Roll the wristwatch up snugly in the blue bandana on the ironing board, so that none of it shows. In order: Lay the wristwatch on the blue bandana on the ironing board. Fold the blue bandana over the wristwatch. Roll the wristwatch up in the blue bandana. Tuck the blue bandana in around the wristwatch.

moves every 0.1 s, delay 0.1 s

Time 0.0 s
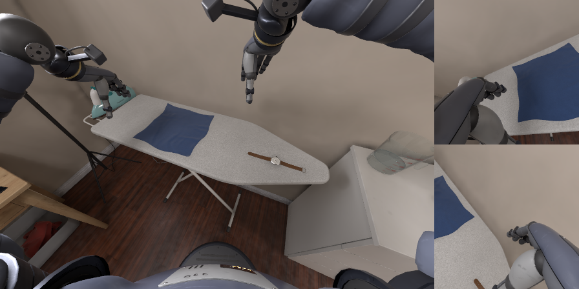C550 R521551345500600500505500600096t515488623i521606624m504606625r487607622l472604602e596517295 L420569354500600500495500400096t515512623i521394624m504394625r487393622l472396602e371560278

hold
B500500503
B500500510
B500500521
L499500499 B500500533
L498500499 B500500543
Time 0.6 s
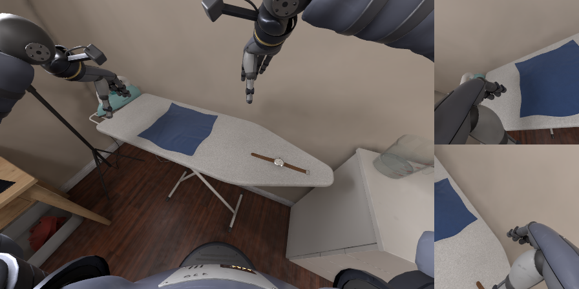C550 R521551345500600500505500600096t515488623i521606624m504606625r487607622l472604602e597517294 L420569353500600500495500400096t515512623i521394624m504394625r487393622l472396602e371560279

R497500500 B500500552
B500500559
L499500499 B500500566
B500500572
B500500577
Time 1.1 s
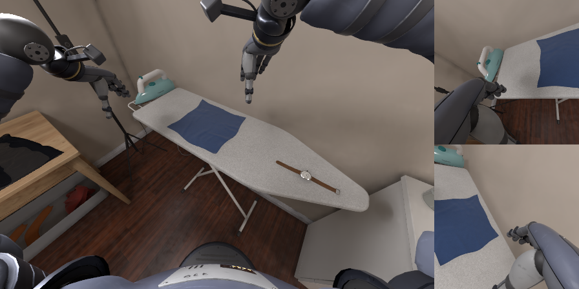C550 R521551345500600500505500600096t515488623i521606624m504606625r487607622l472604602e598517292 L420569353500600500495500400096t515512623i521394624m504394625r487393622l472396602e372560281

R499499499 L499500499 B500500580
B500500581
B500500581
B500500580
B500500577
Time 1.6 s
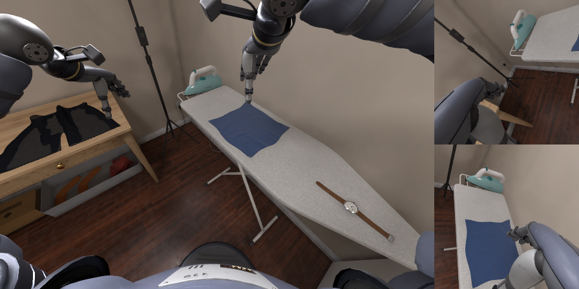C550 R520551345500600500505500600096t515488623i521606624m504606625r487607622l472604602e598517292 L420569353500600500495500400096t515512623i521394624m504394625r487393622l472396602e372560281

B500500573
B500500567
B500500560
L501499500 B500500552
R502500500 B500500543
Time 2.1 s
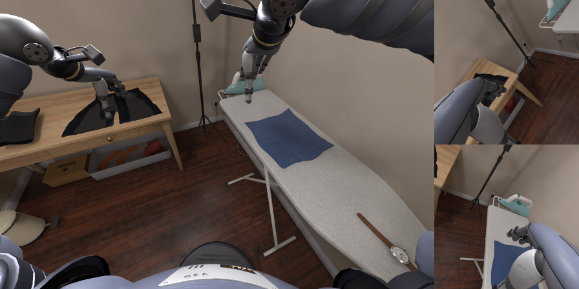C550 R520551345500600500505500600096t515488623i521606624m504606625r487607622l472604602e597517293 L420569353500600500495500400096t515512623i521394624m504394625r487393622l472396602e372560280

L502500501 B500500533
B500500523
R502500500 B500500512
R502500499 L502499500 B504500503
B514500499
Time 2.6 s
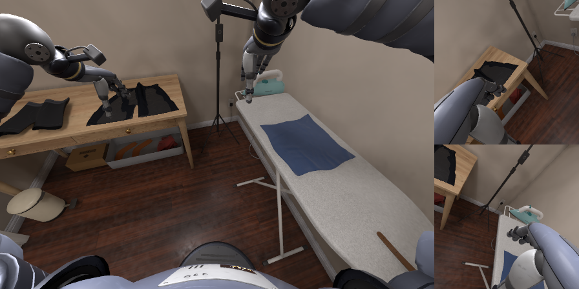C550 R521551345500600500505500600096t515488623i521606624m504606625r487607622l472604602e596517295 L420569353500600500495500400096t515512623i521394624m504394625r487393622l472396602e371560278

B529500499
B543500499
B553500499
B558500499
B557500499
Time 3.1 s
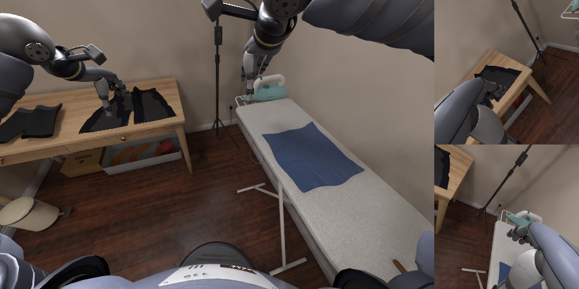C550 R521551345500600500505500600096t515488623i521606624m504606625r487607622l472604602e596517292 L420569353500600500495500400096t515512623i521394624m504394625r487393622l472396602e370560274

B552500499
B542500499
B530500500
B514500500
B503500496
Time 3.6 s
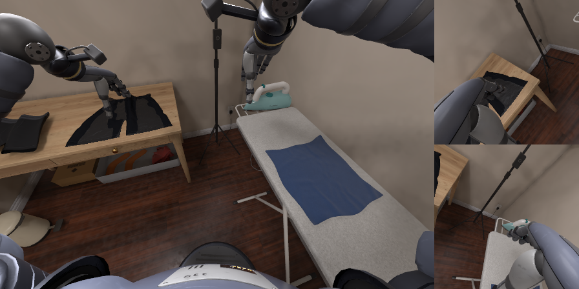C550 R521551345500600499505501600096t515488623i521606624m504606625r487607622l472604602e596517293 L420570353500600499495499400096t515512623i521394624m504394625r487393622l472396602e370560276

B499500488
B499500477
R502501502 L502501502 B500500466
R503502504 B500500456
L502501502 B500500448
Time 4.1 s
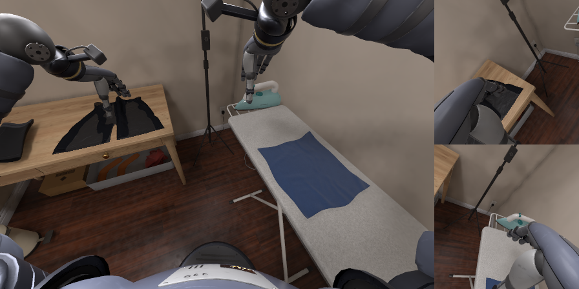C550 R521551345500600500505500600096t515488623i521606624m504606625r487607622l472604602e595517297 L420569354500600500495500400096t515512623i521394624m504394625r487393622l472396602e370560276

B500500441
L501498498 B500500434
L501499500 B500500428
R501500501 B500500424
B500500421
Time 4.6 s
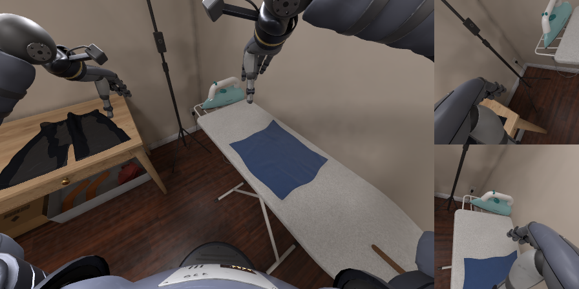C550 R521551345500600500505500600096t515488623i521606624m504606625r487607622l472604602e594517298 L421569354500600500495500400096t515512623i521394624m504394625r487393622l472396602e369560275

R501500499 B500500419
B500500418
L501499499 B500500419
B500500421
L500500500 B500500425
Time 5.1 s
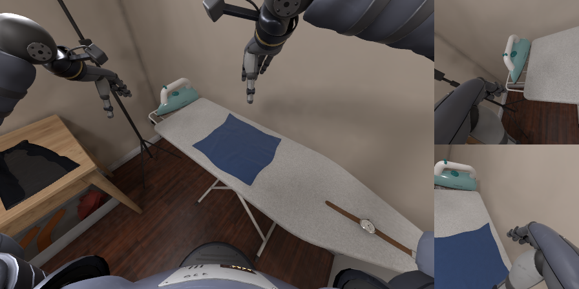C550 R521551345500600500505500600096t515488623i521606624m504606625r487607622l472604602e594517298 L421569354500600500495500400096t515512623i521394624m504394625r487393622l472396602e369560275

B500500431
B500500437
B500500444
L499500499 B500500453
R499500500 B500500462
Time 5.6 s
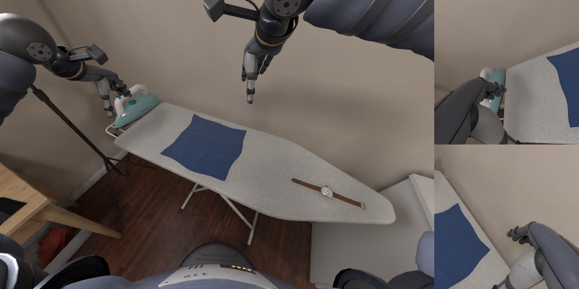C550 R521551345500600500505500600096t515488623i521606624m504606625r487607622l472604602e595517297 L421569354500600500495500400096t515512623i521394624m504394625r487393622l472396602e370560276

L498500499 B500500472
B500500482
R498499500 B500500492
L499500499
hold
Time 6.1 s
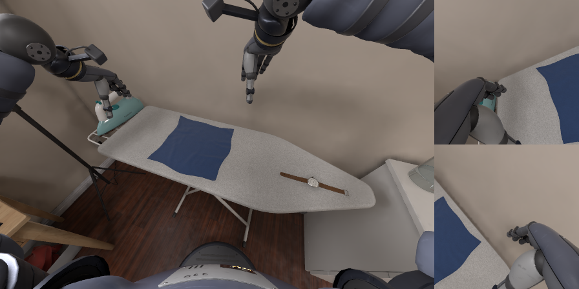C550 R521551345500600500505500600096t515488623i521606624m504606625r487607622l472604602e596517295 L420569354500600500495500400096t515512623i521394624m504394625r487393622l472396602e371560278

hold
hold
hold
hold
Re501498501 Le499497498
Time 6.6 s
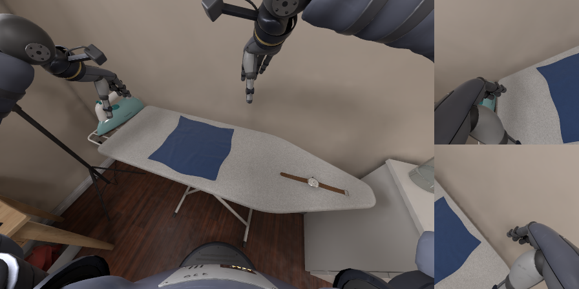C550 R521551345500600500505500600096t515488623i521606624m504606625r487607622l472604602e596517295 L420569353500600500495500400096t515512623i521394624m504394625r487393622l472396602e370560278

R500501500 L500501500
Re502494501 Le498493495
Re502492502 Le497490494
Re502491502 Le497487493
Re502491502 Le497487493
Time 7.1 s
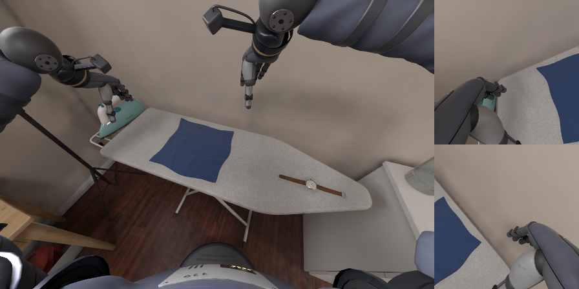C550 R521556345500600500505500600096t515488623i521606624m504606625r487607622l472604602e597520296 L420574354500600500495500400096t515512623i521394624m504394625r487393622l472396602e370562276

Re502490503 Le497486493
Re502489503 Le497484493
Re502489503 Le497485493
Re502489503 Le498485493
Re502488503 Le498483493
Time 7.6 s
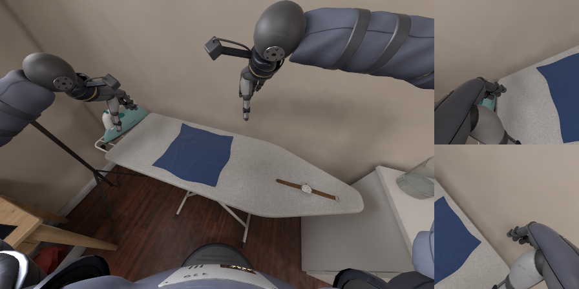C550 R521566345500600500505500600096t515488623i521606624m504606625r487607622l472604602e598524297 L420584353500600500495500400096t515512623i521394624m504394625r487393622l472396602e368564273

Re502488503 Le498482493
Re501488503 Le498482494
Re501489503 Le498483495
Re501489503 Le499484495
Re501489503 Le499483496
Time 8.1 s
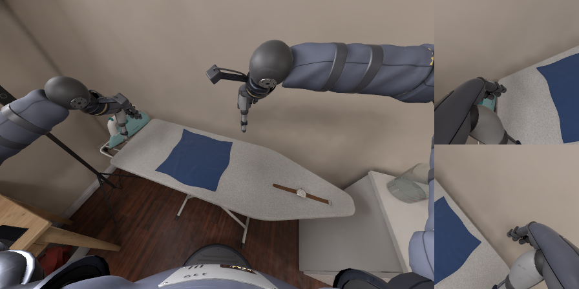C550 R521577345500600500505500600096t515488623i521606624m504606625r487607622l472604602e599529299 L420595353500600500495500400096t515512623i521394624m504394625r487393622l472396602e367566270

Re500490503 Le499485496
R500500499e500492502 L500499500e499488497
R500499500e500494502 Le500491498
R500499500e500496501
Re499497501
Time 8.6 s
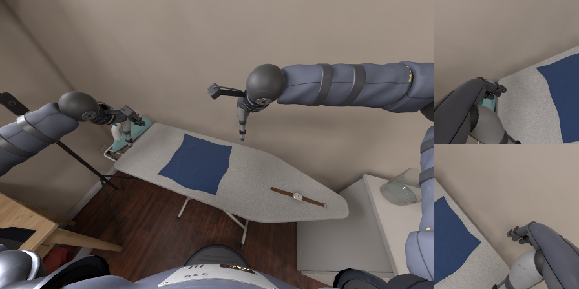C550 R521586345500600500505500600096t515488623i521606624m504606625r487607622l472604602e599533300 L420604354500600500495500400096t515512623i521394624m504394625r487393622l472396602e367568268

hold
hold
hold
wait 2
Ri499500500m500490500r500497501
Ri497500500m500466493r500476499l501488505
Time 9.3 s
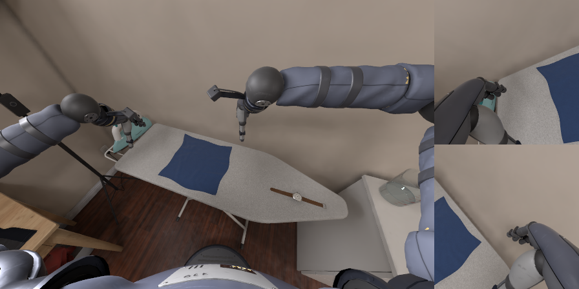C550 R521586345500600500505500600096t515488623i521606624m504606625r487607622l472604602e599533300 L420605354500600500495500400096t515512623i521394624m504394625r487393622l472396602e367567268

Ri495500500m501445471r501442481l505457504
Ri495500500m502451457r502440455l507437480
Rm502473462r502462451l505450456
Rm501492480r501489468l503478458
Rm501498493
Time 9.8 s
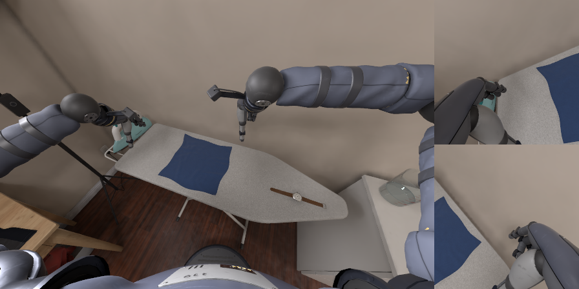C550 R521586345500600500505500600072t515488623i515605624m506544582r489540576l478537575e599533300 L420605354500600500495500400096t515512623i521394624m504394625r487393622l472396602e367567268

Rm500500495r501500497l500502493
Rm500500496r501500498l500501496
Rr501500498
Rr500501496 Li499500500m500505500r500501500
Li497500500m500529496r500518501l500505503
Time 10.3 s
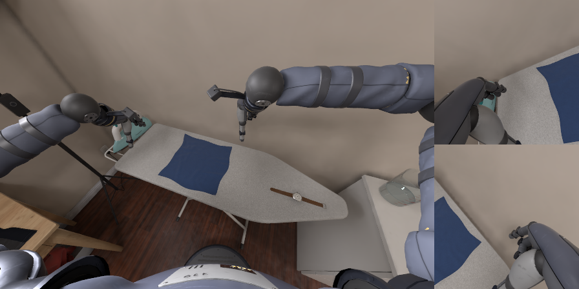C550 R521586345500600500505500600072t515488623i515605624m506543575r490539569l479539560e599533300 L420605354500600500495500400096t515512623i521394624m504394625r487393622l472396602e367567268

Li496500500m501553477r501547490l503533506
Li495500500m502552460r502562461l507560489
Lm502531456r502544450l507557460
Lm501511471r502518458l502529455
hold
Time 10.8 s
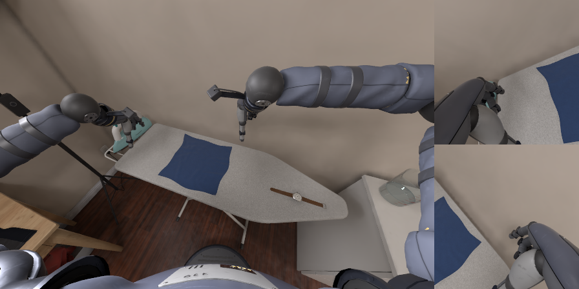C550 R521586345500600500505500600072t515488623i515605624m506543575r490540566l479539560e599533300 L420605354500600500495500400072t515512623i515395624m506455581r489459579l478461580e367567268

Ll500499489
Lr500500497l501500495
hold
hold
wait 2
R499501498499500502500
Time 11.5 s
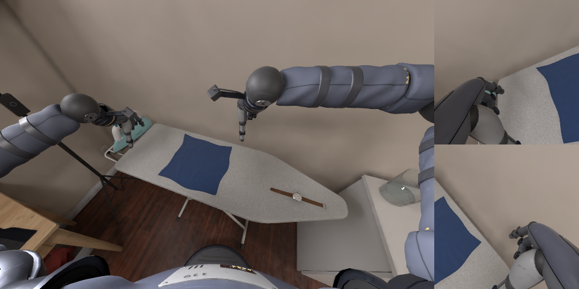C550 R521586345500600500505500600072t515488623i515605624m506543575r490540566l479539560e599533300 L420605354500600500495500400072t515512623i515395624m506457574r490460566l479461559e367567268

R496504496497501505500
R493508492494503509500e504505499
R489511488491506514500e507507498
R486512483488508519500e509512497
R482512479484510523500e513517496
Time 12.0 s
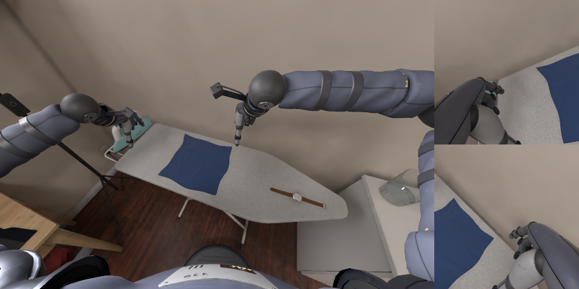C550 R517590340483598490510512599072t515488623i515605624m506543575r490540566l479539560e600535300 L420605354500600500495500400072t515512623i515395624m506457574r490460566l479461559e367567268

R479511476480512527500e513519495
R477507474476516530500e516522493
R476501473472520533500e516523491
R476494474467523535500e517525489
R479487477463527537500e520526485
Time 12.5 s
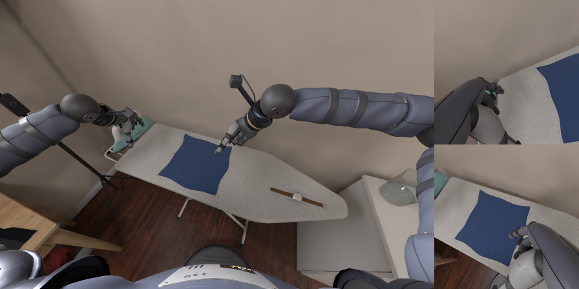C550 R502592326430564468518559579072t515488623i515605624m506543575r490540566l479539560e607545297 L420604353500600500495500400072t515512623i515395624m506457574r490460566l479461559e367567268

R483481483458530537500e520528483
R490475491453532537500e521526480
R498472501449534538500e520526477
R507474511445535538500e521525474
R518478520441536538500e519524472
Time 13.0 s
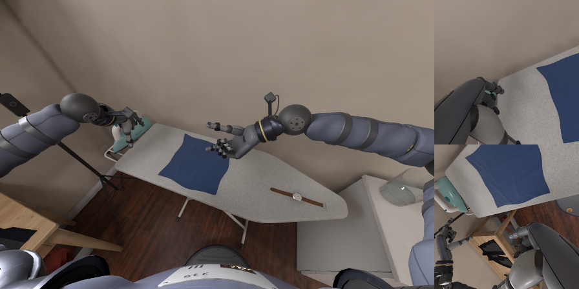C550 R495577323401484504484599504072t515488623i515605624m506543575r490540566l479539560e618559287 L420604354500600500495500400072t515512623i515395624m506457574r490460566l479461559e367568268

R529485528439536538500
R539495532438536538500
R547507533438536539500
R554518531439536539500
R559530526441536539500e514512465
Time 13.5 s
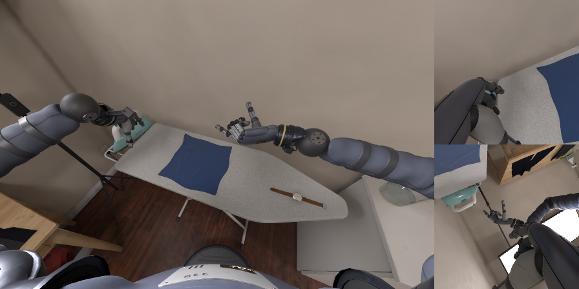C550 R516574342453483587413527458072t515488623i515605624m506543575r490540566l479539560e627568271 L420604354500600500495500400072t515512623i515395624m506457574r490460566l479461559e367567268

R562539518444537539500e513506466
R563546508448538538500e511501468
R562550498452539536500
R559551489456539533500
R556550480460539529500
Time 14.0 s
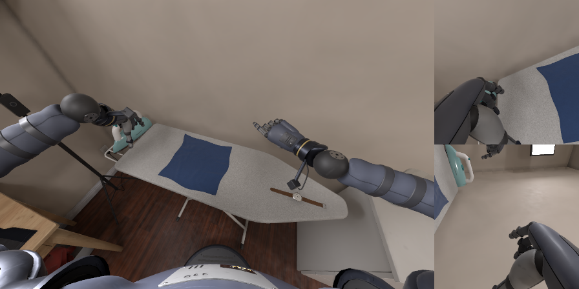C550 R551600346502560580420452538072t515488623i515605624m506543575r490540566l479539560e634571254 L420605354500600500495500400072t515512623i515395624m506457574r490460566l479461559e367567268

R552547473465539525500
R546543468469538521500
R541538466473536518500
R536532465477534514500
R530525465480530510500
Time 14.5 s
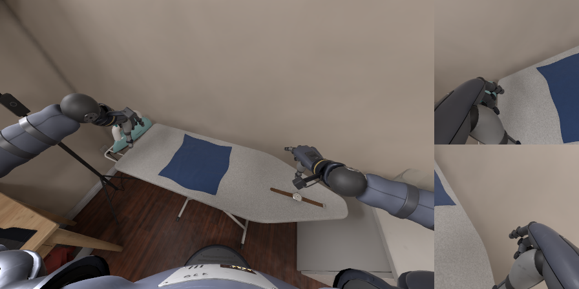C550 R577625328506596529489472595072t515488623i515605624m506543575r490540566l479539560e637565242 L420605354500600500495500400072t515512623i515395624m506457574r490460566l479461559e367567268

R525520468484526507500
R520515472487521505500
R515511477490516503500
R511507484493512502500
R507504491496507501500
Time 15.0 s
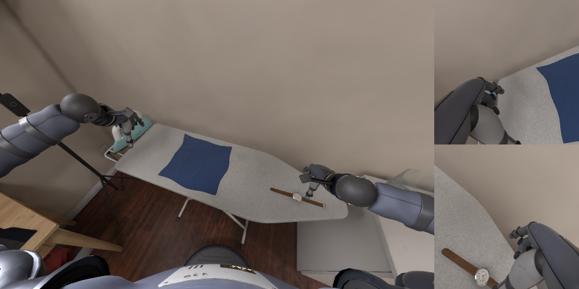C550 R588634312501600503531497595072t515488623i515605624m506543575r490540566l479539560e638560236 L420605354500600500495500400072t515512623i515395624m506457574r490460566l479461559e367567268

R503502496498503500500
hold
hold
hold
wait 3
Rt500506502i500488502 L500514502500502500500t500494502i500512502
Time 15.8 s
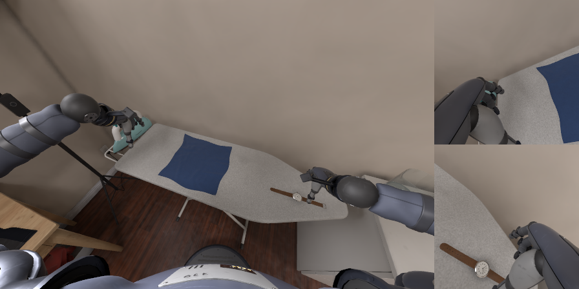C550 R589635310500600500535500594072t515488623i515605624m506543575r490540566l479539560e638560236 L420605354500600500495500400072t515512623i515395624m506457574r490460566l479461559e367567268

Rt500512501i500483498 L500527504500504499500t500488501i500517498
Ri500485496 L500534505500505499500i500515496
Rt500510499i500488487 L500535506500506499500t500489499i500512487
R500501500t500509495i501490485 L501543507500508499500t500491495i501512485
R500502500t500511489i500496493 L501550508500509499500t500489488i501511488
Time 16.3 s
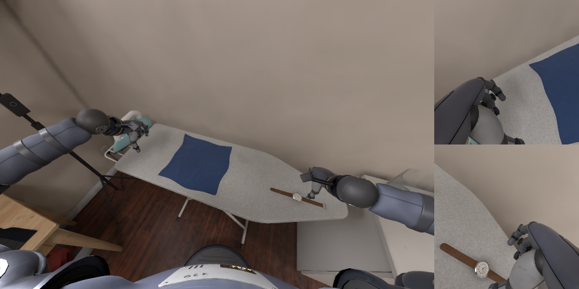C550 R589635310500600500535500594046t515502624i515583616m506543575r490540566l479539560e638560236 L421620356501600499486500401046t515498624i515417616m506457574r490460566l479461559e368571268

R500503500t501512486i500499498 L501549508500510498500t501489484i501503495
R500504500t501512497i501493498m500500498r500500499l500500499 L500542507500511498500t500490487i500502499e505511505
R500504500t499498501i500498496m500500499r499500500 L500533506500511498500t499496499i500504499
R500505500t499500494i500500497r499500500 L500525505500509498500t500492503i502511497m500500497r500500498l500500498
R500506500t500499493m500500501r500500501 L500519504500506499500t500497498i500501500m501500500r499500500l500500501
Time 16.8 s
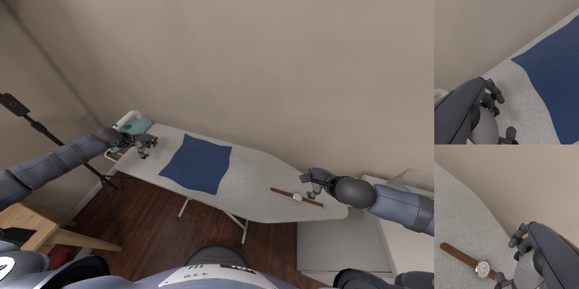C550 R589636310500600500535500594030t516514615i516576608m506543574r490540566l478539559e638560236 L421642360505600498467500405027t516483610i517427607m506457574r490460566l479461559e370578270

R500506499l501500500 L500513503t501494495i501504499m500500499r500500499l500500499
R500506499t500500498 L500509502t500505496i499494501m500500502r500500501l500500501
R500507500 L501506501t500502499i499496501
R500508500 L500503500m500500501
R500509500 L500501500
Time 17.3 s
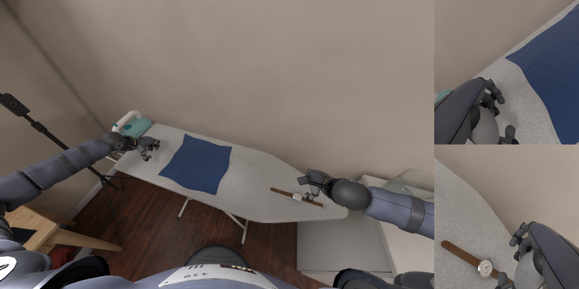C550 R589640311500600500535500594031t516515607i516578607m506543574r490540567l479539559e638562237 L421648361505600498464500407025t516481607i516426607m506457574r490460566l478461559e372581272

R500513500
R500517500e499512500
R500522500e498515501
R500524499
R500516500
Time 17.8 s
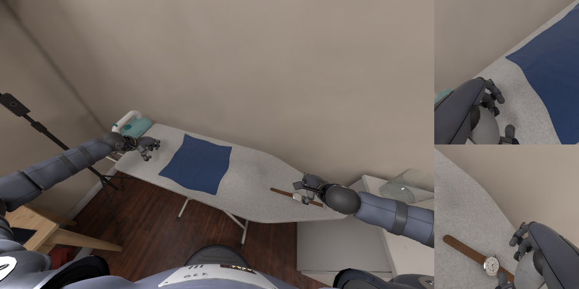C550 R589649310500600500535500594031t516515607i516578607m506543574r490540567l479539559e637567238 L421648361505600498464500407024t516481607i516426608m506457575r490460566l478461560e372581272

hold
hold
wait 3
R501499500
hold
hold
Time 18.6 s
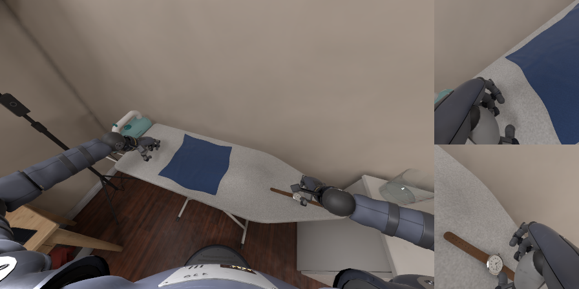C550 R589652310500600500535500594031t516515607i516578607m506543574r490540567l479539559e636570239 L421648361505600498464500407024t516481607i516426608m506457575r490460566l478461560e372581272

hold
R500514499
R499527498
R499527498
R500519500
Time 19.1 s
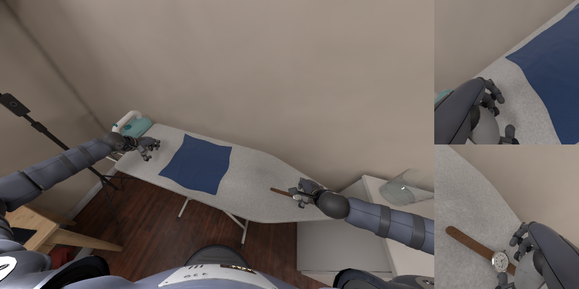C550 R589659310500600500535500594031t516515607i516578607m506543574r490540567l479539559e636573239 L421648361505600498464500407024t516481607i516426608m506457575r490460566l478461560e372581272

R500514499
R500510499
R500507500
R500504500
R500502500
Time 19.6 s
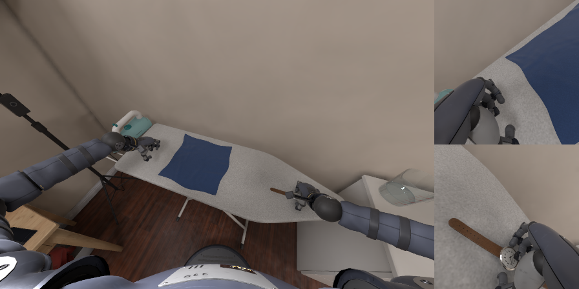C550 R589664310500600500535500594031t515515607i516578607m506543574r490540567l479539559e634577240 L421648361505600498464500407024t516481607i516426608m506457575r490460566l478461560e372581272

hold
Rt501500500
R501502500
hold
R502501500
Rt501503499i500496500
Rt501505499i501495500
R501500500
Rt500504500i500495500
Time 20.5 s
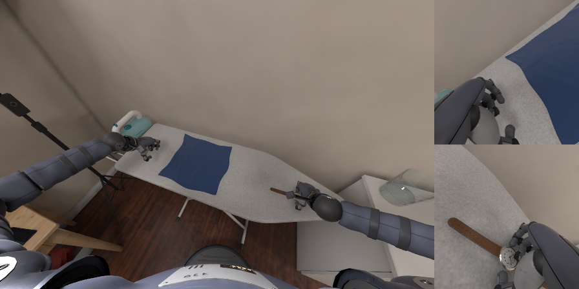C550 R589664310500600500535500594026t516518606i516575607m506543574r490540567l479539559e634577240 L421648361505600498464500407024t516481607i516426608m506457575r490460566l478461560e372581272

Rt500503500i500495500
R500500500t500501500i500500501
Ri500499500m500500499r500500499
Rt500502499i501497498m500500497r500500497l500500498
hold
Rt500504499i501495499m500500497r500500497l501500497
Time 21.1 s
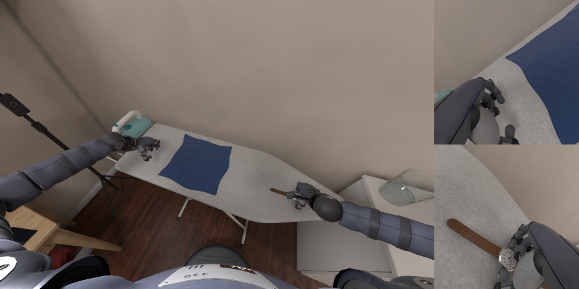C550 R589664310500600500535500594022t517521606i517572608m506543573r490540565l479539559e634577240 L421648361505600498464500407024t516481607i516426608m506457575r490460566l478461560e372581272

Rm500500497r500500497
Rm500500497r500500497l501501498
Rm500500497r500500497l500500498
R500499500m500500497r500500497l500500498
R500496500
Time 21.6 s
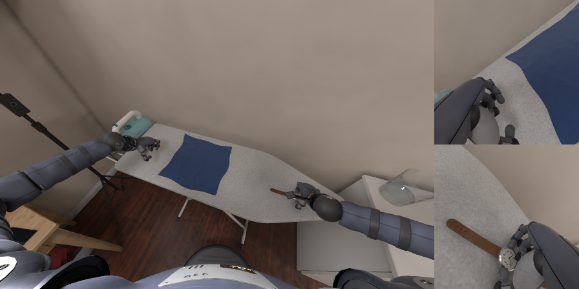C550 R589664310500600500535500594021t517522606i517571608m506544568r490540561l479540555e634577240 L421648361505600498464500407024t516481607i516426608m506457575r490460566l478461560e372581272

R500492500m500500497r500501498l500501498
R500489500
R499487500
R494487502m500501499r499501499l500501499
R488489505
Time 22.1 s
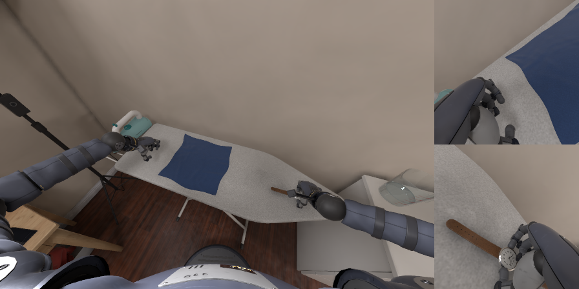C550 R589660310500600500535500594021t517522606i517572608m506544565r490541558l479540553e635575240 L421648361505600498464500407024t516481607i516426608m506457575r490460566l478461560e372581272

R477490509
R468491512
R458492516e484532528
R453492517e478535533
R458493516e477531530
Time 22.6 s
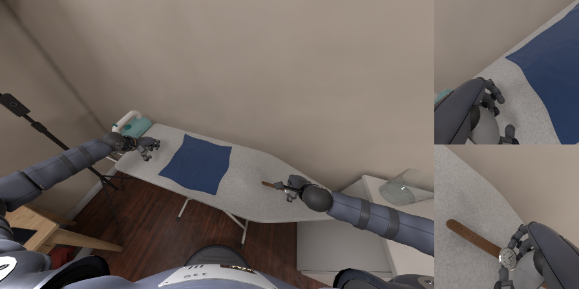C550 R575655315500600500535500594021t517522606i517572608m506544564r490541558l478541552e631584247 L421648361505600498464500407024t516481607i516426608m506457575r490460566l478461560e372581272

R467496513
R471497511
R471497510
R471497511
R471498511
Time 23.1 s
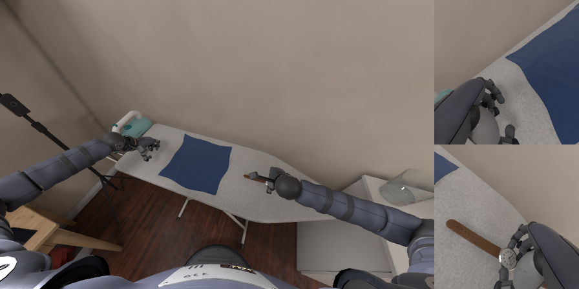C550 R557653323500600500535500594021t517522606i517572608m506544564r490541558l478541552e619598261 L421648361505600498464500407024t516481607i516426608m506457575r490460566l478461560e372581272

R471498511
R470498511e475512523
R463498514e467513527
R455498517e458515530
R452499517e455514528
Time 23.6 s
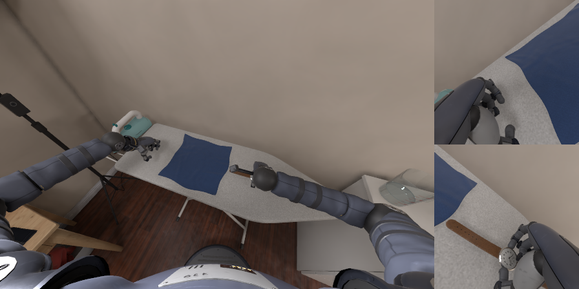C550 R540652329500600500535500594021t517522606i517572608m506544564r490541558l478541552e605606273 L421648361505600498464500407024t516481607i516426608m506457575r490460566l478461560e372581272

R453500517e456510525
R455501517e456507522
R456502516e456505519
R456504516e456504517
R456505516e456501515
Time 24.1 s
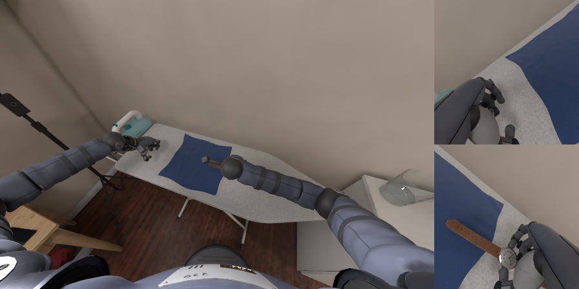C550 R515652339500600500535500594021t517522606i517572608m506544564r490541558l478541552e582611286 L421648361505600498464500407024t516481607i516426608m506457575r490460566l478461560e372581272

R456506516e455499513
R456506516e454497511
R456507517e453496509
R456509516e454489511
R456511516e455479515
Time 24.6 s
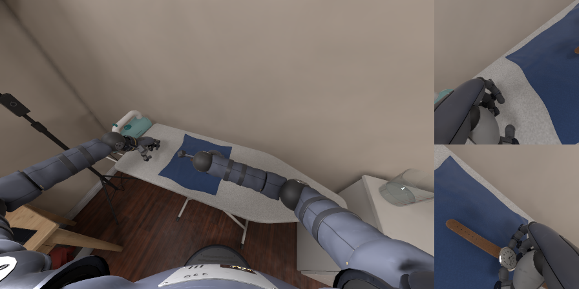C550 R492655348500600500535500594021t517522606i517572608m506544564r490541558l478541552e558610293 L421648361505600498464500407024t516481607i516426608m506457575r490460566l478461560e372581272

R459510515e457473517
R475505510500501500500t501503499r500501500e472482510
R492501504e490494503
Re500499500
R502499499501500501500
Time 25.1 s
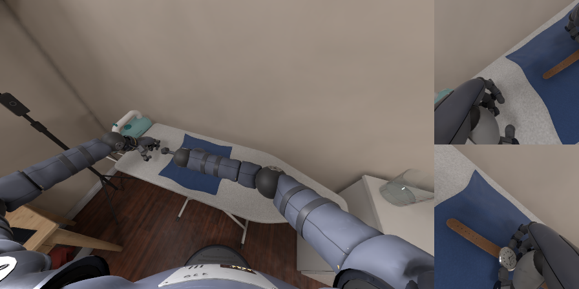C550 R476659354501600499536500593021t517522606i517572608m506544564r490542558l478541552e541601299 L421648361505600498464500407024t516481607i516426608m506457575r490460566l478461560e373581271

hold
hold
hold
hold
R500506500
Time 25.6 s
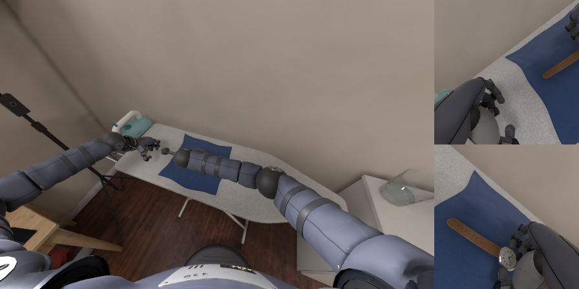C550 R476660354500600500536500593021t518522606i517572608m506544564r490542558l478541552e541602299 L421648361505600498464500407024t516481607i516426608m506457575r490460566l478461560e373581272

R501511500e498499501
R500511500e499496502
R500507500t500502500i500496499e499496503
Rt500501500i500499500
Rt500499500i500501500
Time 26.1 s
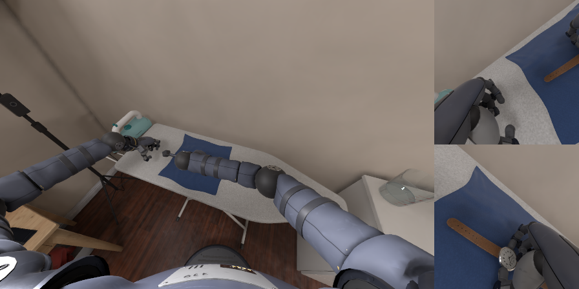C550 R475664354500600500536500593021t518522606i517572608m506544564r490542558l478541552e540601299 L421648361505600498464500407024t516481607i516426608m506457575r490460566l478461560e372581271

Rt500498500i500502500
Rt499496500i500503500
Rt498496500i500504499
Rt499497500m500500502r500499502l500500501
Rm500499505r500498503l500499504
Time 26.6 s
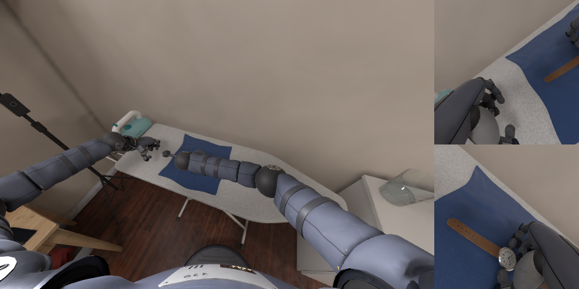C550 R475664354500600500536500593027t517518607i517575608m506544564r490542558l478541552e540601299 L421648361505600498464500407024t516481607i516426608m506457575r490460566l478461560e372581272

R501499500i499501500m500500506r501497504l500499503
R501491500m500500506r500498503l501497503
R501484499t500503500i500497501m500500506r500500505l501499505
R507482493t500502500i500498500m500499503l501500504
R515486486i500498500m500500502r500501503 L501500499
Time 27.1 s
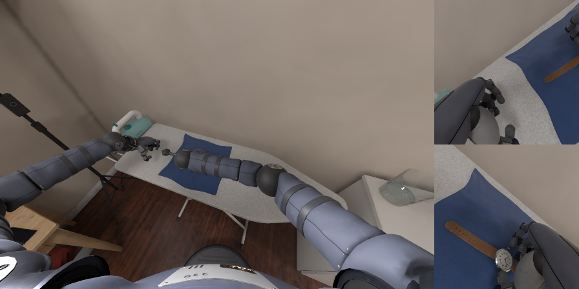C550 R476660354500600500536500593028t516517607i516577608m506544572r490539563l479538557e541600300 L421648361505600498464500407024t516481607i516426608m506457575r490460566l478461560e372581272

R522490478t500502499i500498499 L508503495
R525494471t500504499i500496499m500500498r500501498l500500498 L517507491
R524499468500500501500t500501500i500499500m500500501r500500501l500500501e533507496 L529513484
R521503469500500503500t500499500i500501500m500500501r500500501l500500501 L537518479
R516506473i500502501 L536518479499500500500
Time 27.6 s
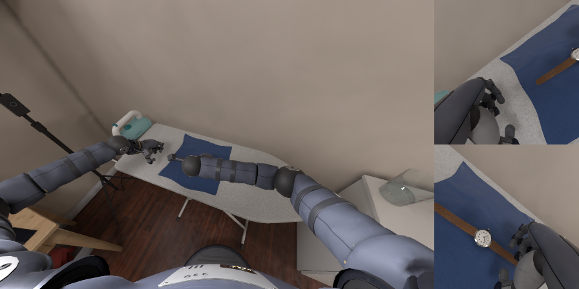C550 R486656342499600501536499593022t516521606i517572607m506544573r490540565l479539558e556603300 L428651357505600498464500407024t516481607i516426608m506457575r490460566l478461560e373583271

R512508478499500502500 L531514482
R509509480 L527512485
R508508482500500501500 L524512486
R505505489500500501500 L516507491
hold
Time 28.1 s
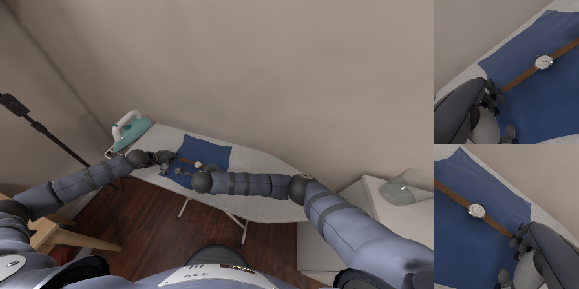C550 R492659329495600501536501593025t516520606i517575608m506544574r490540566l479539560e566608295 L444659348505600497464499407024t516481607i516426608m506457575r490460566l478461560e377591271

R500500500 L500500500
hold
hold
hold
R500504498 L500504499
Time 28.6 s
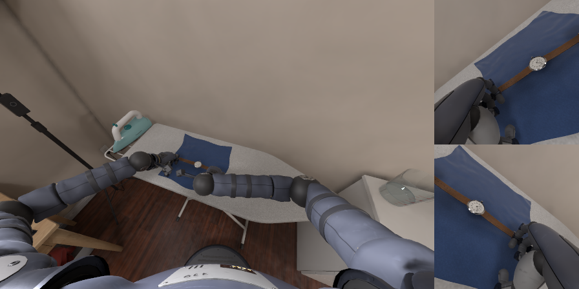C550 R493660329495600501536501593025t516520606i517575608m506544574r490540566l479539560e567608294 L446660347505600497464499407024t516481607i516426608m506457575r490460566l478461560e378592271

R499510497 L500510499
R499514498 L500514499
R500513499 L500513500
R500508500 L500509500
L500504499
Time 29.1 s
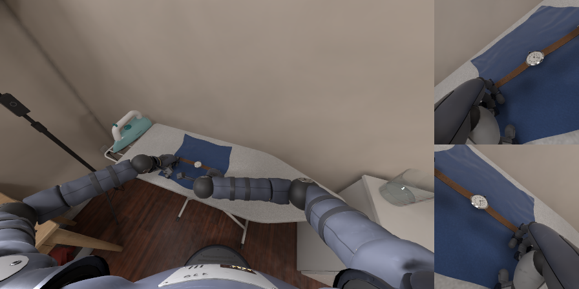C550 R492664328495600501536501593024t516520606i517574607m506544574r490540566l479539560e566610293 L445664347505600497464499407024t516481607i516426607m506457575r490460566l478461560e379594271

R500504499
Rt501503501i500496501 Lt501497500i500504501
Rt500504501 Lt501496500
Ri500500501 Li501505500
Rt501503500 Li501505500
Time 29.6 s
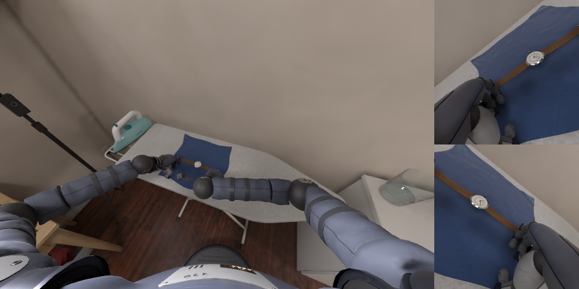C550 R492665328495600502536500593023t516521606i517573607m506544574r490540566l479539560e566610293 L445665347505600498464500407022t516479606i517428607m506457575r490460566l478461560e379595271

Lt501497500i501505500
Rt501503500 Li500504500
Rt501503500 Lt501497501i500504501
Lt500497501i500504501
Rt500503500 Lt500496500i500504500
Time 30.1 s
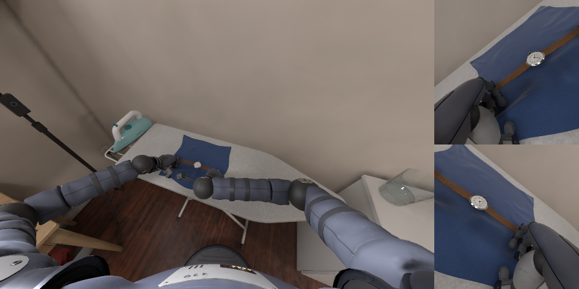C550 R492665328495600501536501593020t517524606i517574607m506544574r490540566l479539560e566610293 L445665347505600498464500407016t517476606i517433607m506457574r490460566l478461560e379595271

Lt501496500i501505500
Lt501496500i501505500
Rt500501500i500497500r500500499 Lt501496500
Rt500508497i501489497m500500497r500500497l500500498 Lt500496500i500505500
Rt502515494i503483493 Lt500496500
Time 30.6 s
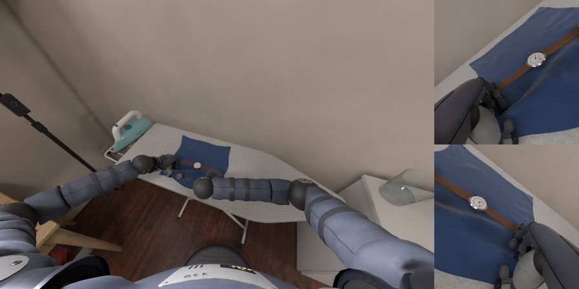C550 R492665328495600501536501593018t517526606i517573607m506544574r490540566l479539560e566610293 L445665347505600498464500407009t517472606i518438607m506457574r490460566l478461560e379595271

Rt502517493i503483493m500500497r500500497l501500497 Lt500496500i500504500
Rt502513496i502489497m500500497r500500497 Lt500496500i500504500
Rt501509498i501494500m500500497r500500497l501501497 Li500504500
Rt501508498i501494500m500500497r500500497 Lt500497500i500504501
Rt501509496i501492498m500500497r500500497l500500498 Lt500497500i500504501
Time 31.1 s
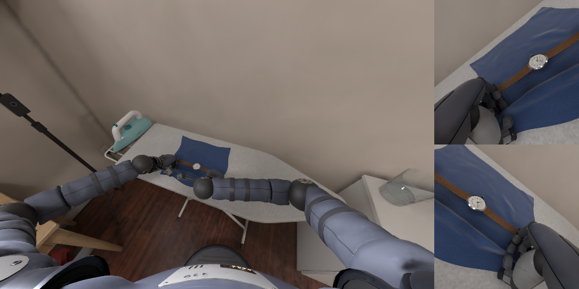C550 R492665328495600501536501593000t519541602i520556602m506544569r490540561l479540556e566610293 L445665347505600498464500407001t517466606i519443607m506457574r490460566l478461560e379595271

Rt501511495i501490497m500500497l500500498 Lt500497500i500499500
Rt501512494i501489496m500500497r500501497l500500498 Lt500497500
Rt502513493i502488495m500500497l500501498 Lt500497500
Rt502514492i501487494l500501498
Rm500501498r499501499 Lt500497500
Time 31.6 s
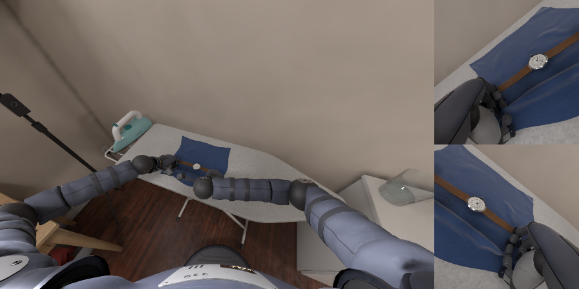C550 R492665328495600501536501593000t519542603i521555604m506544565r490541557l479540553e566610293 L445665347505600498464500407000t518462606i519443607m506457574r490460566l478461560e379595271

Rl500501499 Lt500497500i500499501
Rr500501499
Rt503515491i503487493r500502499 Lt500497501
hold
Lt500497500
Lt500498498i500503499m500500499
Ri503486493 Lt501491494i501510495m500500497r500499498l501500498
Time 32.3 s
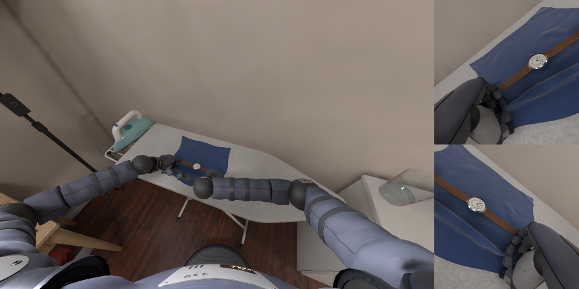C550 R492665328495600501536501593000t518542604i519555605m506545563r490543556l478542551e566610293 L445665347505600498464500407000t518458606i519442607m506457574r490460566l478461560e379595271

Lt503485489i503516491r500500497
L500502500t503483488i504516490m500500497l501500497
R502499500e501497503 L500498500m500500497r500500497
R502495501 L500494501i503515491m500500497r500500497l501500497
R502491503t503516490i503486492 L501489503t502484489m500500497r500500497
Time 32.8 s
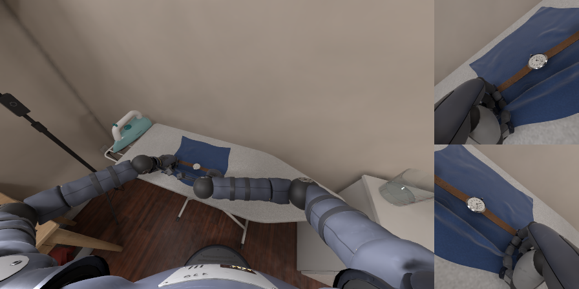C550 R493664328495600501536501593000t518541605i519554606m506545563r490543556l478542551e566609293 L445664347505600497464499407000t518458605i519444606m506457570r490460562l479461556e379594271

R501487504t503517489 L502487504m500500497r500500497l500500498
R502485505 L502486505m500500497r500499497l500500498
R502487506i503485491 L502486506m500500497l500500498
R502492505 L502491505m500500497r500499498l500499498
Lm500499498
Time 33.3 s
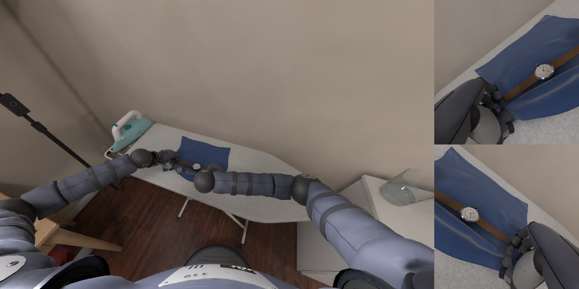C550 R493658331495600501536501593000t518542605i519554606m506545563r490543556l478542551e567607295 L446657349505600497464499407000t518458605i519444606m506457565r490459558l479461553e378592273

Lm500499498r499499498
Lm500499499l500499499
Lm500499499r500499499
R500500500 Lr500498499l500499499
R502499506497500501500 L502499505497500502500e504497510
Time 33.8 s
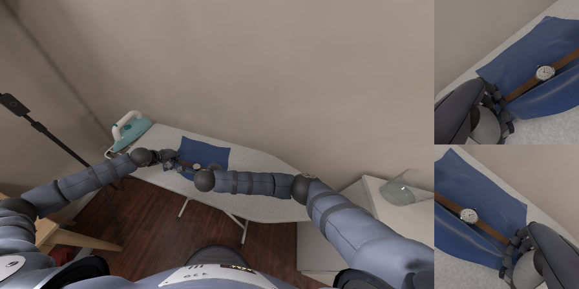C550 R494657331495600501536501593000t518542605i519554606m506545563r490543556l478542551e567607295 L446657349505600497464499407000t518458605i519444606m506455563r490458556l478459551e379592273

R506496515491500503500 L505497514491500504500
R509495523487500505500 L508495522486500505500
R510497524485500506500i503485490 L510497524485500505500
R509501523485500506500e506490507 L510500523485500506500
R509506523485500506500 L509506522485500506500
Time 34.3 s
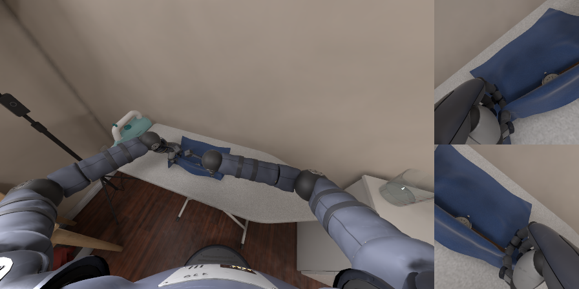C550 R497656339488597481535522591000t518542605i519554606m506545563r490543556l478542551e570604297 L449656357497597478465478409000t518457605i519444606m506455563r490457556l478458551e387592285

R508509521485500506500 L508509521485500506500
R507510519485500506500 L507510518485500506500
R506508514488500505500t502514491i503488492m500500501r500500501 L505508513488500505500t502487492i502512493m500500501r500500501l500500501
R503504508493500503500t500501498i500500498m500499505r500499502l500500502 L503504508494500503500t500500499i500501498m500501505r500500503l501501503
R501500503t499485502i498515501m500497507r500498505l501497505 L501500504498500501500t499517501i498487501m500502510r500501505l501502507
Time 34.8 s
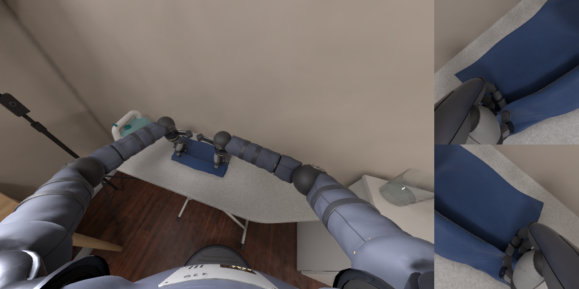C550 R500660347478588458531548582000t518542605i519554606m506545563r490543556l478542551e569601299 L453660365488588454468453418000t518457605i519444606m506455563r490457556l478458551e406592301

R500499501499500500500t499480501i498520501m500499509r500498508l501497507 L500499501499500500500t498522502i497482502m500500508r500502505l500502504
R501499501t499479502i498518501r500498507 L500499502499500500500t498521503i497482502m500500503r500501504
R501500503499500500500t500488502i499508500m500501504l500500504 L502499503499500501500t499511502i499492501m500500503l500500502
R503498507502500499500t499495500r500500502 L503498507502500500500t500504500i500498500r500500502l501499503
R505494512509500497500 L504495512509500497500r500500502l501500502
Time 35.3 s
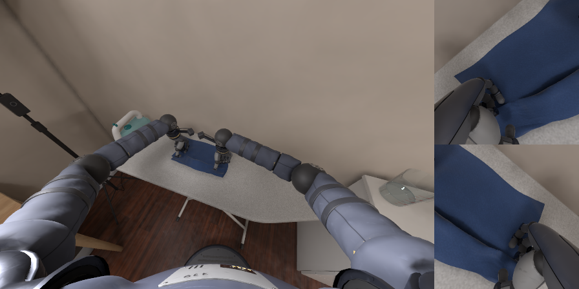C550 R501660349478587456531549581024t517520607i517575607m506543573r490540565l479539559e568600300 L454659367487587452469451419025t516481608i516425608m506456573r490458562l478461557e410592304

R507491517514500495500t500500499m500500501r500500501 L506491518514500494500t500500499r500500502l500500502
R508490523516500494500 L508490522516500494500l500501501
R510493527516500494500 L510493526516500494500r500501501
R511499529516500494500 L511499528516500494500r500501501
R512505531517500494500e499496502 L512505529517500494500
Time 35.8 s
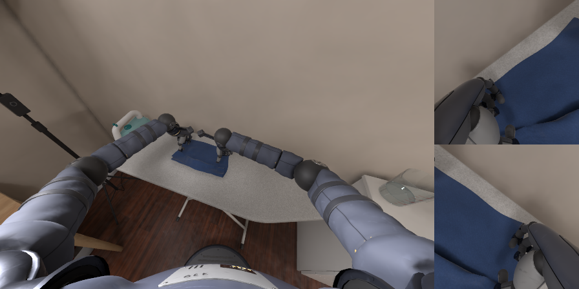C550 R506656362487597479535524591025t517519606i516575607m506543574r490540566l478539560e570598302 L458656380496597476465476410025t516481607i517425608m506457574r490459565l478461560e408592303

R512508532517500494500e497497502 L512509530517500494500r500501501
R509507526514500495500 L508508523514500495500
R504504512 L504505511
hold
R501500499 L500499500
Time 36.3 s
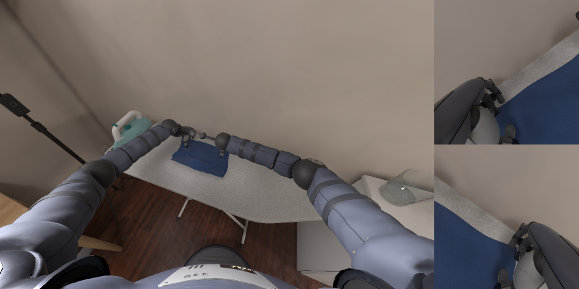C550 R510659374495600501535501594025t517519606i516575607m506543574r490540566l478539560e568597302 L463660391504600497464498407025t516481607i517425608m506457574r490460566l478461560e412597302

hold
hold
hold
R500501500
hold
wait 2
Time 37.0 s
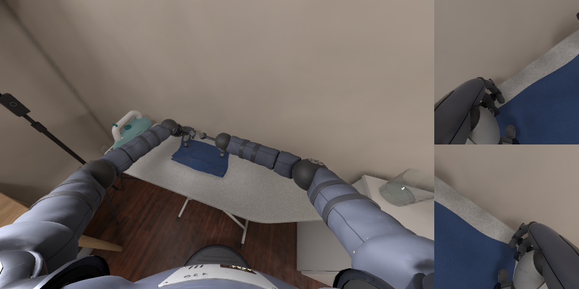C550 R510660374495600501536501593025t517519606i516575607m506543574r490540566l478539560e568597302 L463659391504600497464498407025t516481607i517425608m506456574r490460566l478461559e412597302

R501506502 L500506499
R502512504 L500512499
R501515503 L500515499
R500513502 L500514500
R500508500 L500509499
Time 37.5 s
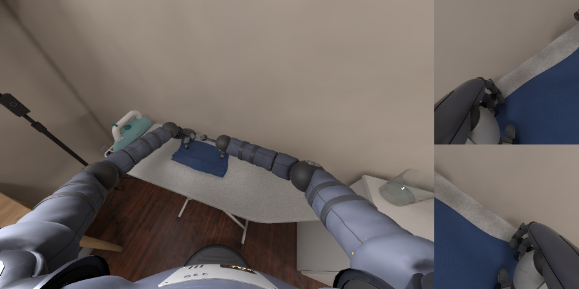C550 R511664375495600500536501593025t517519606i516575607m506543574r490540566l478539560e567598302 L463664391504600497464498407025t516481607i517425608m506457574r490460566l478461559e413598302

R500505499 L500504499500500500500
Ri500500501
Rt500503501i500497502 Lt500496500i500504501
Rt500504500i500496501 Li500504501
R500505499 Li501504501
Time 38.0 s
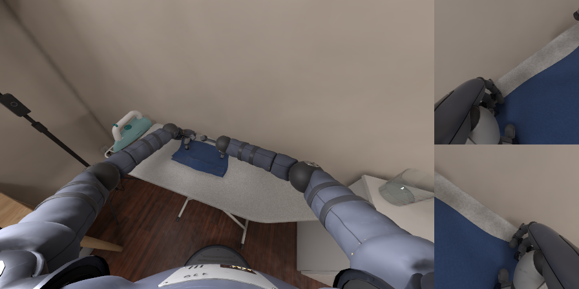C550 R511665376495600501536501593023t516520606i517574607m506543574r490540566l478539560e566599302 L463665392505600498464500407023t516479606i517427607m506457574r490460566l478461559e414599302

Ri500501501 L499504499i501505501
hold
Rt501503501 Lt501497500i500505501
Lt501497500i500505500
Rt501503500 Lt501496500i500505500
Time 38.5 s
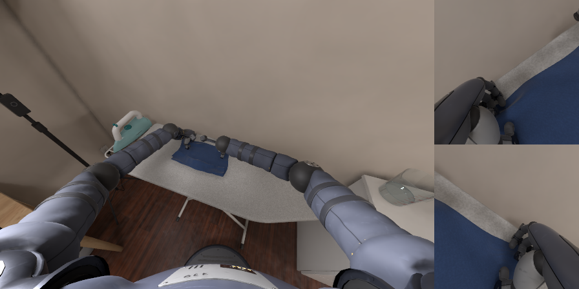C550 R511665376495600501536501593020t516523606i517573607m506543574r490540566l478539560e566599302 L463665392505600498464500407016t517476607i517433608m506457574r490460566l478461559e414599302

Rt501503500 Li501505500
Lt500496500i500504501
Li500504501
Ri500497500m500500499 Lt500496500i500504501
Rt500508497i501490497m500500497r500500497l501500498 Lt501496500i501505500
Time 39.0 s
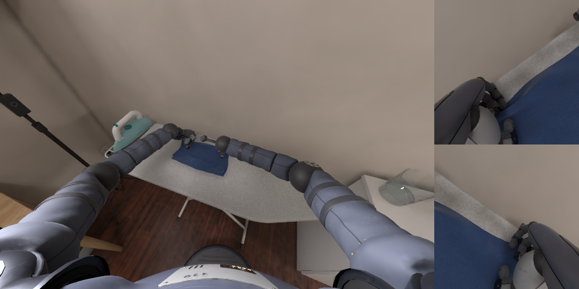C550 R511665376495600501536501593018t517525606i517574607m506543574r490540566l478539560e566599302 L463665392505600498464499407009t517471607i518439608m506457574r490460566l478461559e414599302

Rt501515494i503483494 Lt501496500i501505500
Rt502517494i503484494m500500497r500500497l501500497 Lt500496500i500505501
Rt502514496i502489497m500500497r500500497l501500497 Lt500496500i500504501
Rt502511497i501493499m500500497r500500497 Lt500496500i500504501
Rt501508498i500494500m500500497r500500497l500500498 Lt500496500i501505500
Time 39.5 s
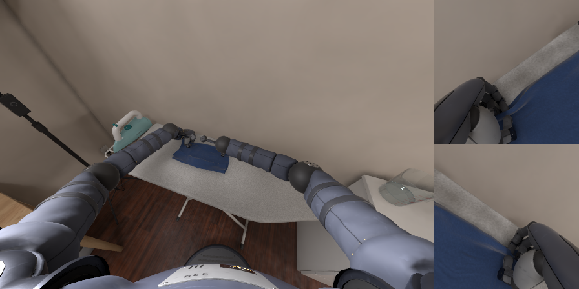C550 R511665376495600501535501594000t518541601i520556601m506543570r490540562l479539556e566599302 L463665392505600498464499407000t518466607i519445608m506457574r490460566l478461559e414599302

Rt501509497i501492499m500500497r500500497l500500498
Rt502510495i502491497m500500497l500500498 Lt500496499i501504499
Rt502512494i502489496m500500497r500501497l500501498 Lt500496500i499500500
Rt501513493i501488495m500500497l500501498 Lt500496500
Rt501513493m500501498 Lt501494496i501506496m500500499r500500499l501500499
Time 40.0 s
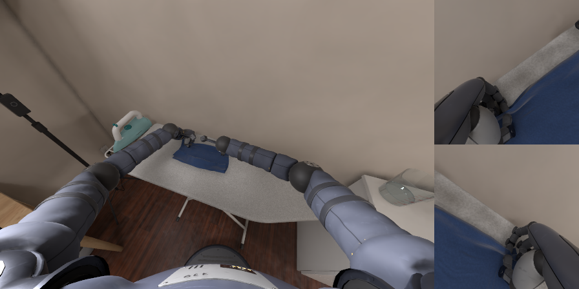C550 R511665376495600501535501593000t519542603i521556604m506543565r490540558l479540553e566599302 L463665392505600497464499407000t517463607i519448608m506457574r490460566l478461559e414599302

Ri502487494r499501499l500501499 Lt502487492i503513492m500500497r500500497l501500497
R500503500t503514492m500501499 Lt503482487i504518487
R500499499i503486493m500501499r500501499l500501499 L499499499m500500497r500500497l501500497
R500495499r500502499 L498495498t502482489m500500497r500500497l501499497e493495500
R499491498 L498490498m500500497r500500497
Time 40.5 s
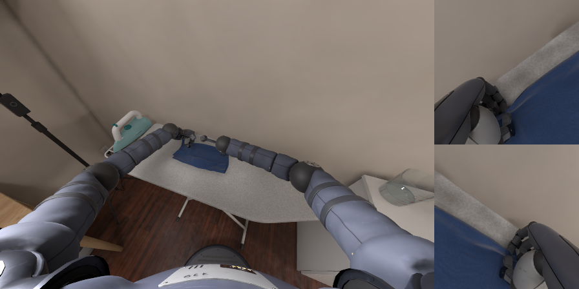C550 R511664375495600501536501593000t518542604i519556605m506545563r490542556l478541551e566599301 L463664391504600497464499407000t518462606i519448607m507456571r490460563l479461556e414599302

R498487496t503515491i503486492 L498487497m500500497r500500497l500500498
R498486494 L499485494m500500497r500500497l500500498
R498486493 L498486493m500500497l500500498
R499491495 L499491495m500500497r500499498l500499498
Lm500500497
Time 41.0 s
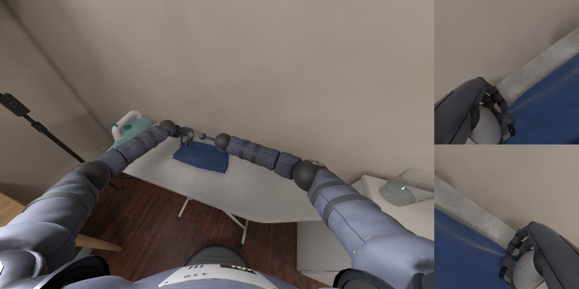C550 R510658373495600501536501593000t518542604i519555606m506545563r490543556l478542551e569598302 L462658388504600497464499407000t518462606i519448607m507456566r491460558l479460552e409596301

Lm500499498l500499499
Lr499499499l500499499
R499500500 L500500500m500499499
Lr499499499
Lr500498499l500499500
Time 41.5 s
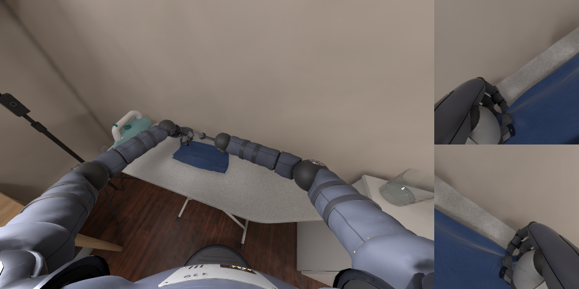C550 R510658372495600501536501593000t518542604i519555606m506545563r490543556l478542551e569597302 L461658388504600497464499407000t518462606i519448607m507455563r490459557l478459551e408596300

hold
R500498499 L500498499
R497490491e505496502 L497490492
R494480483501500500500e508494502 L494482485501500500500
R493475479 L492477480
R492476477 L492478478501500499500
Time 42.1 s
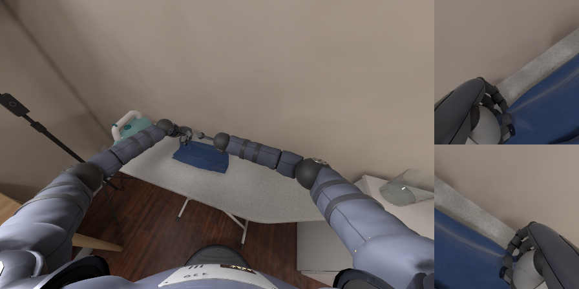C550 R508654369495600501535501593000t518542604i519555606m506545563r490543556l478542551e571596302 L460654385504600497464499407000t518462606i519448607m507455563r490457556l478458551e403595298

R489482470 L490484471
R486489463 L487490465
R484495459e497506497 L485494462
R484498459500500499500e495507497 L485497462
R486504462e493510495 L486504463
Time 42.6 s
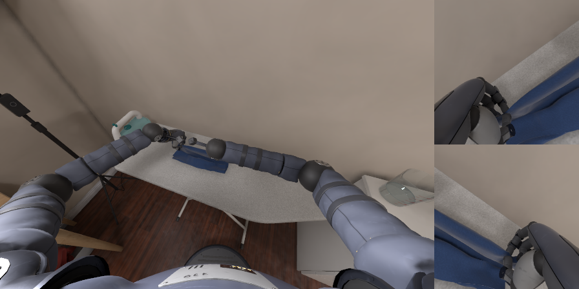C550 R502645352495600502536500593000t518542604i519555606m506545563r490543556l478542551e572598301 L454646369505600499464501407000t518462606i519448607m507455563r490457556l478458551e389592287

R487511465e492513493 L488511466
R489518470e492514492 L490517471
R491522475e493514491 L492521477
R493525482e494513491 L494524484
R495526488e495511491 L496525489
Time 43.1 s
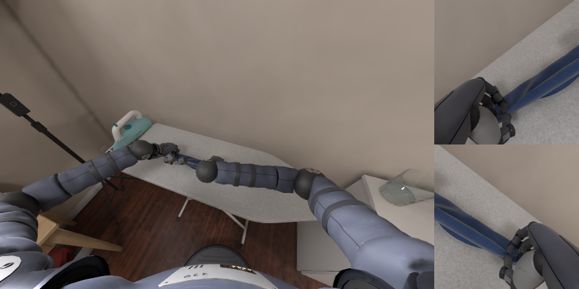C550 R495652335496600502536500593000t518542604i519555606m506545563r490543556l478542551e569604297 L448652353505600499464501407000t518462606i519448607m507455563r490457556l478458551e379591275

R497523493e497509493 L497522493
R498518495 L499517495t502483489i503517489
R499510496t501506497i501494497m500499503r500499502l500499501 L499509497t501491496i502507495m500501503r500501502l500501501
Rt499489503i498510502m500498507r500499503l501498506 L499503498t499509502i498488501m500501506r500501504l501502505
R500500498t498474504i497522503m500499507r500498508l501498505 L499500498t498520503i497478502m500502507r500503507
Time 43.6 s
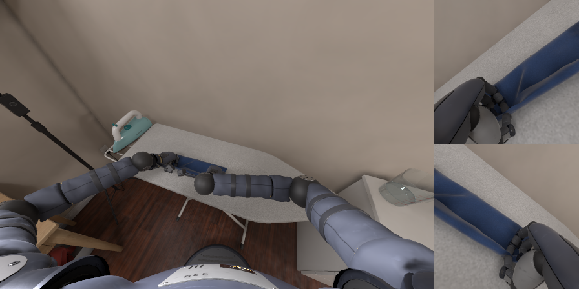C550 R493662330496600502536500593000t518542604i519555606m506545563r490543556l478541551e567608294 L446662349505600498464500407000t518462606i519448607m507455563r490457556l478458551e379594272

R500499498t497474504i496525503r500499505 L500499498t497525502i496472502m500500504r500502507l500501504
Rt499483502i498515501m500500506l500500502 L500498499t499517501i498482501m499500506r500501505
R500497500t500493500r500500502l500500502 L500497500r500500502l500500502
R500491501 L500491501t500501500i500499500m500500504r500500502
R501484502r500500502l500500502 L501484503l500500502
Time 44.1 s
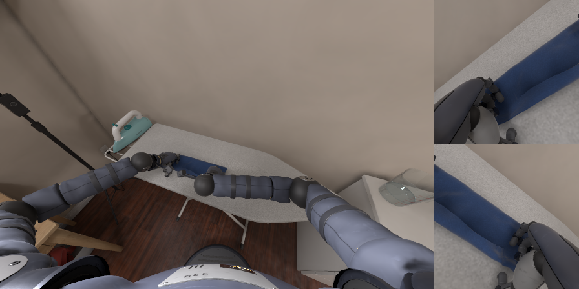C550 R493662330496600502536500593031t516515609i516579609m506543573r490541563l478539557e567609294 L446661348505600498464500407032t516486608i516420609m506457573r490460565l478460557e379593272

R502480504r500500502 L502480504
R502482507500500501500 L503482506
R501489511500496502500r500499501l501500501 L505489509499503499500l501501501
R500497515500491504500e513490505 L509497511497507497500
R498502521500489505500 L514502514497509496500
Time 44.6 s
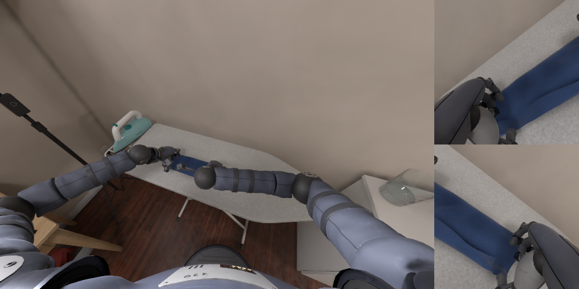C550 R494654333494600502534500594032t516514608i516579609m506543574r490541566l478539559e568606296 L447653351506600498462500407032t515485608i516421609m506457574r490460566l478460559e378591274

R496504527501488505500 L520504517497509496500
R495506532501488505500 L524506519497509496500e519505524
R494507533500489505500 L525507519498508496500
R496505522 L516505512499505497500
R498501508501498502500 L506502504
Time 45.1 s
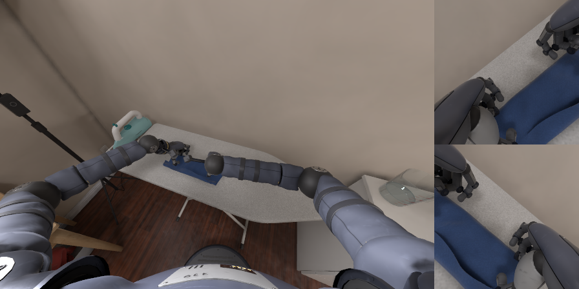C550 R491656347485599500513502599032t516514608i516579609m506543574r490540566l479539560e573601298 L458656359512599491448498415032t515485608i516421609m506457574r490460566l479461559e387593285

hold
hold
hold
hold
R501501501
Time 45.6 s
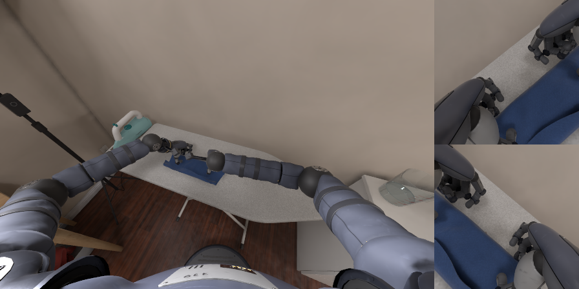C550 R491656349484599501511501599032t516514608i516579609m506543574r490540566l479539560e573601299 L460656361513599490446499416032t515485608i516421609m506457574r490460566l479461559e388594286

R500501500 L500501500
hold
L501500500
hold
hold
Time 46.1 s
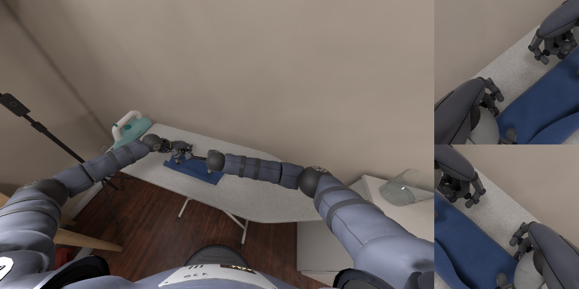C550 R491657349484599501511501599032t516514608i516579609m506543574r490540566l479539560e573601298 L460656361513599490446499416032t515485608i516421609m506457574r490460566l479461559e388594286

R501506501501500499500 L500505500501500500500
R501512501502500499500 L500511501502500499500
R500515500502500499500 L500515500502500499500
R500514500e497503499 L500515500
R500513500 L500513500
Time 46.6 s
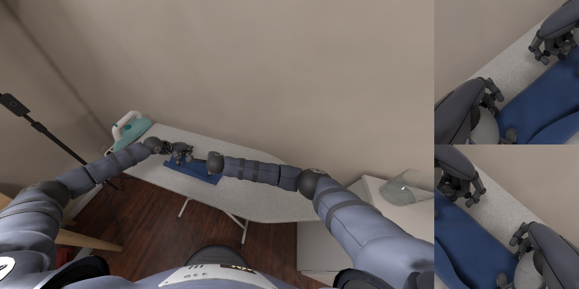C550 R491661350485599503511499599032t516514608i516579609m506543574r490540566l479539560e572603297 L460660361514599492446501416032t515485608i516421609m506457574r490460566l479461559e389596285

R500509500 L500510500
R500505500 L500505500
R501505500 L500503500
Rt500500501
Rt501503499i501496499 Lt501497499i500504499
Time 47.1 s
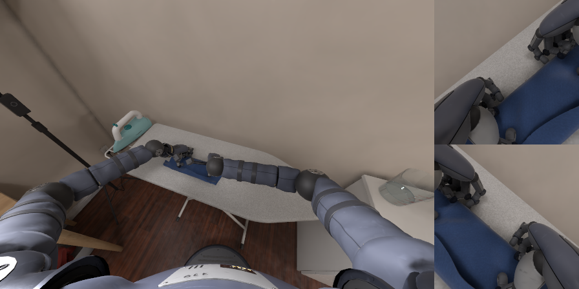C550 R491664350485599503511499599032t516515607i516579609m506543574r490540566l479539560e571604298 L460664361514599493446501416031t515485608i516421609m506457574r490460566l479461559e390597286

Rt501505499i501495499 Lt501495499i501505499
Rt501500500
Rt500498501i501495500 Lt501495499i501505499
Ri501495500 Lt501495500i501505500
Ri500495500 Li501505500
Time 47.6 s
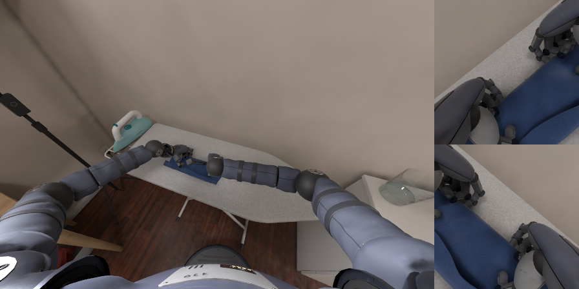C550 R491664350485599503511499599027t516516607i517573608m506543574r490540566l479539560e571604297 L460664361514599492446501416024t516481606i517427608m506457574r490460566l479461559e390597286

Ri500495500 Li500505500
Ri500495500 Li500505500
Ri501495500 Lt500498500i500505500
Ri501495500 Lt500496500i500505500
Ri501495500 Lt501495500i501505500
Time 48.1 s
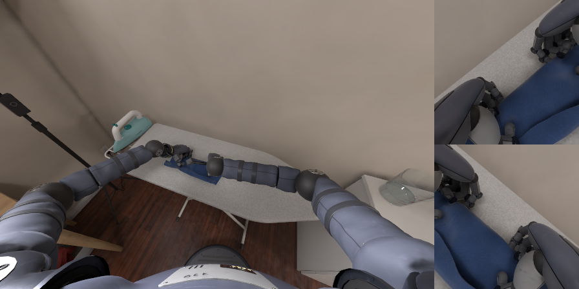C550 R491664350485599503511499599024t516516607i518565608m506543574r490540566l479539560e571604297 L460664361514599493446501416017t517478607i517434608m506457574r490460566l479461559e390597286

Ri500495500 Lt501495500i501505500
Ri500495500 Lt501495500i501505500
Ri500494499 Lt500495500i500505500
Ri501494499 Lt500495500i501505500
Ri501494499 Lt499500499i500506499
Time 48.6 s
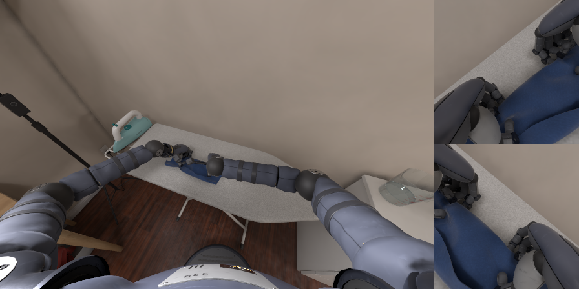C550 R491664350485599503511499599021t516515607i518559608m507543574r490540566l479539560e571604297 L460664361514599493446501416009t518473607i518440609m506457574r490460566l479461559e390597286

Ri501495500 Lt500496498i501504498
Ri500495500 Lt501488494i502511493m500500497r500499498l500500498
Ri500495500 Lt502481491i504517489r500500497
Ri500495499 Lt501480490i504519487m500500497r500500497l501500497
Ri501495499 Lt501481491i505520487m500500497r500500497
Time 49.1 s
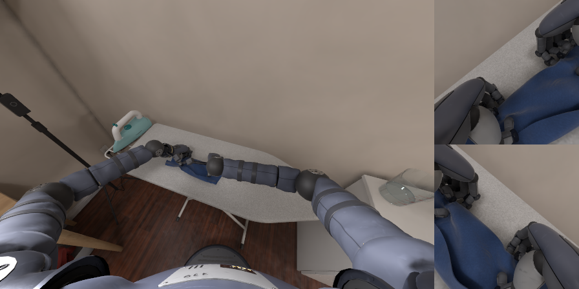C550 R491664350485599503511499599017t516515608i519552608m507543574r490540566l479539560e571604298 L460664361514599493446501416006t519470606i518441609m507456572r490460564l479461558e390597286

Rt500503500i501497498 Lt501481490m500500497r500500497l501499497
Rt500512498i502491494m500500497r500501498l500500498 Lm500500497r500500497
Rt501521494i504485488r500500497 Lt501480489i505521486m500500497r500500497l500500498
R501503502t501522493i503485489m500500497r500500497l501500497 L500502500m500500497r500500497l500500498
R501499503t501518493i502490493m500500497r500500497 L501499500m500500497l500500498
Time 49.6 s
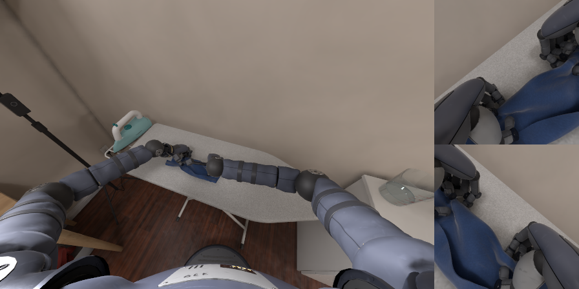C550 R491664350485599503511499599001t517526606i521542602m507543572r490540564l479539558e571604297 L460664362514599493447502415005t520469607i518441609m507456567r490460560l479460554e390597286

R502494503t502517493m500500497r500500497l501500498 L501495501
R503490504501500500500t502517490m500500497r500500497l500500498 L501490502501501500500m500499498r500499498l500499499
R502486504t503516489i503486489m500500497r500500497l500500498 L502485503
R502482505502500499500t503516488m500500497l500500498 L502482504502501500500
R502481505t503516488m500500497r500501497l500501498 L502482504t499479487i505522486m500499499r499499499l500499499
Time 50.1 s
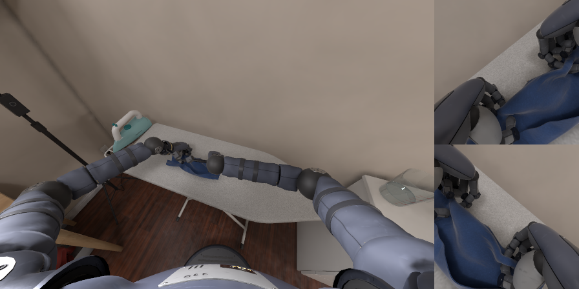C550 R491659351485599504511498599000t516532609i520546606m507543567r491540560l479539554e572603297 L460659362514599494447502415006t522469608i518441609m507455564r491459557l479459552e389596285

R502488504m500500497l500501498 L501488503
Rt503516487m500501498l500501498 L500496501500500499500
Ri504485487m500501498r499501499 L500500500i505522484r500498499
Rl500501499
Rm500501499r499501499
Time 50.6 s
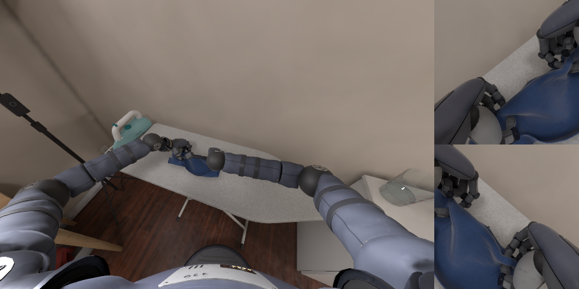C550 R492655352486599505511497599000t516532609i520547606m507544563r490541557l479541552e573601299 L461655363515599495447503415006t522469608i518442610m507455563r490458556l478458551e389594286

Rr500501499
R500499500r500502499 L501499499
hold
hold
L500500499
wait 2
R502488506506500498500e502493504 L503488506506501498500
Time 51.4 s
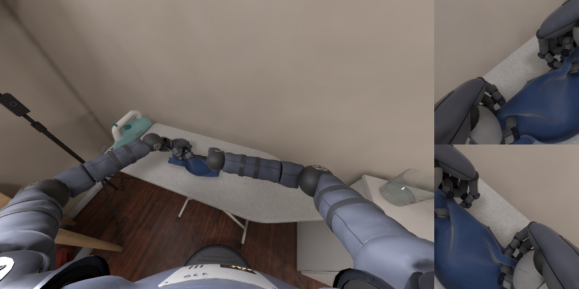C550 R492655352486599505511497599000t516532609i520547606m507545563r490543556l478542551e573601299 L461655363515599495447504415006t522469608i518442610m507455563r490457556l478458551e389594286

R505477512511500496500e503488507 L505477512511501497500
R506473515513500496500 L505473514513501496500
R505477514514500496500 L506477513514501495500
R506478516515500495500 L506479514515500495500
R506480516515500494500 L506481515515500495500
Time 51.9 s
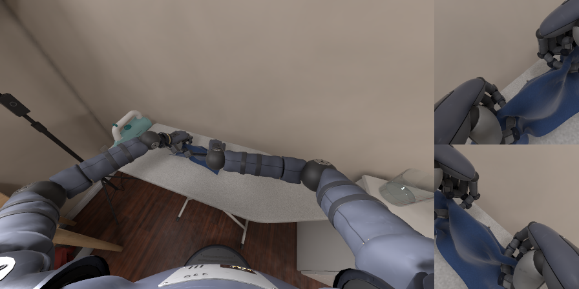C550 R495644359493596525510475596000t516532608i520547606m507545563r490543556l478542551e574597301 L464644370522596515448524418006t522469608i518442610m507455563r490457556l478458551e387594285

R505485513515500494500 L505484513515501495500
R503490509514500495500 L504489509515501495500
R501498502509500497500t503516488 L501498501510501497500
R498505495504500499500e498502499 L499505494
R496511488e497505498 L496512488
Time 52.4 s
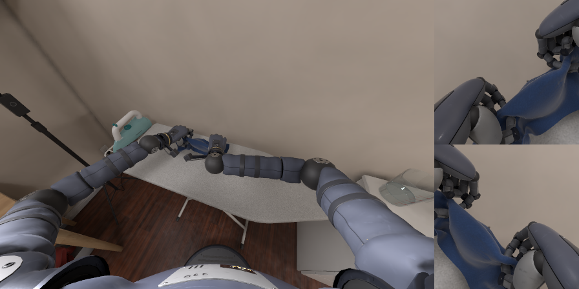C550 R497639365501589546507454589000t516533608i520547606m507545563r490543556l478542551e573596302 L466638376529589536450546426006t522469608i518442610m507455563r490457556l478458551e388598281

R494515485499500500500e496508496 L494516484499500500500
R492519480495500502500e496511494 L492518480495500501500
R491520477491500503500e497510493 L491519477491501503500
R491520475489500504500e497511493 L491521475489501504500
R491520475488500504500e497510493 L491521474489500505500
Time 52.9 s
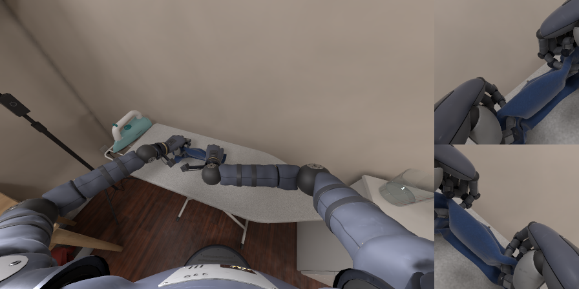C550 R493648355498592538509462592000t516533608i520547606m507545563r490543556l478542551e571600300 L462648366526592528449538423006t522469608i518442610m507455563r490457556l478458551e385599275

R492519477486500505500e499508494 L493519476486500505500
R493515482484500505500 L493516482483501506500
R496512489482500506500 L496512489482501506500
R498510494482500506500 L498509494482501506500
R501507499482500506500 L500507498482501506500
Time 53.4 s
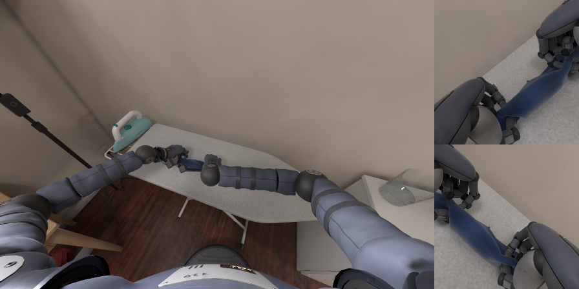C550 R489657344488599511511490599000t516533608i520547606m507545563r490543556l478542551e571604297 L458657355517599501447510416006t522469608i518442610m507455563r490457556l478458551e383595277

R502506503482500507500 L501506502482501507500
R503505507481500507500i504484488 L503506506481501507500
R503506509481500506500e501493506 L504506509481501507500
R505506512481499506500e499492507 L505506512481500506500e529496532
R505505514483500506500e497494505 L505505513483500506500
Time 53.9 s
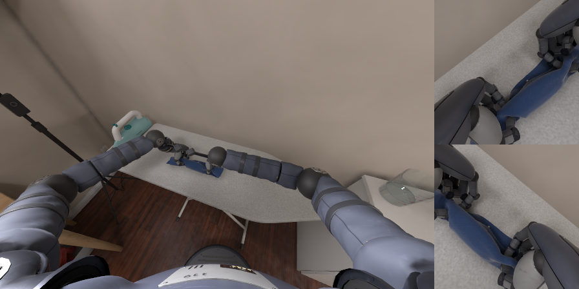C550 R489660345476595478510525596000t516532609i520547606m507545563r490543556l478542551e572602298 L458660356505594467448474419006t522469608i518442610m507455563r490457556l478458551e392594290

R503502510490500504500e497496503 L504501509490501504500
R501501503496500502500
hold
hold
hold
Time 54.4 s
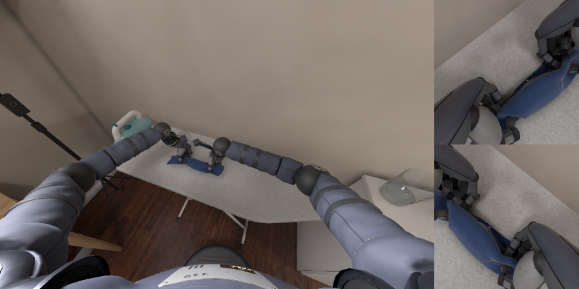C550 R490661348471589466509538592000t516532609i520547606m507545563r490543556l478542551e571601299 L459661359500590456449462423006t522469608i518442610m507455563r490457556l478458551e401593298

hold
hold
hold
hold
R502499504498500500500 L501500503498500500500
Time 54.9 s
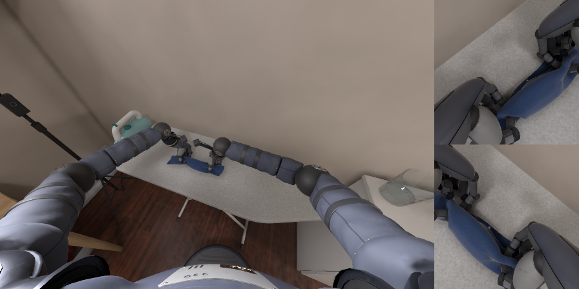C550 R490661348471589466509538592000t516532609i520547606m507545563r490543556l478542551e571601299 L459661359500590456449462423006t522469608i518442610m507455563r490457556l478458551e401593298

R503499508497500501500 L503500508496500501500
R504499511496500502500 L505499511495501501500
R504500510496500502500 L504499509495501501500
R502499506497500501500 L502499505
L501499501
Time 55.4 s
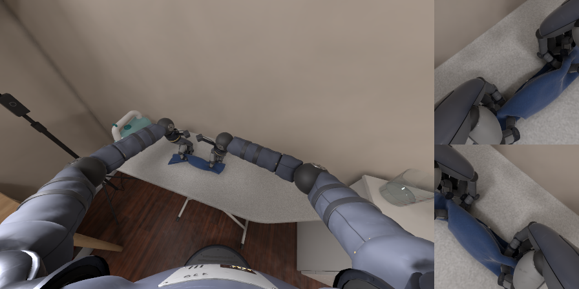C550 R492661351469587460508544590000t516532609i520547606m507545563r490543556l478542551e570600300 L461661362499586450450456425006t522469608i518442610m507455563r490457556l478458551e407592302

hold
hold
hold
R502500503502500500500t504516488i504485488 L501500502502501500500i505522484
R502500505503500499500t503510491i502494494m500500502r500499502l500499501 L502500504503501499500t498485493i503513490m500501502r500501502l500501501
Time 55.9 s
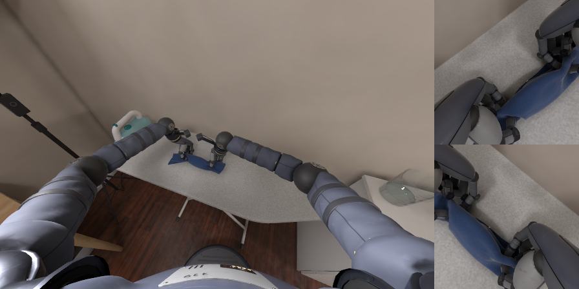C550 R492661352469586460508544589000t516532609i520547606m507545563r490543556l478542551e569599300 L461661363499587450450456425006t522469608i518442610m507455563r490457556l478458551e408592303

R502500505504500498500t501496496i498514501m500499505r500499504l500499503 L502499505504500498500t497500498i500496496m500502507r500502506l501501503
R502499505504500498500t500486498i497525502m500497508r500496507l501498507 L502499505504500498500t494512499i498483497m500500508l501502507
R502499506504500499500t499484501i496525503m499499508r500498507 L502499505504501499500t495513499i497480499m500500506r500501508l500501505
R502499506504500499500t499488502i497519501r500499505 L502499506504500499500t496513501i498485501m500500505r500501505
R503499506504500499500t499495500i499508500m500501504r500501503l500500502 L502498506504500499500t498506500i499495500l500500502
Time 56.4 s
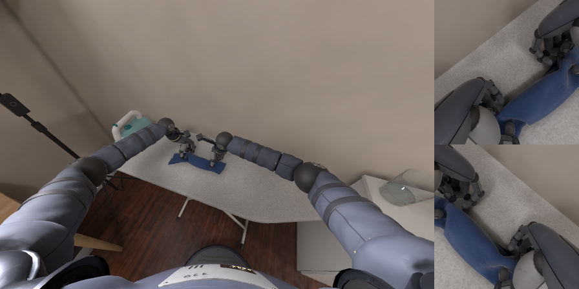C550 R493661355472590467509537592023t516520607i517572608m506543571r490540564l479539558e570599301 L462660366500590456449463423024t517479607i516425607m507456571r490459564l478460557e408593303

R503497506504500499500m500500502r500500502 L502498506504500498500r500500501l501501502
R503493506507500497500t500500499l500500501 L502494506507500497500t500501499l500500502
R502489505510500496500 L502489506510500497500t501500499l500500501
R502483505511500496500 L502482506511500497500
R502480505510500497500 L503479505510500496500
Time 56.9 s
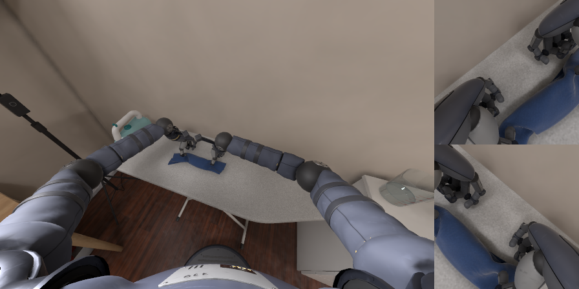C550 R494657359476595478510525596028t516517606i516577608m506543574r490540566l478539559e571598301 L463657370504595468447475419028t516483607i516423608m507456574r490460566l478461559e405593301

R501486504507500498500 L501486503506500497500
hold
L500500500500500500500
R500500500
R498500500e499496502 L498499500501500500500
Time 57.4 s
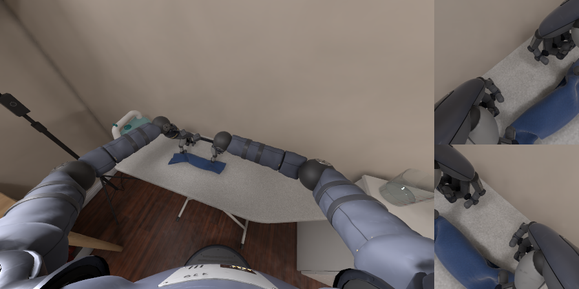C550 R495653360479597486511516598028t516517606i516577608m506543574r490540566l478539559e573597301 L464652371508597475447483417028t516483606i516423608m507456574r490460566l478461559e401592299

R487500501500501499500 L483495500503497501500
R474501502501503497500 L467490501506494502500
R469502501502503496500 L457487501507493502500
R471503501502503496500 L456486501507493501500
R479504502502504496500 L457487501507492501500
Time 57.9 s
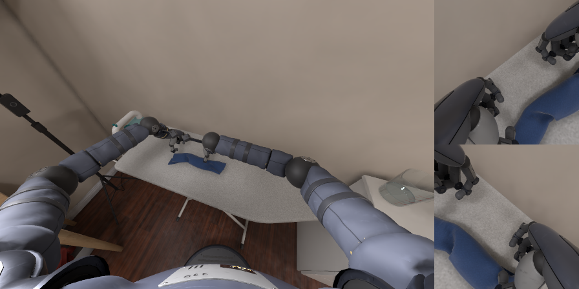C550 R485654361482598488515515598028t516517606i516577608m506543574r490540566l478539559e563596304 L450648372507599484454489412028t516483606i516423608m507456574r490460566l478461559e393590294

R485506502502504497500 L460487500507492502500e475487481
R490509501502502498500 L460486501507493502500
R493512500e489497502 L462487501507494502500
R495513500501500499500e493494503 L475493500504496501500
R496511501e494496502
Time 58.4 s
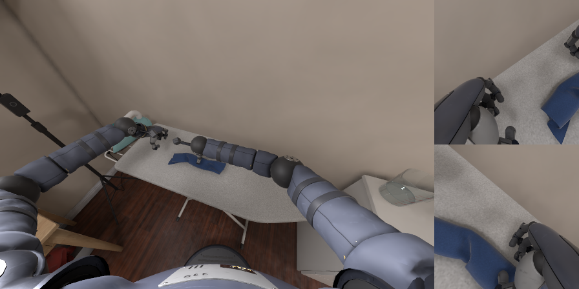C550 R478658362486599491519511597028t516517606i516577608m506543574r490540566l478539559e552596304 L429641374505600498466500406028t516483606i516423608m507456574r490460566l478461559e380584283

R500507504
R504503508 L502500501500500501500
R505500511499500501500 L501499500
R505500513
R505501514499500501500
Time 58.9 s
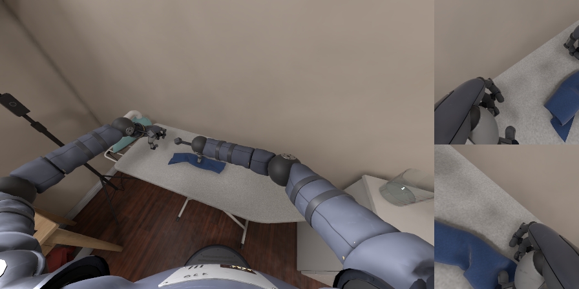C550 R479661366486599491519512597028t516517606i516577608m506543574r490540566l478539559e549594305 L428641373505600498466500406028t516483606i516423608m507456574r490460566l478461559e379583282

R505501514498500501500
R505497513
R504492511
R504487509
R503484507
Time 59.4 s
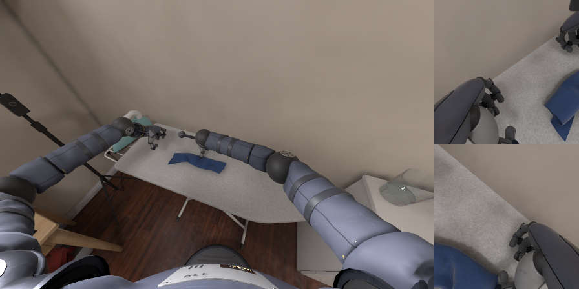C550 R481659373485598489519514597028t516517606i516577608m506543574r490540566l478539559e548592306 L428641373505600498466500406028t516483606i516423608m507456574r490460566l478461559e379583282

R502488504
hold
hold
hold
R515495485501502499500e525500501
R530489471502503497500
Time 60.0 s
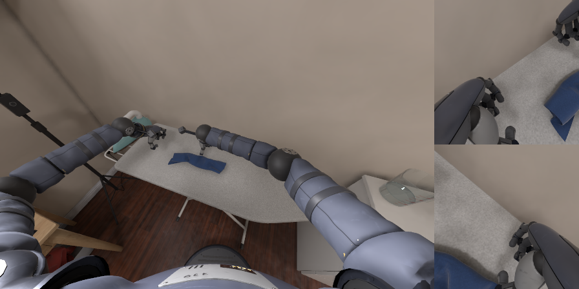C550 R482655374485598489519514597028t516517606i516577608m506543574r490540566l478539559e549590307 L428641373505600498466500406028t516483606i516423608m507456574r490460566l478461559e379583282

R539487465503504497500
R539487465503504497500
R538487465503503497500
R536487466503503497500e542497491
R536488466502504497500e539496490
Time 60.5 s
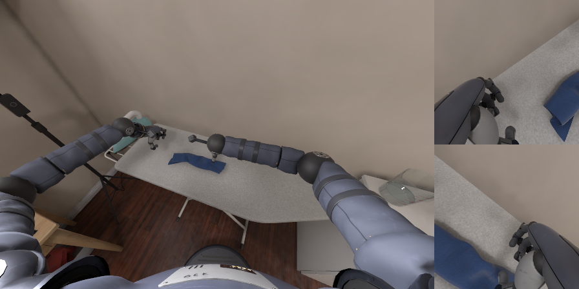C550 R500649358490599496526507596028t516517606i516577608m506543574r490540566l478539559e573592304 L428641373505600498466500406028t516483606i516423608m507456574r490460566l478461559e379583282

R537487465502504497500e537496488 L500500500
R538487465502504497500e536497486
R535488468502503497500e532496486
R522493479502502498500
hold
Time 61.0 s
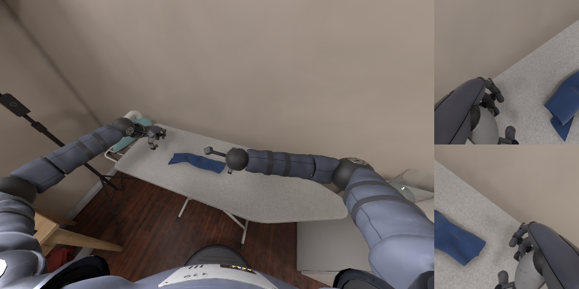C550 R519642340494600501532501595028t516517606i516577608m506543574r490540566l478539559e593590297 L428641374505600498466500406028t516483606i516423608m507456574r490460566l478461559e379583282

hold
hold
hold
hold
hold
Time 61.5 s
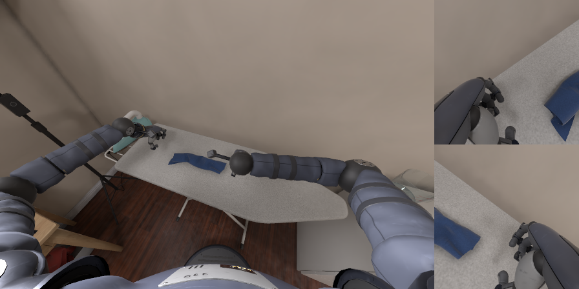C550 R521642338495600502533500594028t516517606i516577608m506543574r490540566l478539559e595590296 L428642373505600498466500406028t516483606i516423608m507456574r490460566l478461559e379583282

hold
hold
hold
hold
hold
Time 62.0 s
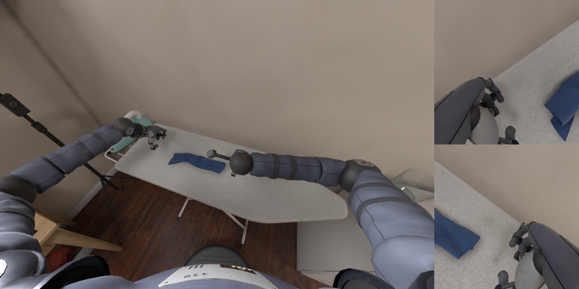C550 R521642338495600502533500594028t516517606i516577608m506543574r490540566l478539559e594590296 L428641373505600498466500406028t516483606i516423608m507456574r490460566l478461559e379583282

hold
hold
hold
hold
hold
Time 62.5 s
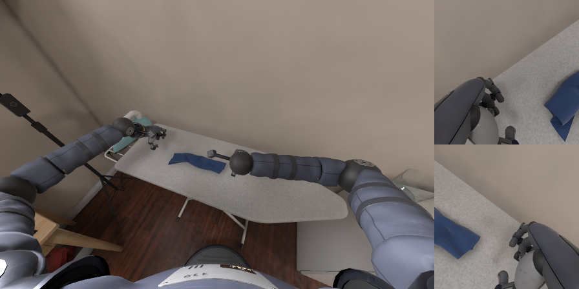C550 R521642338495600502533500594028t516517606i516577608m506543574r490540566l478539559e594590296 L428641374505600498466500406028t516483606i516423608m507456574r490460566l478461559e379583282

hold
hold
hold
hold
hold
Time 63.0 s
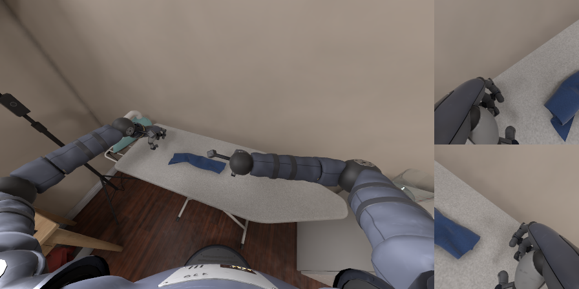C550 R521642338495600502533500594028t516517606i516577608m506543574r490540566l478539559e594590296 L428641374505600498466500406028t516483606i516423608m507456574r490460566l478461559e379583282

done
